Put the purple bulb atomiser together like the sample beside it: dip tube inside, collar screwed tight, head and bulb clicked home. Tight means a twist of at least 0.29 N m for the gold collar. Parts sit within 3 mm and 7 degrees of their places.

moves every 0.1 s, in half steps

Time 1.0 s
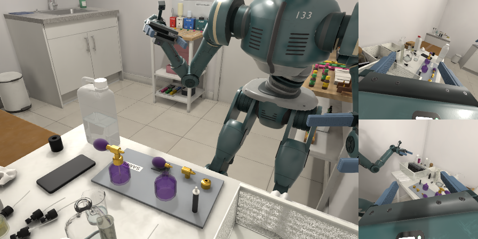C530 R494543455532507405413464468110e516600525 L560554331401507507507498600110e631595385

hold
B500498500
B501494500
B502488500
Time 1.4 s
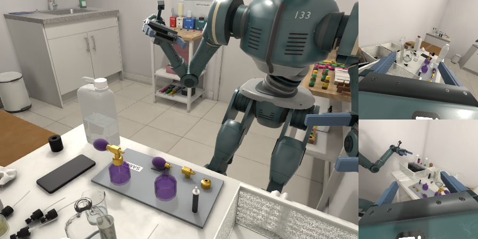C530 R493543455532507405413464468110e515600526 L558554331401507507507498600110e630595386

B503481500
B504476500
B504472500
B504469500
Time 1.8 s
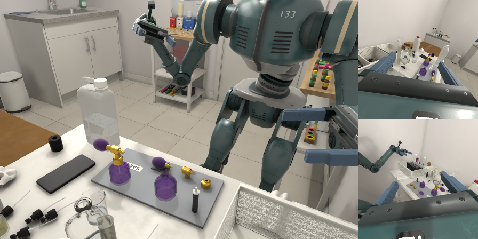C530 R483543460532507405413464468110e507600530 L548554336401507507507498600110e621595390

B505466500
B505465500
B505464501
B505466501
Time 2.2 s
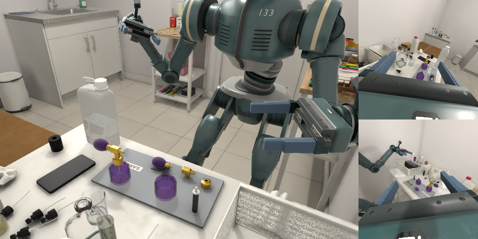C530 R471543467532507405413464468110e493600537 L536554343401507507507498600110e608595398

B505469500
B505472500
B504476500
B503481500
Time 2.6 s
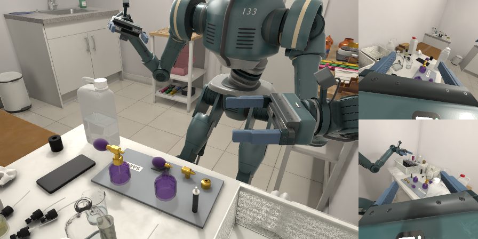C530 R458543473532507405413464468110e481600543 L524554349401507507507498600110e597595403

B501487500
B501493500
hold
hold
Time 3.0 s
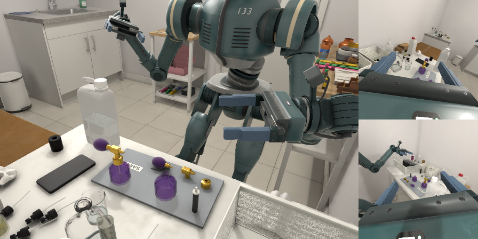C530 R456543474532507405413464468110e478600545 L522554350401507507507498600110e593595405

hold
hold
hold
hold
R502500498500500500464 L490508496498496498460
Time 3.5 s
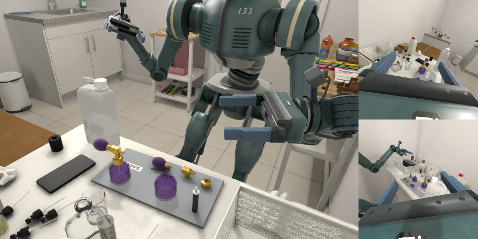C530 R456543474532507405413464468110e478600545 L522554350401507507507498600110e593595405

R502502494 L476516492492490494460
R504502488 L462526484484480490460
R506502484502500498500 L452534476476472488460
R508504476 L448534468466466488460
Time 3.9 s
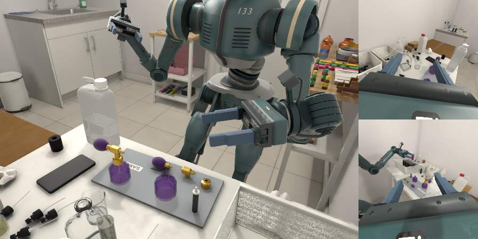C530 R457544471532508406412465467077e478600544 L513561346402515489491512599076e591597408

R510506470504500498500 L452526460456460486460
R514506464504500498500 L466510458446458488460
R516508460504502498500 L482494458440458490462
R518510456504502498500 L496480458436460490500
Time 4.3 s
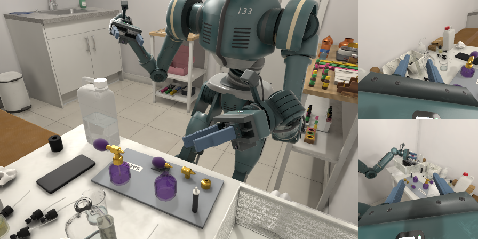C530 R460545464532510406412466467074e477600543 L506562338410512458468547582044e587600414

R518510454506500498500 L510468462436462488500
R520510452506500498500 L522460466434462488500
R518512452506502498500 L528454472434464488500
R518512452504502498500 L536450478434464484500
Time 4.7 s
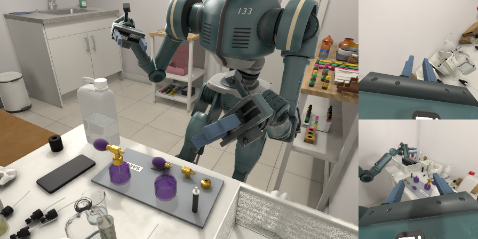C530 R465548452531514406411469466074e475599541 L511553330428490432457584533024e586602418

R518512452504500498500 L542446484434464482500
R518514452506500496500 L546444490434462482500
R518514452506502496500 L546446496436462480500
R518514452506502498500 L548446504438462478500
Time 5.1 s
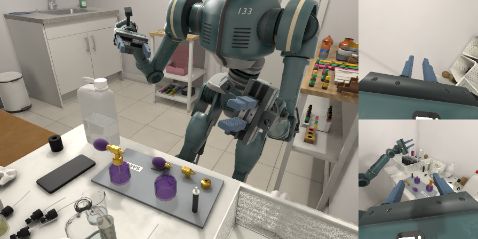C530 R469551442531517406410473465074e471599537 L521541329445463425470592477024e587603421

R518514452506500498500 L548446508438462476500
R516516452506500498500 L546450514438462474500
R516518454506500498500e496506464 L544452520438460474500
R518516454504502496500e500508462 L540454526440460474500
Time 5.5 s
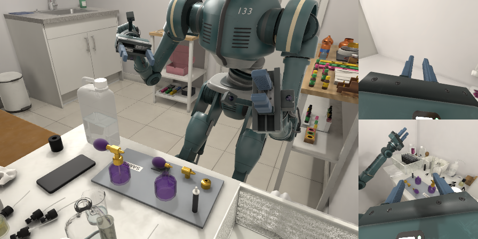C530 R472554431532520407410476464074e468599530 L531530333456439434500574432024e589604422

R518516454504502496500e498506464 L536458530442460472500
R516518454506500498500e498504464 L532464532442458470500
R516520454506500498500e500504462 L528468536440458470500
R518522454506500498500 L522472540440460470500
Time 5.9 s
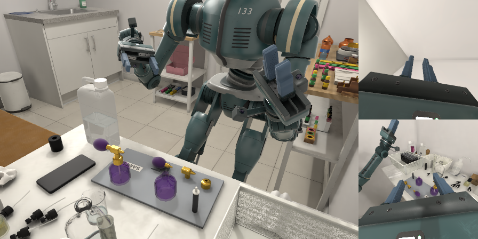C530 R476557422532523408409479464074e468601522 L536523339459425449533539414024e591605423

R516520454506502498500 L514478544442460470500
R516520454506502496500 L508484546440460468500
R516522456504500496500 L502490546440462468500e514498494
R516524456506500498500 L496498546438464466500e516496492
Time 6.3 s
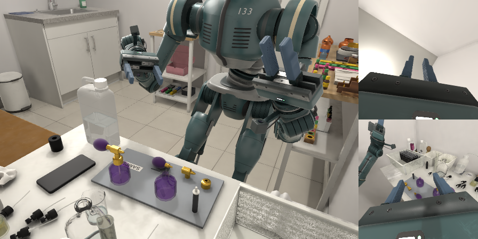C530 R480563411532526409409483463074e470601514 L538519350449417475564483425024e594605422

R514524456506500498500 L488506546438464466500e520496490
R514526456506502496500 L482514546438466466500
R514526456504502496500 L476522544438470464500
R514528458506500498500 L470530542438474462500
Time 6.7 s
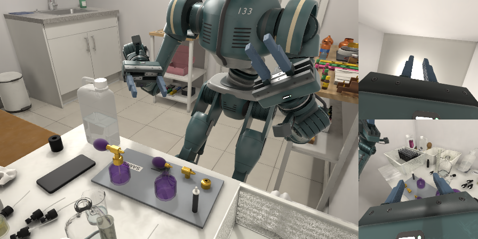C530 R483568401532529410408487463074e472602507 L534523360431427498568437461024e599604419

R514530458506500498500 L466540540438476460500
R514530458506502498500 L464552536440480458500
R512530460506502498500 L462560530442484456500
R512532460506500496500 L460568524442486454500e542478470
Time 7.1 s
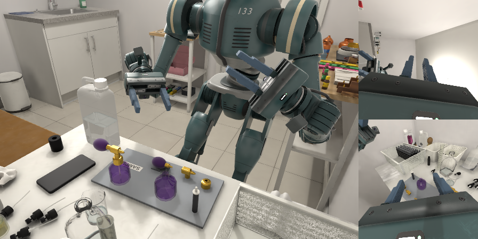C530 R486575392532533411408490463074e475602501 L526535367411456513545411506024e609600414

R512534462504500496500 L462576520444488452500e540474470
R510536464504500498500 L464582514448492450500
R510538464506502498500 L468588508452492450500
R510540464506502498500 L474592500454492448500
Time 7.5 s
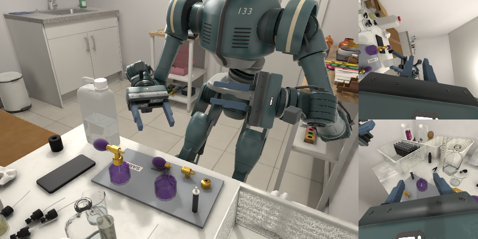C530 R489583384532535412407493463074e478602497 L519553369401498516509410543024e619594407

R508540466506500498500 L480592496456492446500
R508540468506500496500e518500480 L486592490458492446500e526460466
R508542470506502496500 L492594484460490446500e516464470
R506540472504502498500 L498590480462488446500e510468472
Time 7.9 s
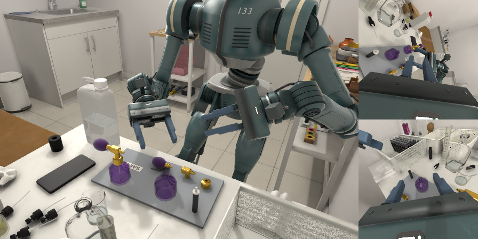C530 R491592377533538414407497463074e481602492 L516574367409541503472432568024e625585400

R504536476504500498500 L504584476460484448500e502474474
R502532482504500498500 L508574474458482452500
R502526486 L510564472456482458500
R502522490502500500500 L512550474458482466500
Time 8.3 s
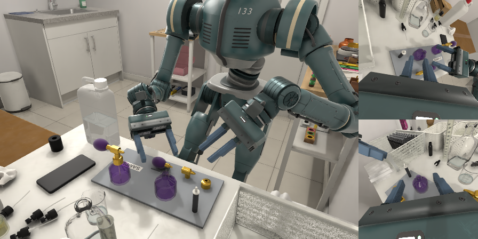C530 R491599373533540415407499463074e482602490 L518589361429566475445469578024e624581396

R502516492502500498500 L510536480460484472500
R500510494 L506522486466486480500
R500508496 L502512492472490488500
R500506498 L502508496480494494500
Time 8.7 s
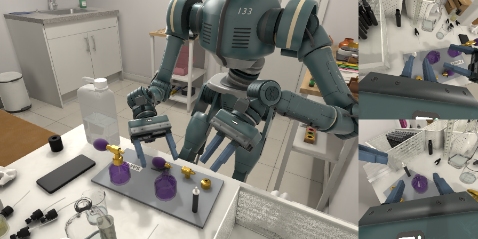C530 R491601372534540415407500463074e483602489 L519593358441566454436496576024e621583396

R502504498 L502504498488496498500
R500504498502502500500 L500502500494498498500
hold
R500500500500500500500 L500500500498500500500
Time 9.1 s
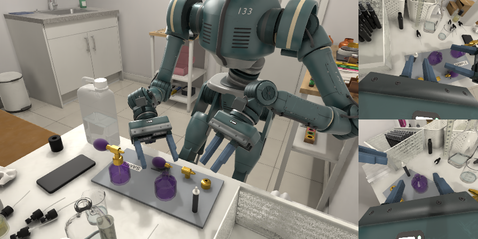C530 R491601371533541415407500464074e483602489 L519594358442564450434500576024e621584397

hold
hold
hold
R500504500500496500500 L496506494
R500508500500490500500 L492512488
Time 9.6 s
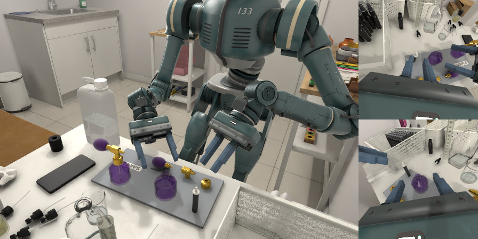C530 R492602371534541415407500463074e483601489 L519594358442564450434500576024e621585397

R502516494500484500500 L482522480
R506524488500482502500 L476532474
R510534482500486502500 L476534472
R514538476 L478528476
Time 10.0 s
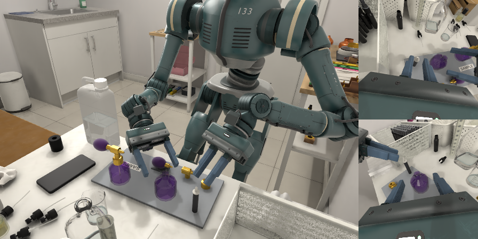C530 R493607369543541420412499452074e480599486 L515600353442564450435500576024e617586397

R514532476 L484520484
R510524482 L490512492
R506512488 L494506496
R504506492 L496504498
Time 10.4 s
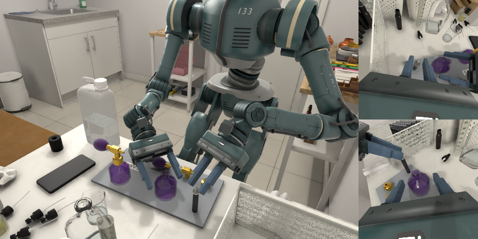C530 R495612365544541420412499452074e482598483 L512603350442564450435500576024e614587397

hold
hold
L500500500
hold
R500500500500500500460 L500500500500500500476
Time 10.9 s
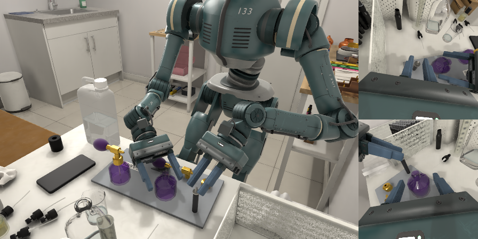C530 R495612364544541420412499452074e482598482 L512604350442564450435500576024e614587397

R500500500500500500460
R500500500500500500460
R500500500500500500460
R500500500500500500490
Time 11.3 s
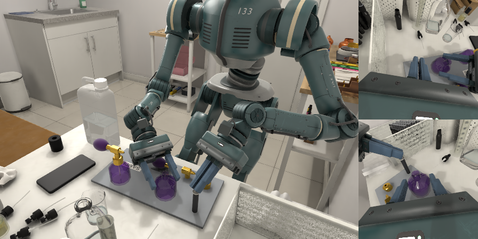C530 R496612364544541420412499452057e482598482 L512604350442564450435500576004e614587397

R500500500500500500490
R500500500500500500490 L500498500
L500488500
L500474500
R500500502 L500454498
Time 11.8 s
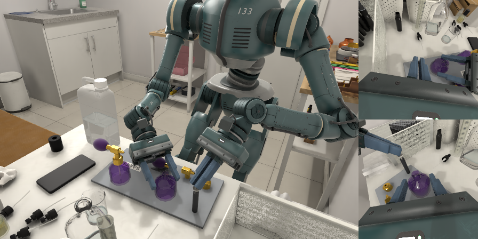C530 R496612364544541420412499452057e482598482 L512600350442564450434500576005e614587397

L500436498
L500430500
L496436504
L482452514
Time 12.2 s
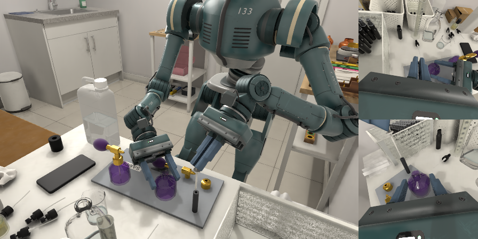C530 R496612365544541420412499452057e482598483 L511586351442564450434500575004e611583392

L464470526
L444488540
L432500546
L440504542
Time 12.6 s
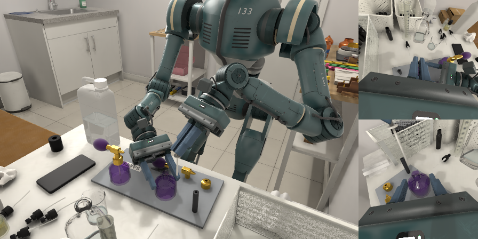C530 R496612365544541420412499452057e482598483 L499584359442564450434500576004e599584392

L456502532
L472502520
L484502510
L494502504
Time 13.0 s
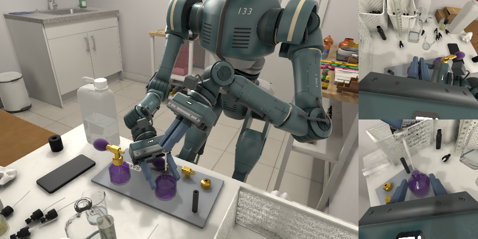C530 R496612365544541420412499452057e482598483 L493584363442564450434500575004e592585393

L498500502
hold
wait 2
L500508500
L500518502500500498500
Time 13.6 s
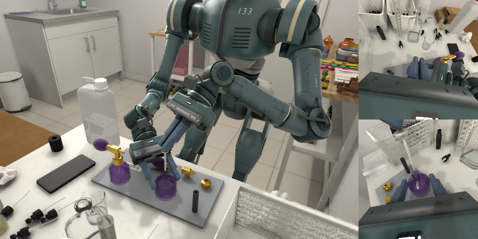C530 R496612365544541420412499452057e482598483 L493585363442564450434500575004e591585393

L502532502
L500542500
L500554500e520510510
L500556500e526496496
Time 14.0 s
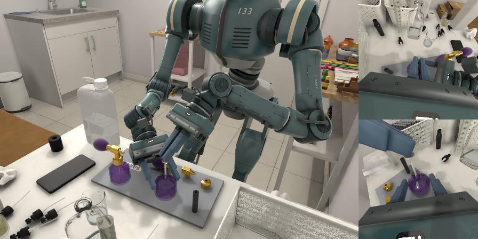C530 R495612365544541420412499452057e482598483 L493593363443565450434501576004e594587395

L502544500e524488486
L500528500e516486484
L500518502e508490490
L500510500e506494494
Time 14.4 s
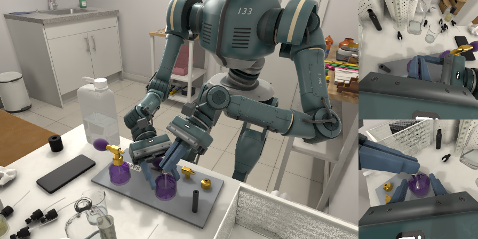C530 R495612365544541420412499452057e482598483 L493601363443564450434501575004e598585392

hold
hold
hold
L500498502500500500535
L500494502
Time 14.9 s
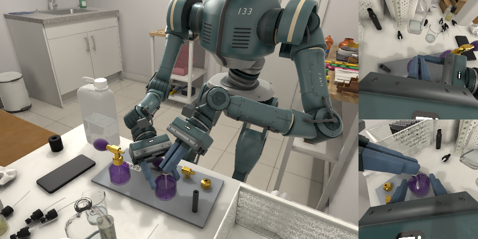C530 R495612365544541420412499452057e482598483 L494601363443564449434501575005e598584392

L504486504
L508478506
L512478506502498500500
L512482506506496498500
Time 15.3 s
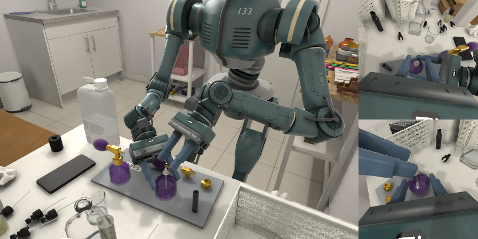C530 R495612365544541420412499452057e482598483 L495597364443565450434500575039e598583391

L520490506512490494500
L526498506518484492500
L532506506522478490500
L534512506526474488500
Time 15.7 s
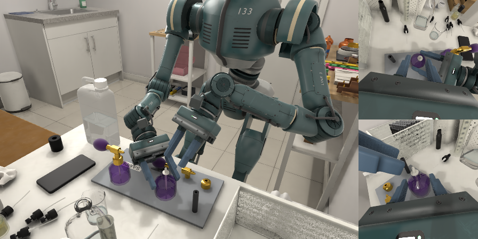C530 R495612365544541420412499452057e482598483 L501596366452573452426495567039e597583391

L534516506526474486500e486494496
L534516506526474486500e492480484
L532518506526474486500e498470476
L532518508528474488500e502464474
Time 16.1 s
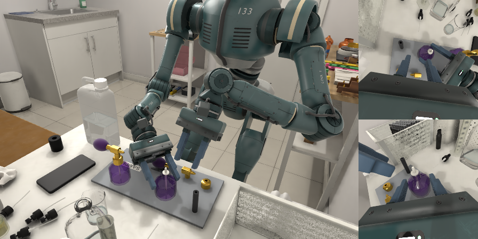C530 R495612365544541420412499452057e482598483 L508600367468586460413491549039e595579388

L532520508528474488500e500472480
L530520508526474486500e496486490
L528522508526476486500e496486490
L528520508526476488500e498486490
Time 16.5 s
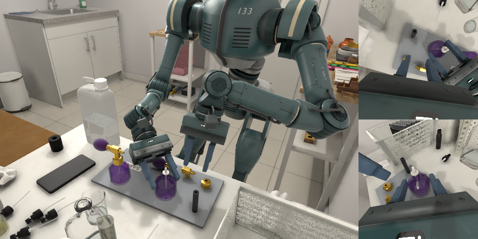C530 R496612365544541420412499452057e482598483 L514603369481594472406491532039e595575385

L528522508526474488500e500490494
L524522510526474488500e498486492
L522522508526476488500e498490494
L520520506522478490500
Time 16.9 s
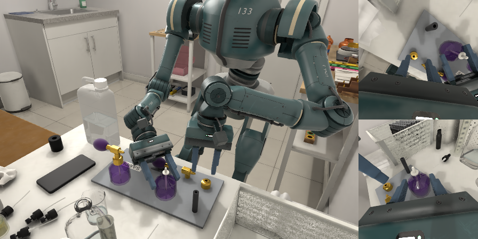C530 R495612365544541420412499452057e482598483 L520609371495599490401496509039e595572383

L514514506516484492500
L508510506510490494500e500496498
L504506502506494498500e502488494
L502504500
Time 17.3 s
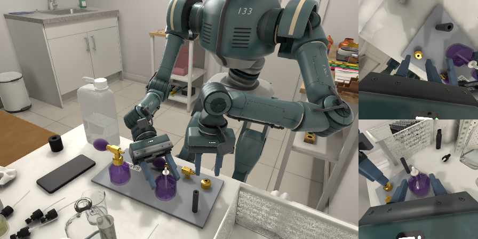C530 R496612365544541420412499452057e482598483 L522611372499600499400499500039e595572383

L502502500502500500500
hold
hold
hold
L498508500
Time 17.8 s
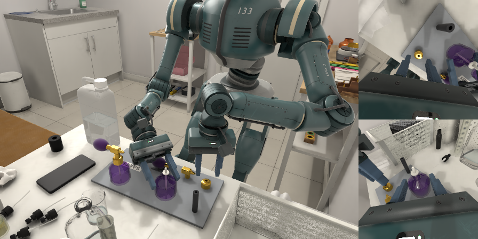C530 R496612365544541420412499452057e482598483 L522611372499600500400499500039e595572383

L498520500498500498500
L498534500
L498540500498502500500
L498536500
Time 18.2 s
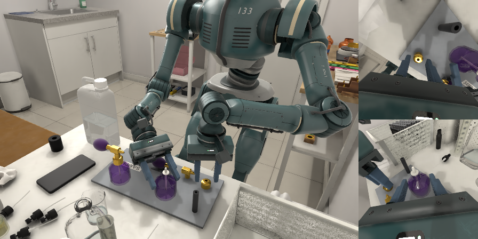C530 R496612365544541420412499452057e482598483 L522618372500600499400500500039e595573384

L498526500498500500500
L500514500
L500508500
hold
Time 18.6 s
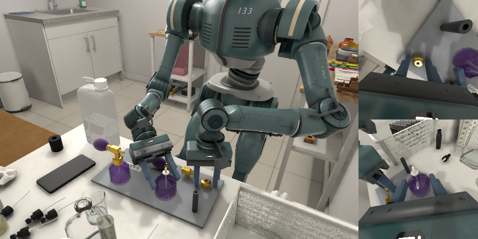C530 R496612365544541420412499452057e482598483 L522622372501600498400501500039e595575385

hold
hold
L500500500500500500460
hold
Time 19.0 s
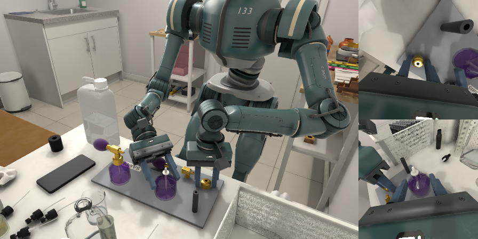C530 R496612365544541420412499452057e482598483 L522622372501600498400501500030e595575385

hold
hold
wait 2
L500494500
L500482500500498500500
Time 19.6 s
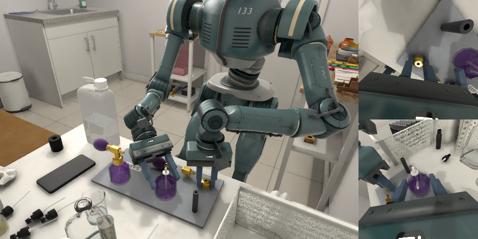C530 R496612365544541420412499452057e482598483 L522622372501600498400501500026e595575385

L498468498500494500500
L494454498500486500500
L488442498500478500500
L482434496500470500500e478464480
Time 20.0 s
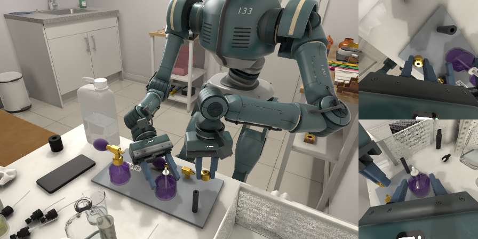C530 R496612365544541420412499452057e482598483 L520612371500600498400500490026e593572383

L474434494500466500500e472448474
L466440490500462500500e466442476
L456454490502464500500e456448484
L444466486502464500500e446458494
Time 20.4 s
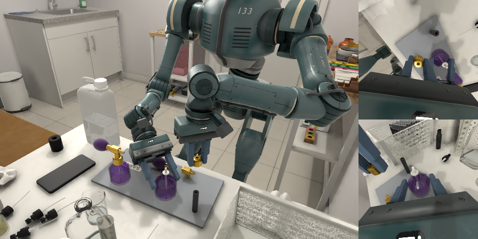C530 R496612365544541420412499452057e482598483 L513599370501600498407500464026e585560379

L436480484500464500500
L434492482498466500500
L440500484498474502500
L452502486500480502500
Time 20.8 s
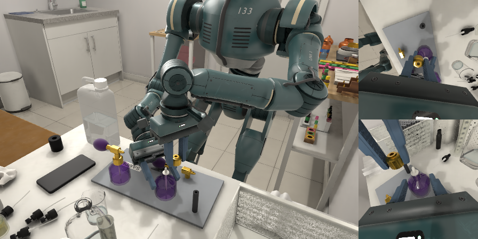C530 R496612365544541420412499452057e482598483 L500597366501600499418500442026e571556381

L468502490500486502500
L480500494498492500500
L490500498498496500500
L496500498500498500500
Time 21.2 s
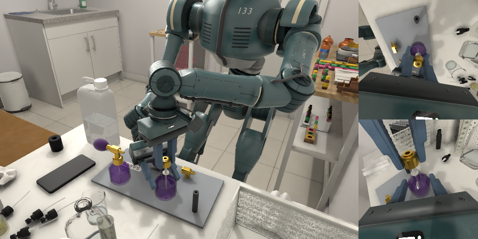C530 R496612365544541420412499452057e482598483 L495597365501600498423499436026e566554383

L498500498
L498500500
hold
hold
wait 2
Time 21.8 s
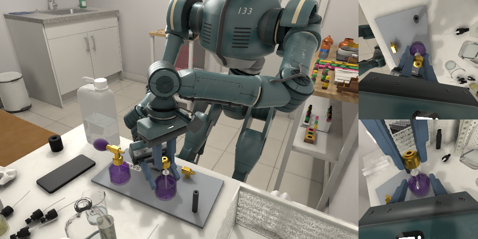C530 R496612365544541420412499452057e482598483 L494597364501600498423499436026e566554383

L502510500
L504522500502500502500
L504530500
L500532500
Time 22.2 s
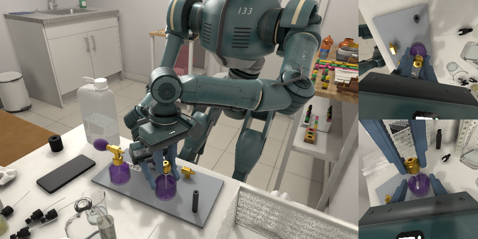C530 R496612365544541420412499452057e482598483 L495601364500600499423499436026e567556383

L500528500
L498522502500504500500
L500514500500524500500
L500504500500550500500
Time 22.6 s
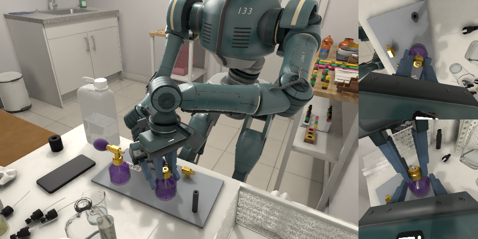C530 R496612365544541420412499452057e482598483 L495605364500600499419500442026e567558383

L502504500500578500500
L502504500500598500500
L502504500500606500500
L502504500500610500500
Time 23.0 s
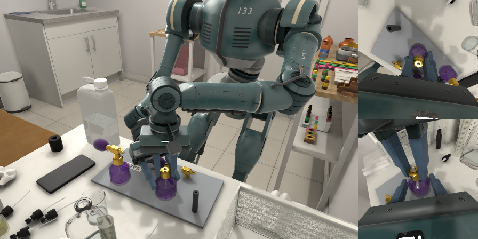C530 R496612365544541420412499452057e482598483 L495605364500600500400500505026e567555382

L502504500500610500500
L502504500498608500500
L502504500498608500500
L502504500500610500500
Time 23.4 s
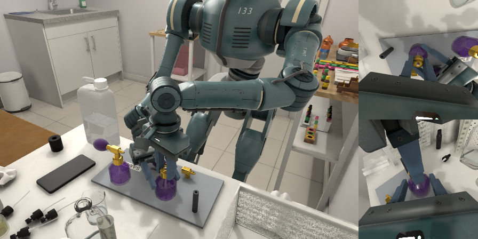C530 R496612365544541420412499452057e482598483 L495605364500600499434500575026e568553381

L502504500500610500500
L502504500500608500500
L502504500500608500500
L500506500500610500500
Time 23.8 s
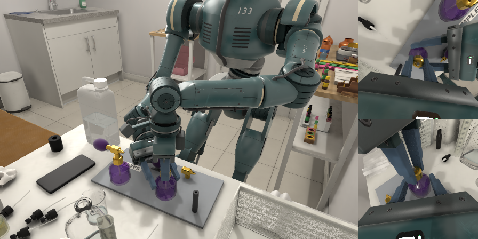C530 R496612365544541420412499452057e482598483 L495605364500600500509500600026e568551381

L500506500500610500500
L500506500500610500500e500500500
L502506500500608500500
L502506500498610500500
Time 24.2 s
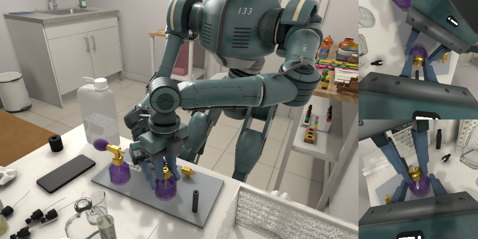C530 R496612365544541420412499452057e482598483 L495605364500600500578500562026e567549380

L500506500500608500500
L500506500500610500500
L500506500500610500500
L500506500500608502500
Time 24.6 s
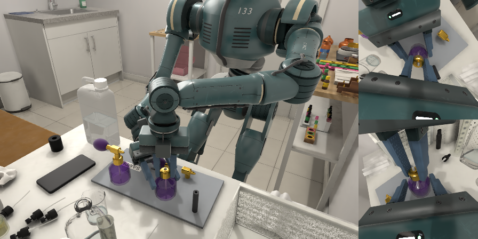C530 R496612365544541420412499452057e482598483 L495605364500600499599499487026e567548380

L500506500500610502500
L500506500500606500500
L500506500500588500500
L500506500500568500500
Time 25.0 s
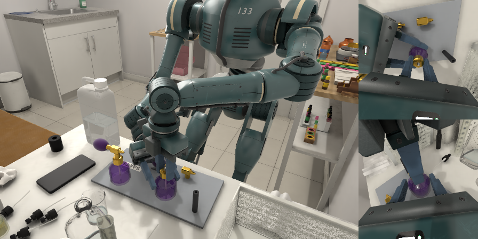C530 R496612365544541420412499452057e482598483 L494605364500600499564499423026e567546380

L500506500500538500500
L500506500500514500500
hold
hold
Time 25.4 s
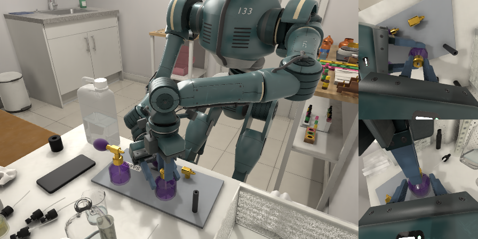C530 R496612365544541420412499452057e482598483 L494605364500600499550499414026e567546380

L500500500
hold
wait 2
L500502500500482500510
L502504500500458500508
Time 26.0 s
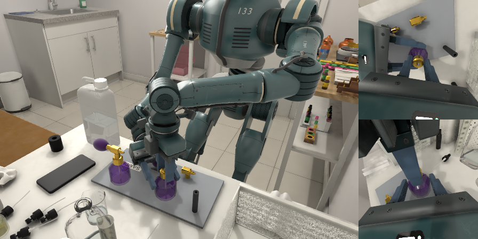C530 R496612365544541420412499452057e482598483 L495606364500600499558499419035e567546380

L502504500500430500500
L500502500500406502500
L500500500500396502500
L500500500500396500500
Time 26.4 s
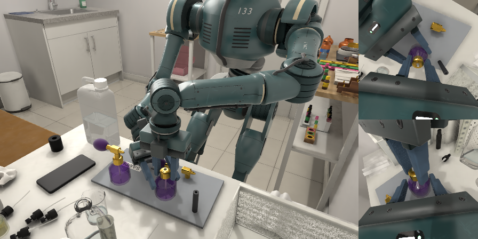C530 R496612365544541420412499452057e482598483 L495606364500600499597500474034e568547380

L500500500500394500500
L498500502500394500500
L500500500500394502500
L500500500500394502500
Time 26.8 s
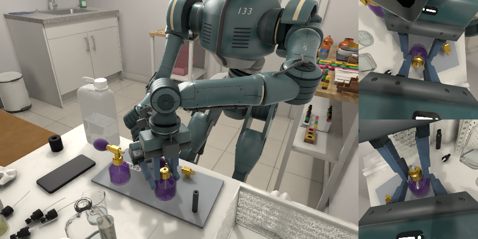C530 R495612365544540420412500452057e482598483 L495606364499600499586501551034e568548380

L500500500500394500500
L500502500500394498500
L500500500500394500500
L500500500500394500500
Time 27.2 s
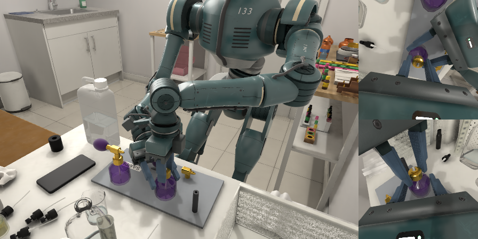C530 R495612365544541420412499452057e482598483 L495606364500600498525502597034e568550380

L500500500500394500500
L500500500500394500500
L502500500500394500500e500514504
L500500500500396500500
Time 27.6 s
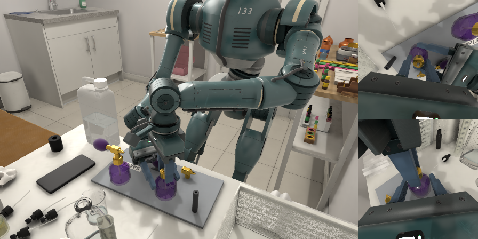C530 R495612365544541420412499452057e482598483 L495606364501600499449502586034e568552381

L500500500500394500500
L500500500500394500500
L500500500500394502500
L500500500500394502500
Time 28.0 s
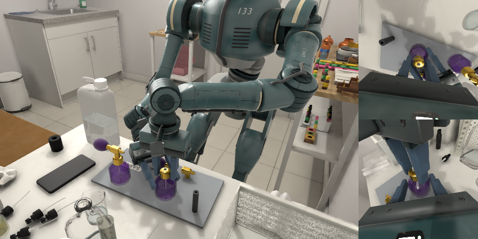C530 R495612365544541420412499452057e482598483 L495606364500600499403500524034e567554382

L500500500500394500500
L500500500500394500500
L500500500500394500500
L500500500500394500500
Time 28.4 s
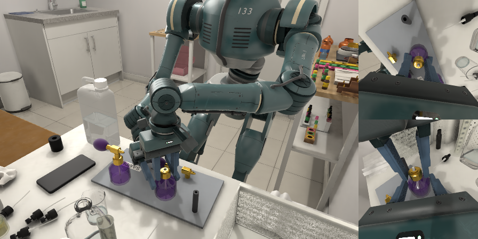C530 R496612365544541420412499452057e482598483 L495606364500600499410500457034e567556382

L500500500500394500500
L500500500500398500500e496518508
L500500500500412500500
L500500500500434500500
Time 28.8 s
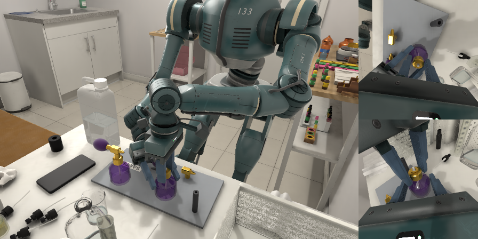C530 R496612365544541420412499452057e482598483 L495606364501600499462499407034e567559384

L500498500500464500500
L500500502500488500500
L500500500
hold
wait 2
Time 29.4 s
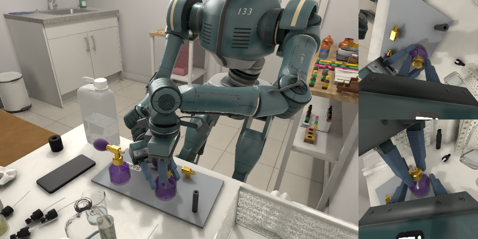C530 R496612365544541420412499452057e482598483 L495606364501600499478499402034e566559384

L500500500500518500466
L500500500500540500500
L500500500502570500500
L500500502502594500500
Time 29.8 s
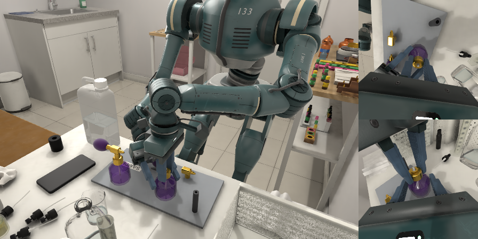C530 R496612365544541420412499452057e482598483 L495606364501600499451500413026e567558384

L500500502500606500500
L500500502500608500500
L500500502502608500500
L502500502502608498500
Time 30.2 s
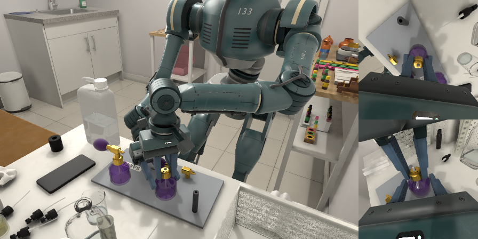C530 R496612365544541420412499452057e482598483 L495606364500600499403500474026e567556382

L502500502502610498500
L502502502502610498500
L502502502502610498500
L502502502500608498500
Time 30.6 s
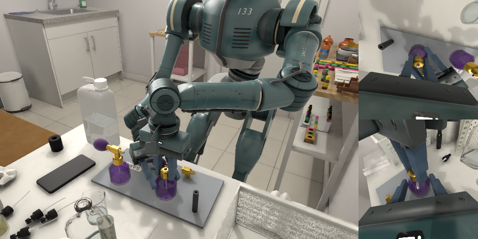C530 R496612365544541420413499452057e482598483 L495606364501600499415501553026e567553381

L504502502500610498500
L504502502500610498500
L504502500500608498500
L504502500500610496500
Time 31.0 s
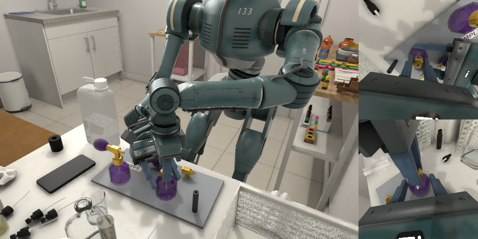C530 R496612365544541420413499451057e482599483 L495606364500600499471501596026e568551381

L504502500500610496500
L502502500500608498500
L502502498500608498500
L502502498500606498500
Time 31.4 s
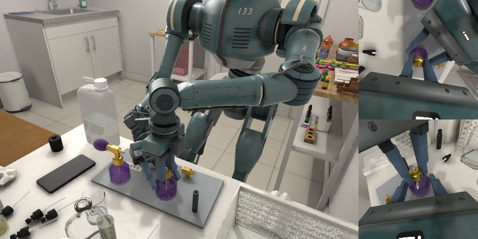C530 R496612365544541420413499452057e482598483 L495606365501600499558501581026e567549380

L502502498500588498500
L502502498500566498500
L504502500498540500500
R500500500500500500500 L500500500500500500500
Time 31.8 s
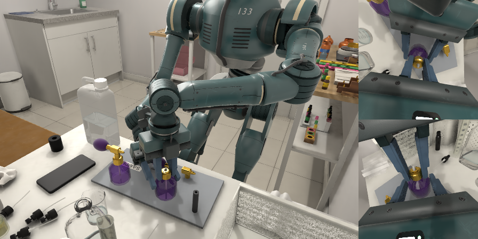C530 R496612365543539418412498453057e482599483 L495606364500600500589499546026e568548380

hold
hold
hold
hold
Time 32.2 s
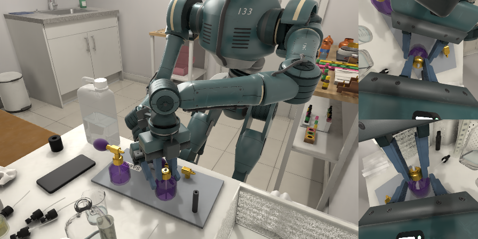C530 R496612365543539419412498453057e483599483 L495606364500600501587499549026e567548380

L500500500500504500500
L500500500500522500500
L500500500500542500500
L500500500500548500500
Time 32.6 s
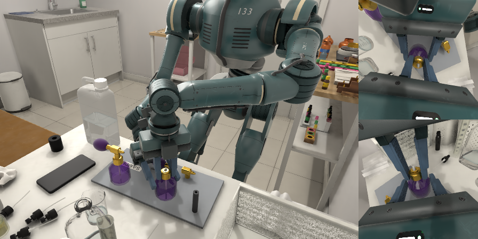C530 R496612365543539418412498453057e483599483 L495606364500600500594499534026e567548380

L500500500500542500500
L500500500500530500500
L500500500500520500500
hold
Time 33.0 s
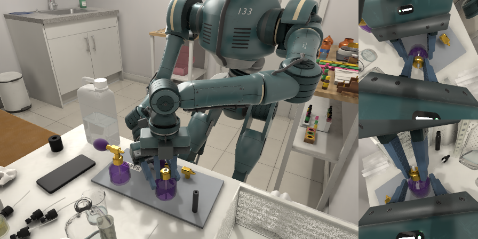C530 R496612365543539418412498453057e483599483 L495606364500600500600500510026e567547380

hold
hold
L500500500500522500500
L500500500500544500500
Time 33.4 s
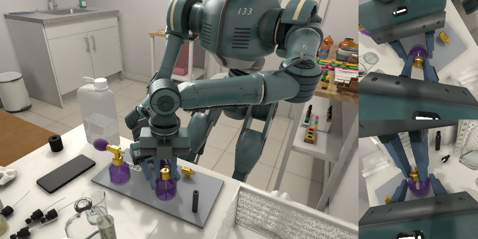C530 R496612365543539419412498453057e483599483 L495606364500600500600500499026e567547380

L500500500500546500500
L500500500500538500500
L500500500500528500500
L500500500500518498500
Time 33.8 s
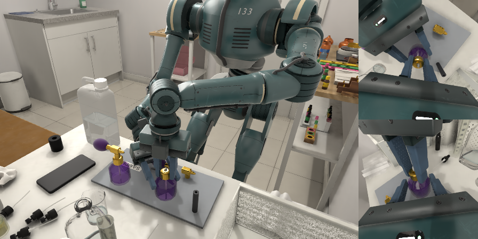C530 R496612365543539419412499453057e483599483 L495606364500600500596500473026e568547380

L498500500500510498500
hold
L500500500
hold
L500500500500496500510
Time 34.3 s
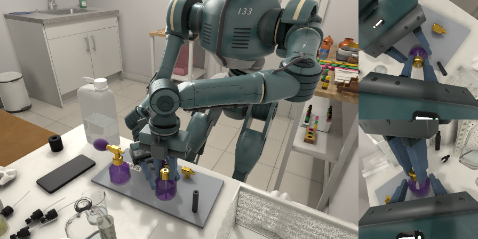C530 R496612365543539418412499453057e483599483 L495606364500600500596500470026e567547380

L500500500500480500508
L500500500500458498500
L500500500500430498500
L500500500500410498500
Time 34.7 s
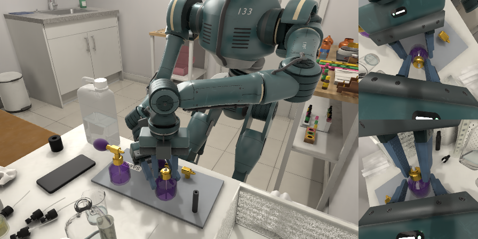C530 R496612365543539419412498453057e483599483 L495606364500600500600500509034e567547380

L500500500500400500500
L500500500500396500500
L500500500500396500500
L500500502500398498500
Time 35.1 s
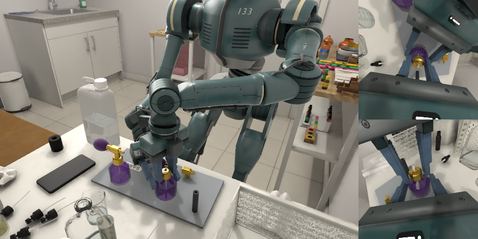C530 R496612365543539419412498453057e483599483 L495606364500600500565500576034e567548380

L500500502500398498500
L500500500500396500500
L500500500500396500500
L500500500500396500500
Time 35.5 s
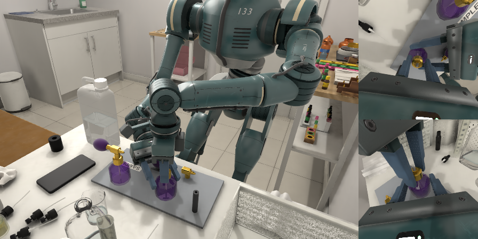C530 R496612365543539419412498453057e483599483 L495606364500600500493500600034e568549380

L500500500500398498500
L500500498500398498500
L500500500500398500500
L500500500500396500500e502516504
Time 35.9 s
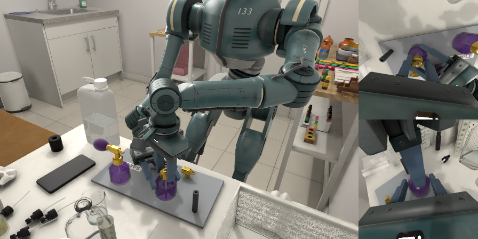C530 R496612365543539419412498453057e483599483 L494606364500600500433500574034e568550381

L500500500500396498500
L500500500500400498500
L500500500500414500500
L500500500500436500500
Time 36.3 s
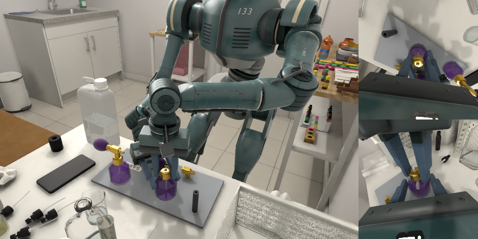C530 R496612365543539419412498453057e483599483 L495606364500600500400500505034e567553381

L500498500500464500500
L500500502500488500500
L500500500
hold
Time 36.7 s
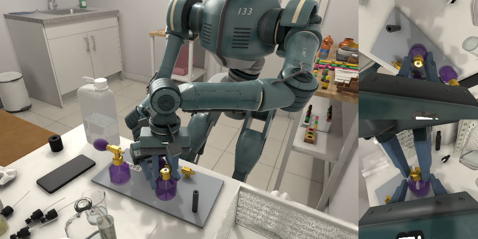C530 R496612365543539419412498453057e483599483 L495606364500600500400500495034e567553381

L500500500500500500466
hold
hold
hold
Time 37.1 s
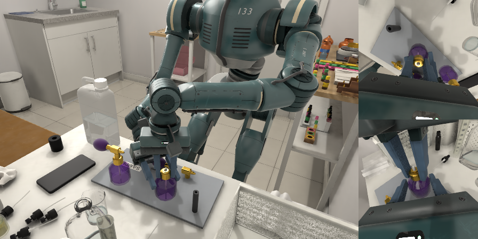C530 R496612365543539419412498453057e483599483 L495606364500600500400500495025e568553381

L498500500500504500500
L498500500500518500500
L498500500500536500500
L500500500500556500500
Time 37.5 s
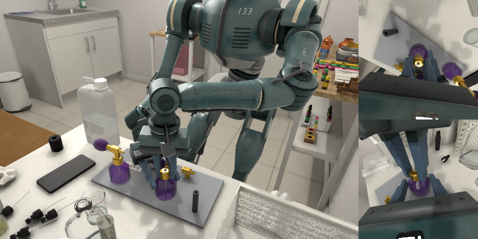C530 R495612365543539418412499453057e483599483 L495606364500600500401500514025e567553381

L500500500500574500500
L500500500500582500500
L500500500500584500500
L498500500500582500500
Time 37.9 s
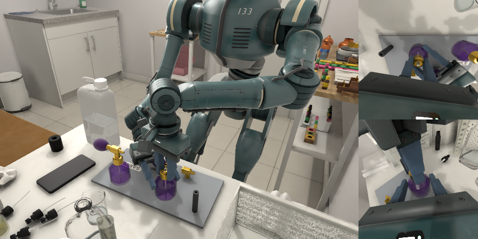C530 R495612365543539418412499453057e483599483 L495606364500600500426500567025e568551381

L498500502500578500500
L498500502500564500500
L500500502500546500500
L500500500500524500500
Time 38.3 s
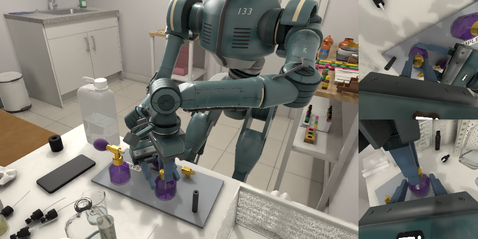C530 R495612365543539418412499453057e483599483 L495606364500600499460500592025e568550380

hold
hold
L498500502500518500500
L498500502500542500500
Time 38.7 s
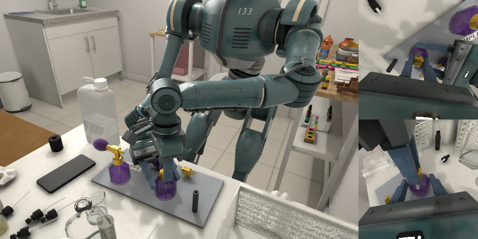C530 R495612365543539418412499453057e483599483 L495606364499600499467500594025e568550380

L498500502500572500500
L498500500500596500500
L498500502500606498500
L500500502500606498500
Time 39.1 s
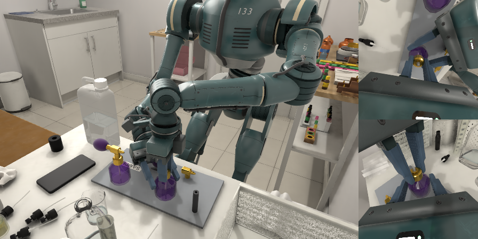C530 R495612365543539418412499453057e483599483 L495606364500600499539501592025e568549380

L500500502500582500500
L500500502500554500500
L498500502500534500500
L498500502500522498500
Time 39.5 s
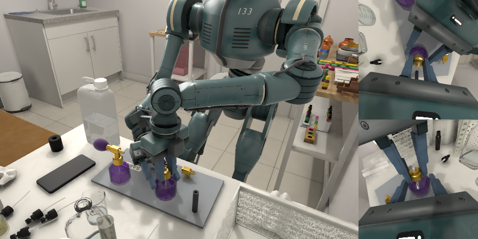C530 R496612365543539419412499453057e483599483 L495606364499600499571501570025e568548380

L498500502500512498500
hold
hold
L500500502500518500500
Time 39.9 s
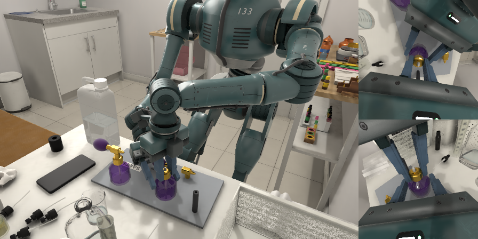C530 R495612365543539419412499453057e483599483 L495606364500600499575501567025e568548380

L500500502500542500500
L500500502500572500500
L498500502500596498500
L500502502500608498500
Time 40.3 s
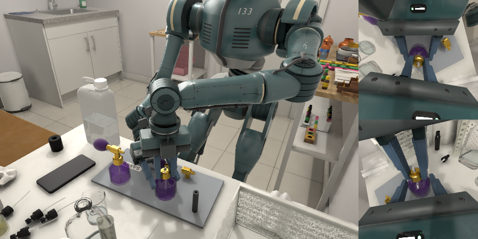C530 R495612365542539418411499454056e483599484 L494606364500600499599501516025e568547380

L500502502500606498500
L502502502500576498500
R500500500500500500500 L500500498500460500500
hold
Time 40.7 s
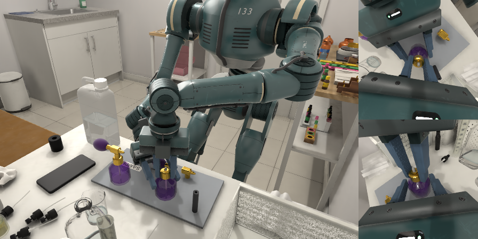C530 R496612365542539418411498454056e483599483 L495606364500600499600500503026e568546380

hold
hold
hold
L500500500500522500500
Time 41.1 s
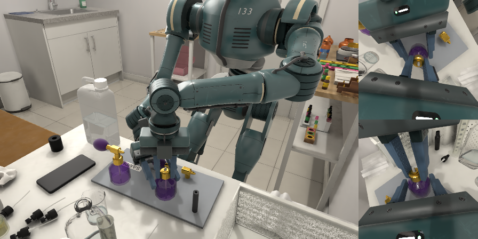C530 R496612365541539418411498454056e483599484 L494606364500600499600500503025e568546380

L500500500500544500500
L500500502500552500500
R500500500500500500500 L500500500500490500500
L500500498500468500500
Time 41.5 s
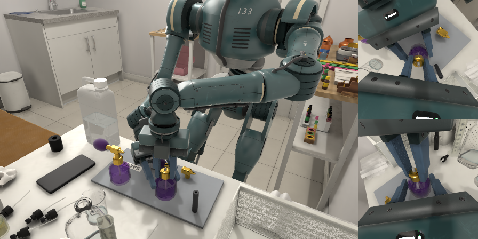C530 R496612365540539417410498456056e483599484 L494606364500600499599500487026e568546380

hold
hold
hold
L500500500500514500500
L500500500500528500500
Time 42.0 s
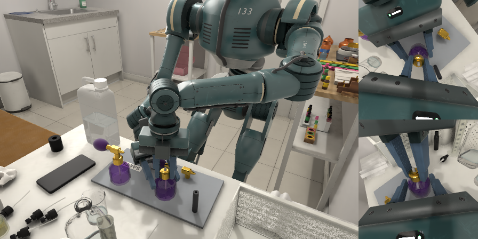C530 R495612364539539417410498457056e484600484 L494606364500600499600500491026e567546380

L500500502500532500500
L500500502500528500500
R500500500500500500500 L500500500500492500500
hold
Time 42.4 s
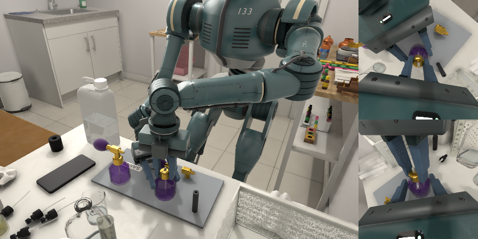C530 R495612364539539417410498457056e484600484 L494606364500600499598500480026e567546380

hold
hold
hold
L500500500500512500500
L500500500500526500500
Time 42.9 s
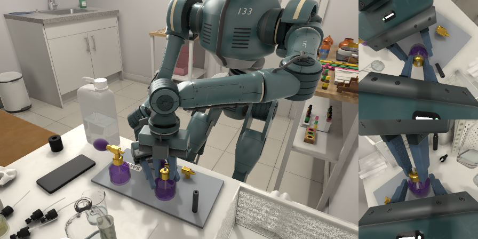C530 R495612364539540417410498457056e484600484 L494606364500600499598500482026e567546380

L500500500500532500500
L500500500500528500500
L500500500500518500500
hold
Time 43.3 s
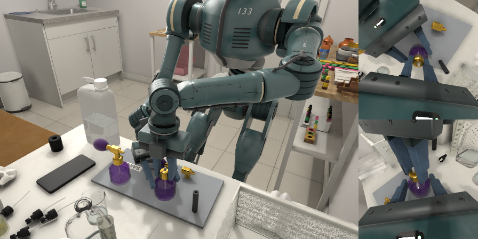C530 R495612364537540416409498459056e484600484 L494606364500600499593500464026e567546380

hold
L500500500500512500500
L500500500500522500500
L502500500500522500500
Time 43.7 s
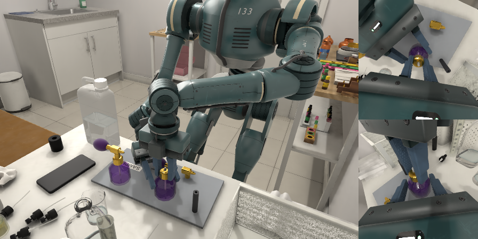C530 R495612364537540416409498458056e484600484 L494606364500600499591500458026e567545380

L502500498500518500500
L500500498500512500500
hold
hold
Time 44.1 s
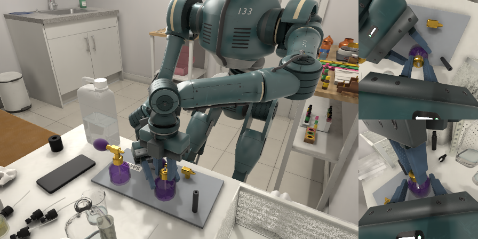C530 R495612364537540416409498459056e484600484 L494606364500600499587500450025e567545380

R500500502500496500514 L500498498500504500510
R500498504 L500496498500502500500
R498494508 L500492500500498500500
R496490510 L500488500500492500500
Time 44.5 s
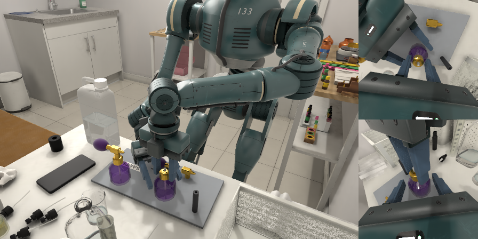C530 R495612365538540417409498458070e484600485 L494605364500600499587500450035e567545380

R494488516 L500480500500484500500
R492484520 L500474500500478500500
R492482522502498502500 L504474504502474502500
R492484522504496504500 L506478506506472502500
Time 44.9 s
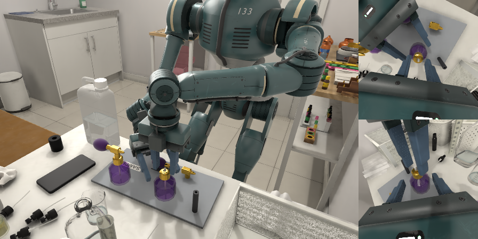C530 R493609369539541417410498457070e482601488 L494600364499600500593501464035e568543379

R494488522506492506500 L510486508510470504500
R496488522510488510500 L512492514516468506500
R496490522514486512500 L516498516518468508500
R498488522514484514500 L518500518520468508500
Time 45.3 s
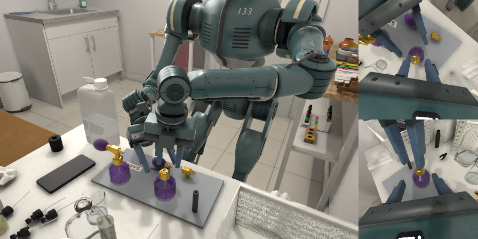C530 R492606374542549423414495450070e476599488 L497598367494599509599507487035e574544377

R498492522514482514500 L518502518522468508500
R498492520516482514500 L518504518522470510500
R498496518516484514500 L516504516520470510500
R498496518516484514500 L516504516520470508500
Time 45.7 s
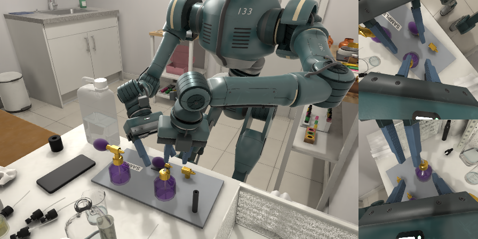C530 R492604378545562435421492439070e470594485 L501599371483596522598515512035e583548375

R498498520516484514500 L514506516522470508500
R496500520514484514500 L514508516522470510500
R496502518514484514500 L514508514520470510500
R496502518516482514500 L514508512520468508500
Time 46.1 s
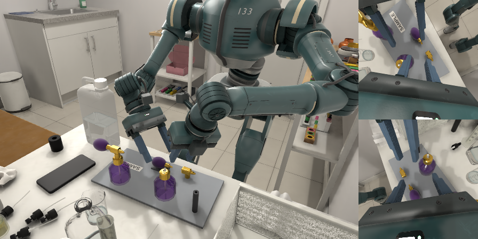C530 R491604382544573448430492429070e465590482 L504600374470590531591518536035e593553375

R496504520516482514500e492482480 L514508512522468508500
R496506520516484514500 L512510512522470510500
R496506518514484512500 L512510512520470510500
R494508518514484512500 L512512510520470508500
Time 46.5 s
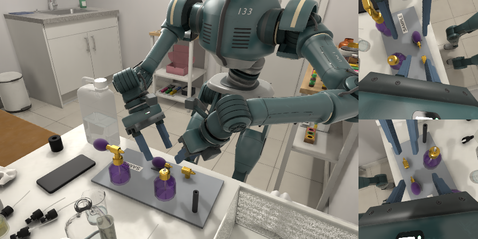C530 R490605387542582463441494420070e463586478 L507603376456582536579516560035e603557376

R494510520516484514500 L510512510520470508500
R494508520516484514500 L510512510520470510500
R496508518514486512500 L510514510520470510500
R496508514512488512500 L510514508520470508500
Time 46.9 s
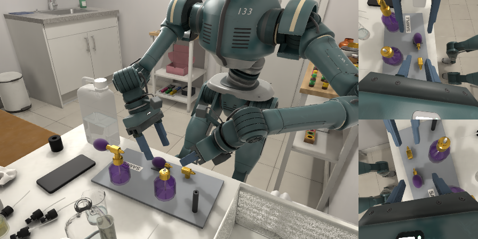C530 R489607391537590477451498413070e462582475 L509605379442573536562511578035e612561379

R496508512510490510500 L508514506520472506500
R496506508506492506500 L508512506518474506500
R498504506504494504500 L506510504512482506500
L504506502508488504500
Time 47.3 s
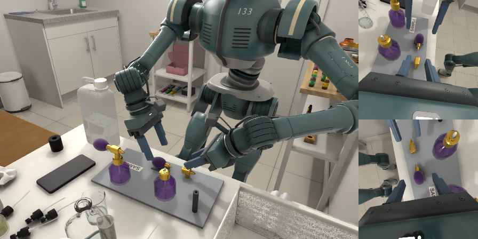C530 R488609393533593484457500410070e461580473 L511608380433566533546503589035e619564382

R500502502 L502504502504494502500
R500502502502500500500
L500500500500498500500
hold
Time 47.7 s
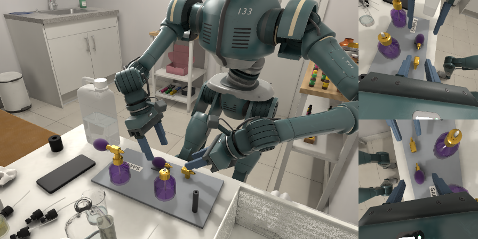C530 R488609393533593485457501410070e461580473 L511609380431565532543502590035e620564383

L500500500500500500500
hold
R500500500500500500482 L500502500
R500508498 L496508502
R502520498 L492518502
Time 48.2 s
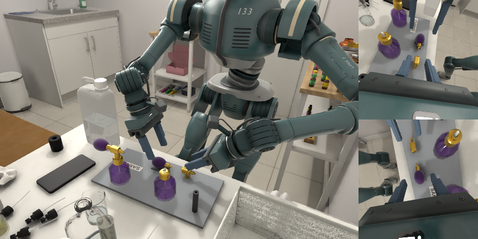C530 R488609393533593485457501410062e461580473 L511609380431565532543502590035e620564383

R504536496498502502500 L486532504
R506544494 L484540506502500500500
R506540496 L488534504
R504526498 L492524502
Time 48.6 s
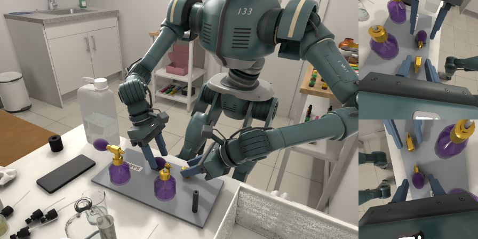C530 R489617392532593484456500410052e463582474 L508616381431565533543501590035e616568383

R502514500 L496514502
R500508500 L498508502
hold
hold
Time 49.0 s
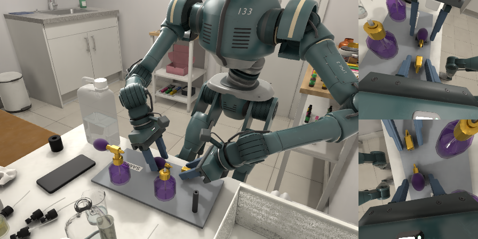C530 R490620392532593484456500410052e463583474 L507619381431565532543501590035e616569384

R500500500 L500500500
hold
R500500500500500500460 L500500500500500500464
R500500500500500500460
R500500500500500500460
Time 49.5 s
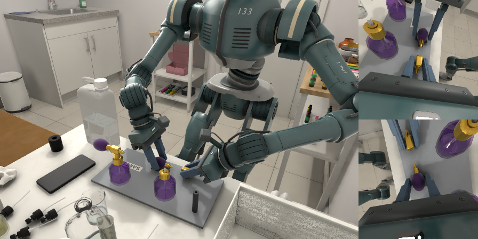C530 R490620392532593484456500410034e463583474 L507619381431565532543501590017e616569384

R500500500500500500463
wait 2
R500498500 L500498500
R500490500 L500490500
R498478500 L500480500
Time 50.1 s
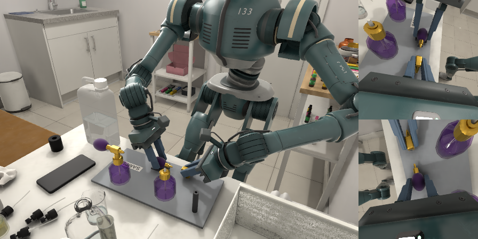C530 R490619392532593484456500410032e463582474 L507618381431565532543501590015e616569384

R494458496e500488488 L496460498500502500500
R490440488500502500500 L492440494
R482428476 L488424490500502500500
R474426464500502500500 L482418484500502500500
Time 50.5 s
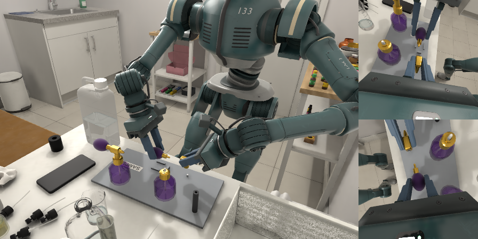C530 R487607389532593484455499411032e462577470 L506606380431565533544501590015e615564381

R470440452500504500500 L472428476500504500500
R468462444 L464446470
R472482448500502500500 L464468470
R478494460 L470486476
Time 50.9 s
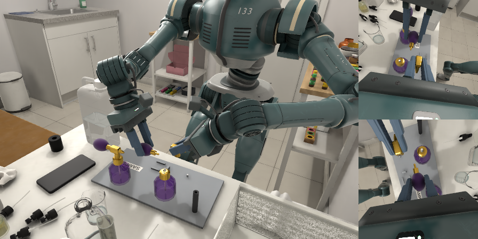C530 R481598379532593484454500411032e463566460 L499594374432565535546501589015e608560378

R486500476498502500500 L480498484
R492500486 L488500490
R496500492 L494500494
L498500496
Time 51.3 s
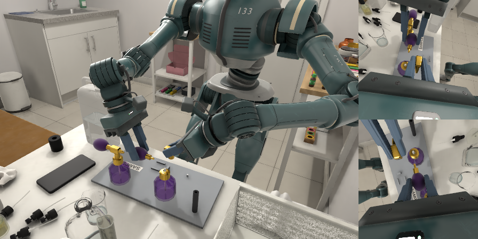C530 R479598375532593483453500412032e464563458 L496593372432565534546501589015e604560378

R500500498
hold
hold
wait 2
R500500502500504500500 L496502494500504500500
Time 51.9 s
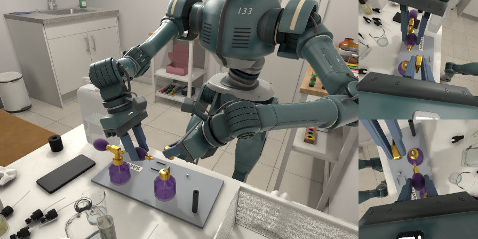C530 R479598374532593483453500412032e464562458 L496593372432565534546501589015e604560378

R502500504500508500500 L490502486500506500500
R502502504502510502500 L484502476500508500500
R502500504502510502500 L482504470500510500500
R502500504500508500500 L486508476
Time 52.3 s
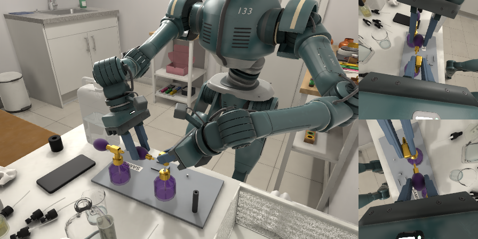C530 R479598375529594481447500415032e464564459 L492594366434564539552500586015e597561377

R500502502500504500500 L492512488500504500500
L498514494
L500516498
L500520500
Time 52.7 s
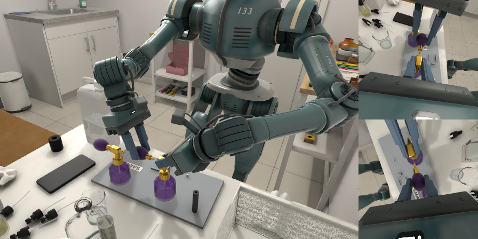C530 R479598376529594481446500416032e464564459 L492596365434564540553501585015e594561378

R500500500 L500528500
L502536500
L502544500
L502552500
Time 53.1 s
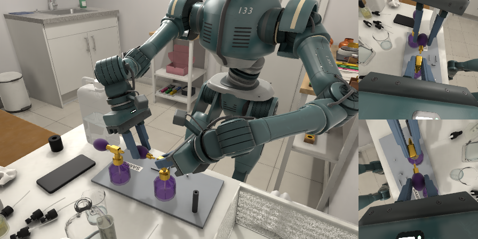C530 R479598376529594480446499416032e464564459 L492596365433562540553502585016e594562378

L502558500
L502558500
hold
hold
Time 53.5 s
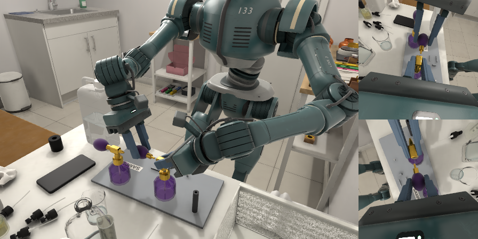C530 R479598376529594480446499416032e464565459 L491597365432561541553502585016e594563379

hold
hold
R496504492
R496506492
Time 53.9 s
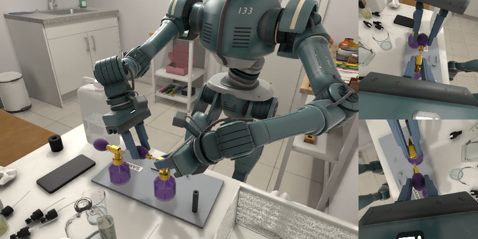C530 R479598376529594480446499416032e464564459 L491597365432561541553502585016e594563379

L506554500
hold
R498504496
hold
L506556500
L506558500
L506560500
L506562500
hold
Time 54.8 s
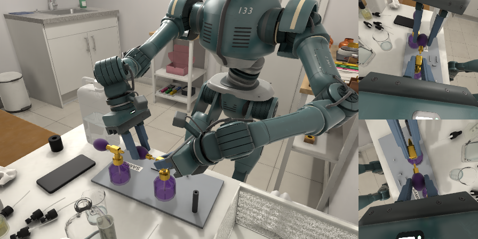C530 R479598376529594480446499416032e464564459 L491597365432561541553502585016e593563379

hold
L508566500
L508568500
L508570500
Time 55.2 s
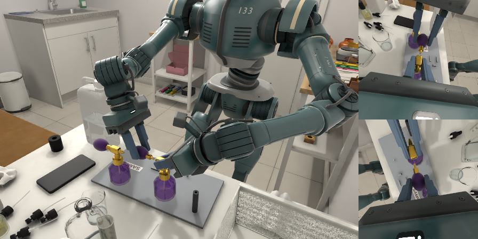C530 R479598376529594480446499416032e464564459 L491597365432561541553503585016e593563379

hold
L508572500
hold
hold
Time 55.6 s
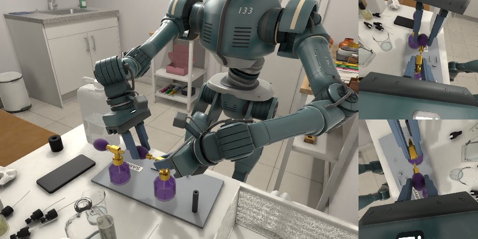C530 R479598376529594480446499416032e464564459 L491597365432560541553503585016e593563379

L508562500
L508552500
L508536500
L508520500
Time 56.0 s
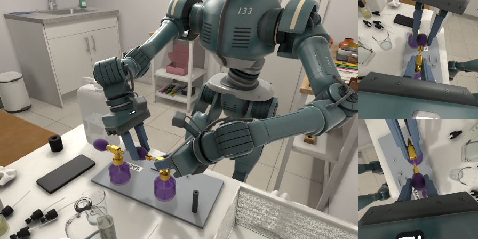C530 R479598375529594481446499416032e464564459 L491597365433562540553502585016e594563378

L506506500
L506494500
L504488500500500498500
L500486500
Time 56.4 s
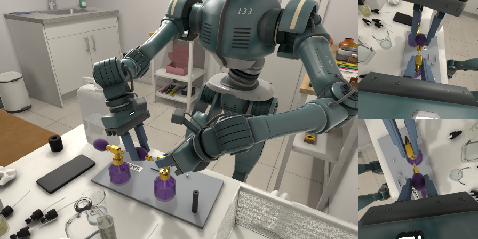C530 R479598375529594481446500416032e464564459 L492595365435564540553501585016e594561378

L500492500
L500496500
hold
hold
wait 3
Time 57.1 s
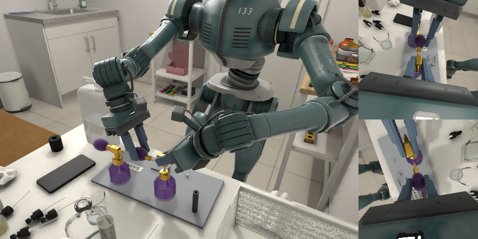C530 R479599375529594481446500416032e464564459 L492594365435564540553501585016e594561378

hold
L500504500504500504500
L500504498506500508500
L500504498506500510500
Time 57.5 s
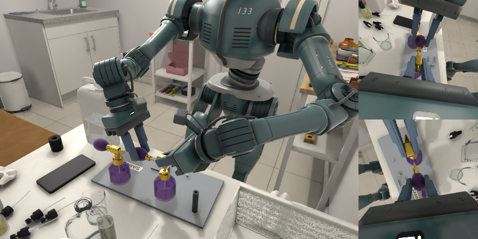C530 R479599375529594481446500416032e464564459 L492595365432561542553500585016e595562378

L500504500504500508500
L500506500
L500506500
L500506500
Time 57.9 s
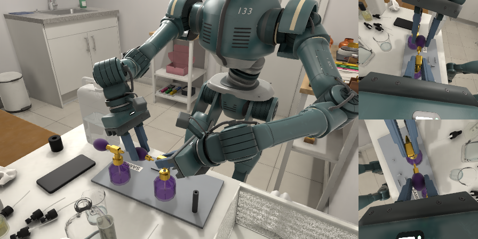C530 R479599375529594481446500416032e464564459 L492596365431558543553500585016e595564379

L500506500
L500506500
L500506502
L500506502
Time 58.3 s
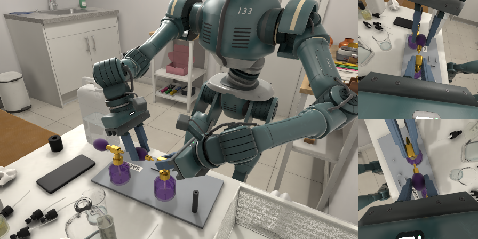C530 R479599375529594481446500416032e464564459 L492597365431558543553500585016e595564379

L500506500
L500506500
L500504500
hold
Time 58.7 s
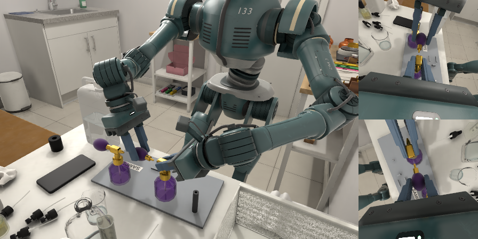C530 R479599375529594481446500416032e464564459 L492598365431558543553500585016e595564379

hold
hold
L500508500
L500514500
L500522500
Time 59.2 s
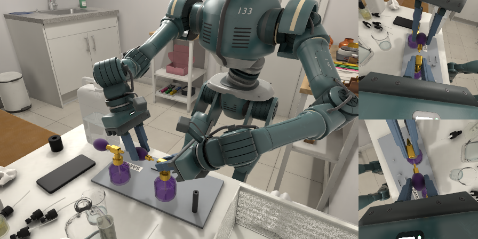C530 R479599375529594481446500416032e464564459 L492598365430558543553501585016e595565379

L500530500
L502538500
L500544500
hold
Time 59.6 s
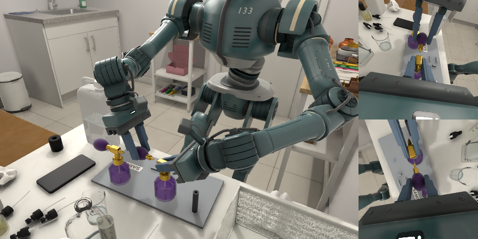C530 R479598375529594480446499416032e464564459 L492598365429555543553501585016e594566380

hold
L502536500498500494500
L502528500
L500516500500498496500
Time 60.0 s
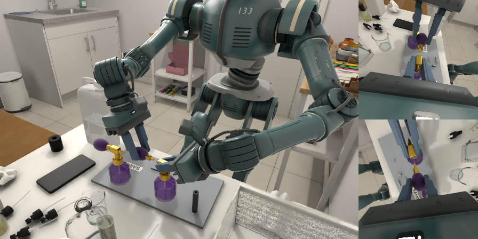C530 R479599375529594481446499416032e464564459 L492598365429555544553501585016e595566380

L500506500
L500500502500500498500
L500498500
L500496500
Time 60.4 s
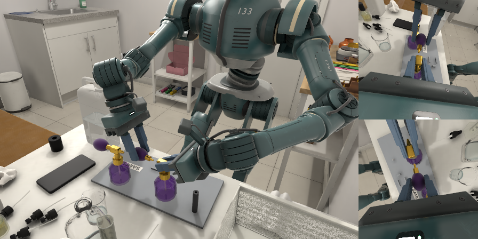C530 R479599375529594481446500416032e464564459 L492598365429555544553500585016e595566380

hold
hold
hold
hold
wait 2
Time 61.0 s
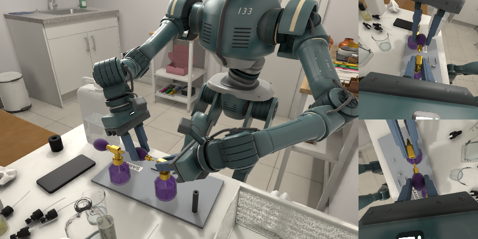C530 R479599375529594481446500416032e464564459 L492598365429555544553500585016e595566380

R504500498498500496500
R508500496496500494500
R508502498496500494500
R506500498496500496500
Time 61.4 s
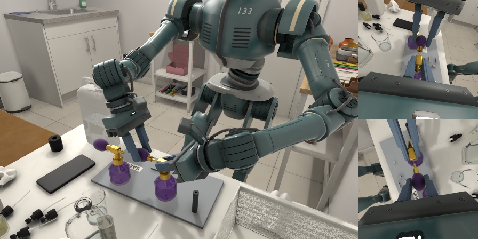C530 R480599374533592479446500416032e464565459 L492598365429555544553500585016e595566380

R506500496e508508498
R506500496
R508500496
R506500496
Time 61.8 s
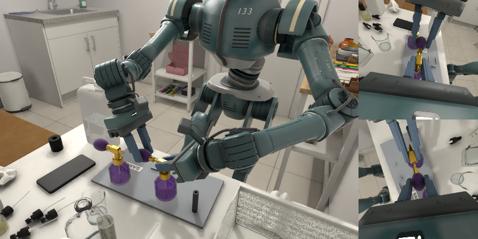C530 R482599374533592478446499416032e465566459 L492598365429555544553500585016e595566380

R506500498
R506500498
hold
R506500496
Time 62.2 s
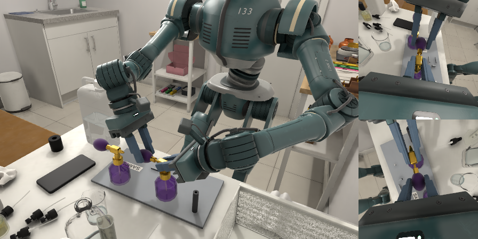C530 R482599373533592478446499416032e466566459 L492598365429555544553500585016e595566380

R504498496500498498500
R504498498
hold
hold
R500500500
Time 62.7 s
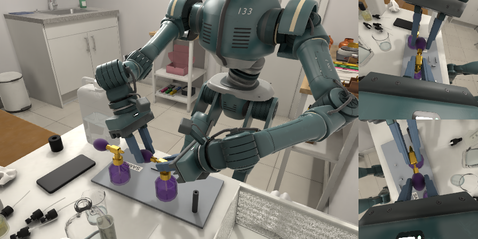C530 R482599373533592478446500416032e466565458 L492598365429555544553500585016e595566380

R496502502
hold
hold
R502500500
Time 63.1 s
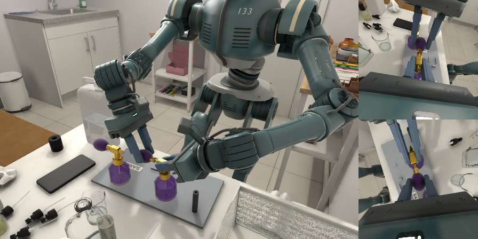C530 R482599373534592478446500416032e466566458 L492598365429555544553500585016e595566380

hold
R504500498 L500498500
R506500496
hold
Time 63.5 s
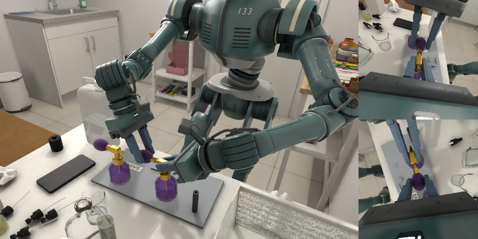C530 R482599373533592478446500416032e466566458 L492598365429555544553500585016e595566380

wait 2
R506500496 L494498504
R510498494 L490498506
R514498492 L488498510
R518498492 L486498512
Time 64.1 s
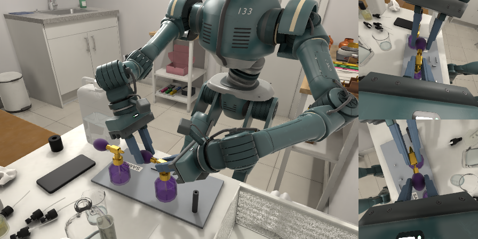C530 R482599373533592479446500416032e466565458 L492598365429556543552500585016e595566380

R522498490 L482498514
R524498488 L480498516
R526498486 L478498520
R530498486 L476498522502502504500
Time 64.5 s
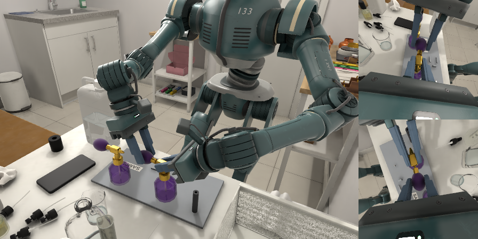C530 R483599372531593479445500416032e467564457 L491598365429556543552500586016e594565380

R530498486496498496500
hold
hold
R530498486 L472498524
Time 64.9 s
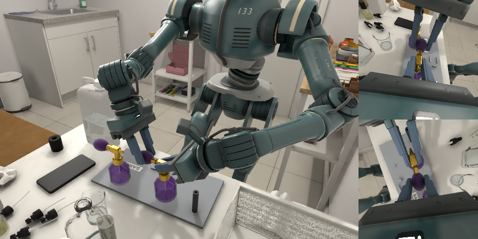C530 R483599372530593480445500416032e467564456 L491598364429556543552500586016e594565380

R532498486 L472498526
R534498486 L472498526
R536496484 L470498528
hold
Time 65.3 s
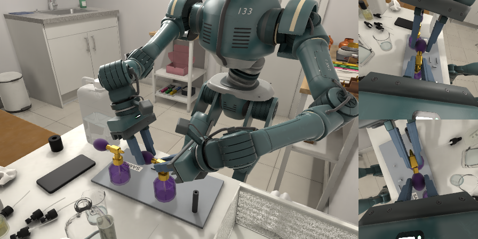C530 R483599372530593480445500417032e467564456 L491598365429556543552500586016e594565380

hold
hold
R528496490 L480498522
R522498494 L488500516
R516498496 L494502512
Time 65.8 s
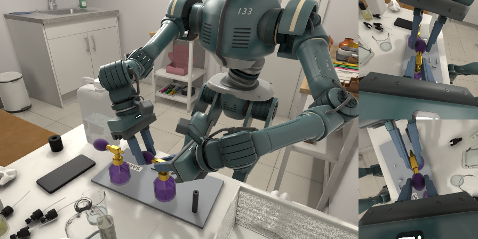C530 R483599372531593479445500416032e467564456 L491598365429556543552500585016e594566380

R508500500 L500502506
R504500502 L502502502
R500500502 L504504500
hold
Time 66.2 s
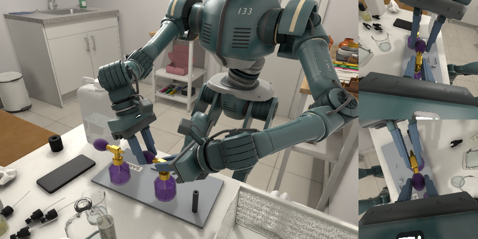C530 R484599372533592478446499416032e467565457 L492598365429555544553501585016e595566380

hold
hold
R498500502500500500526 L502504498500500498524
hold
R500500500 L500502500
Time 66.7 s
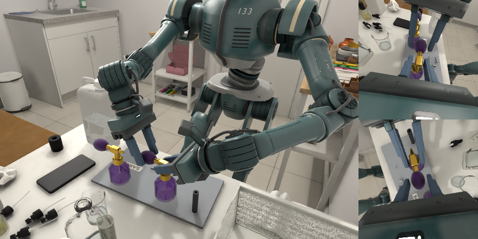C530 R484599372533592478446499416049e466565458 L492599365429555544553500585032e595566380

hold
hold
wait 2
L500498500
R498494500 L504496498
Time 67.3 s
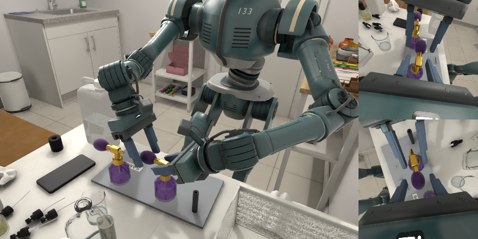C530 R484599372533592478446499416058e467565458 L492598365429555544553500585040e595566380

R496486502 L508490496
R492470506 L516480490
R488450508 L526468484e522480490
R484432510 L534458478e528474488
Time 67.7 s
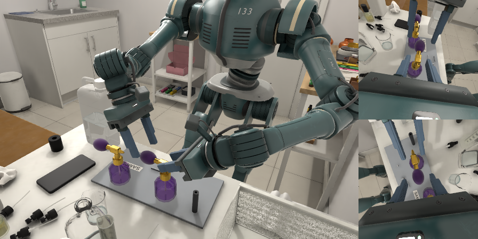C530 R482591373533592478446499416058e465563458 L496593363429555544553500585040e598564379

R482422512 L538450474
R484426512 L536454476
R488442510 L528464482
R490460506e498484496 L520476488
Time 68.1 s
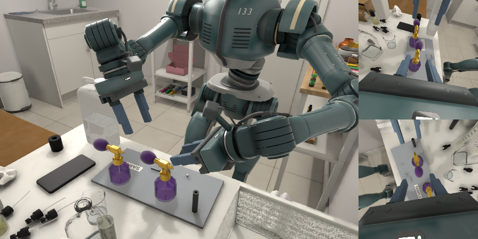C530 R478576376533592478446499416058e461556457 L503584358429555544553500585040e603559377

R494478504 L510484494
R498490502 L506492496
hold
hold
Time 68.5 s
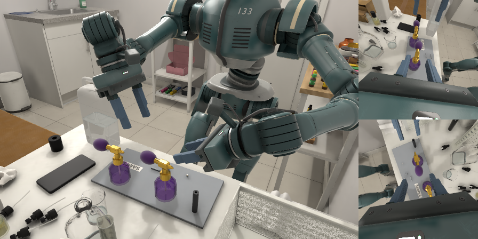C530 R478574376533592478446499416058e461555456 L504583357429555544553500585040e604558377

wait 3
R502498502
R502498504
hold
hold
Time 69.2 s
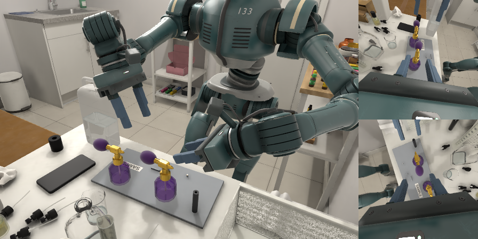C530 R478574377533592478446499416058e461555457 L504583357429555544553500585040e604558377

hold
hold
hold
hold
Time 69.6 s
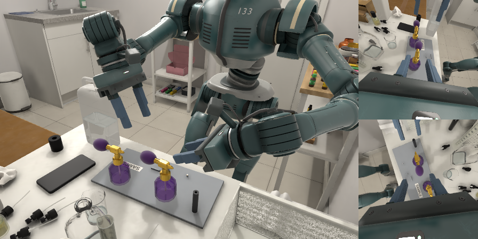C530 R478574377533592478446499416058e461555457 L504583357429555544553500585040e604558377

hold
hold
hold
hold
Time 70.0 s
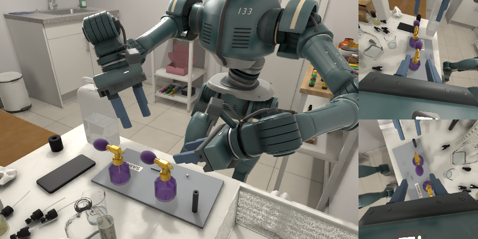C530 R478574377533592478446499416058e461555457 L504583357429555544553500585040e604558377

done
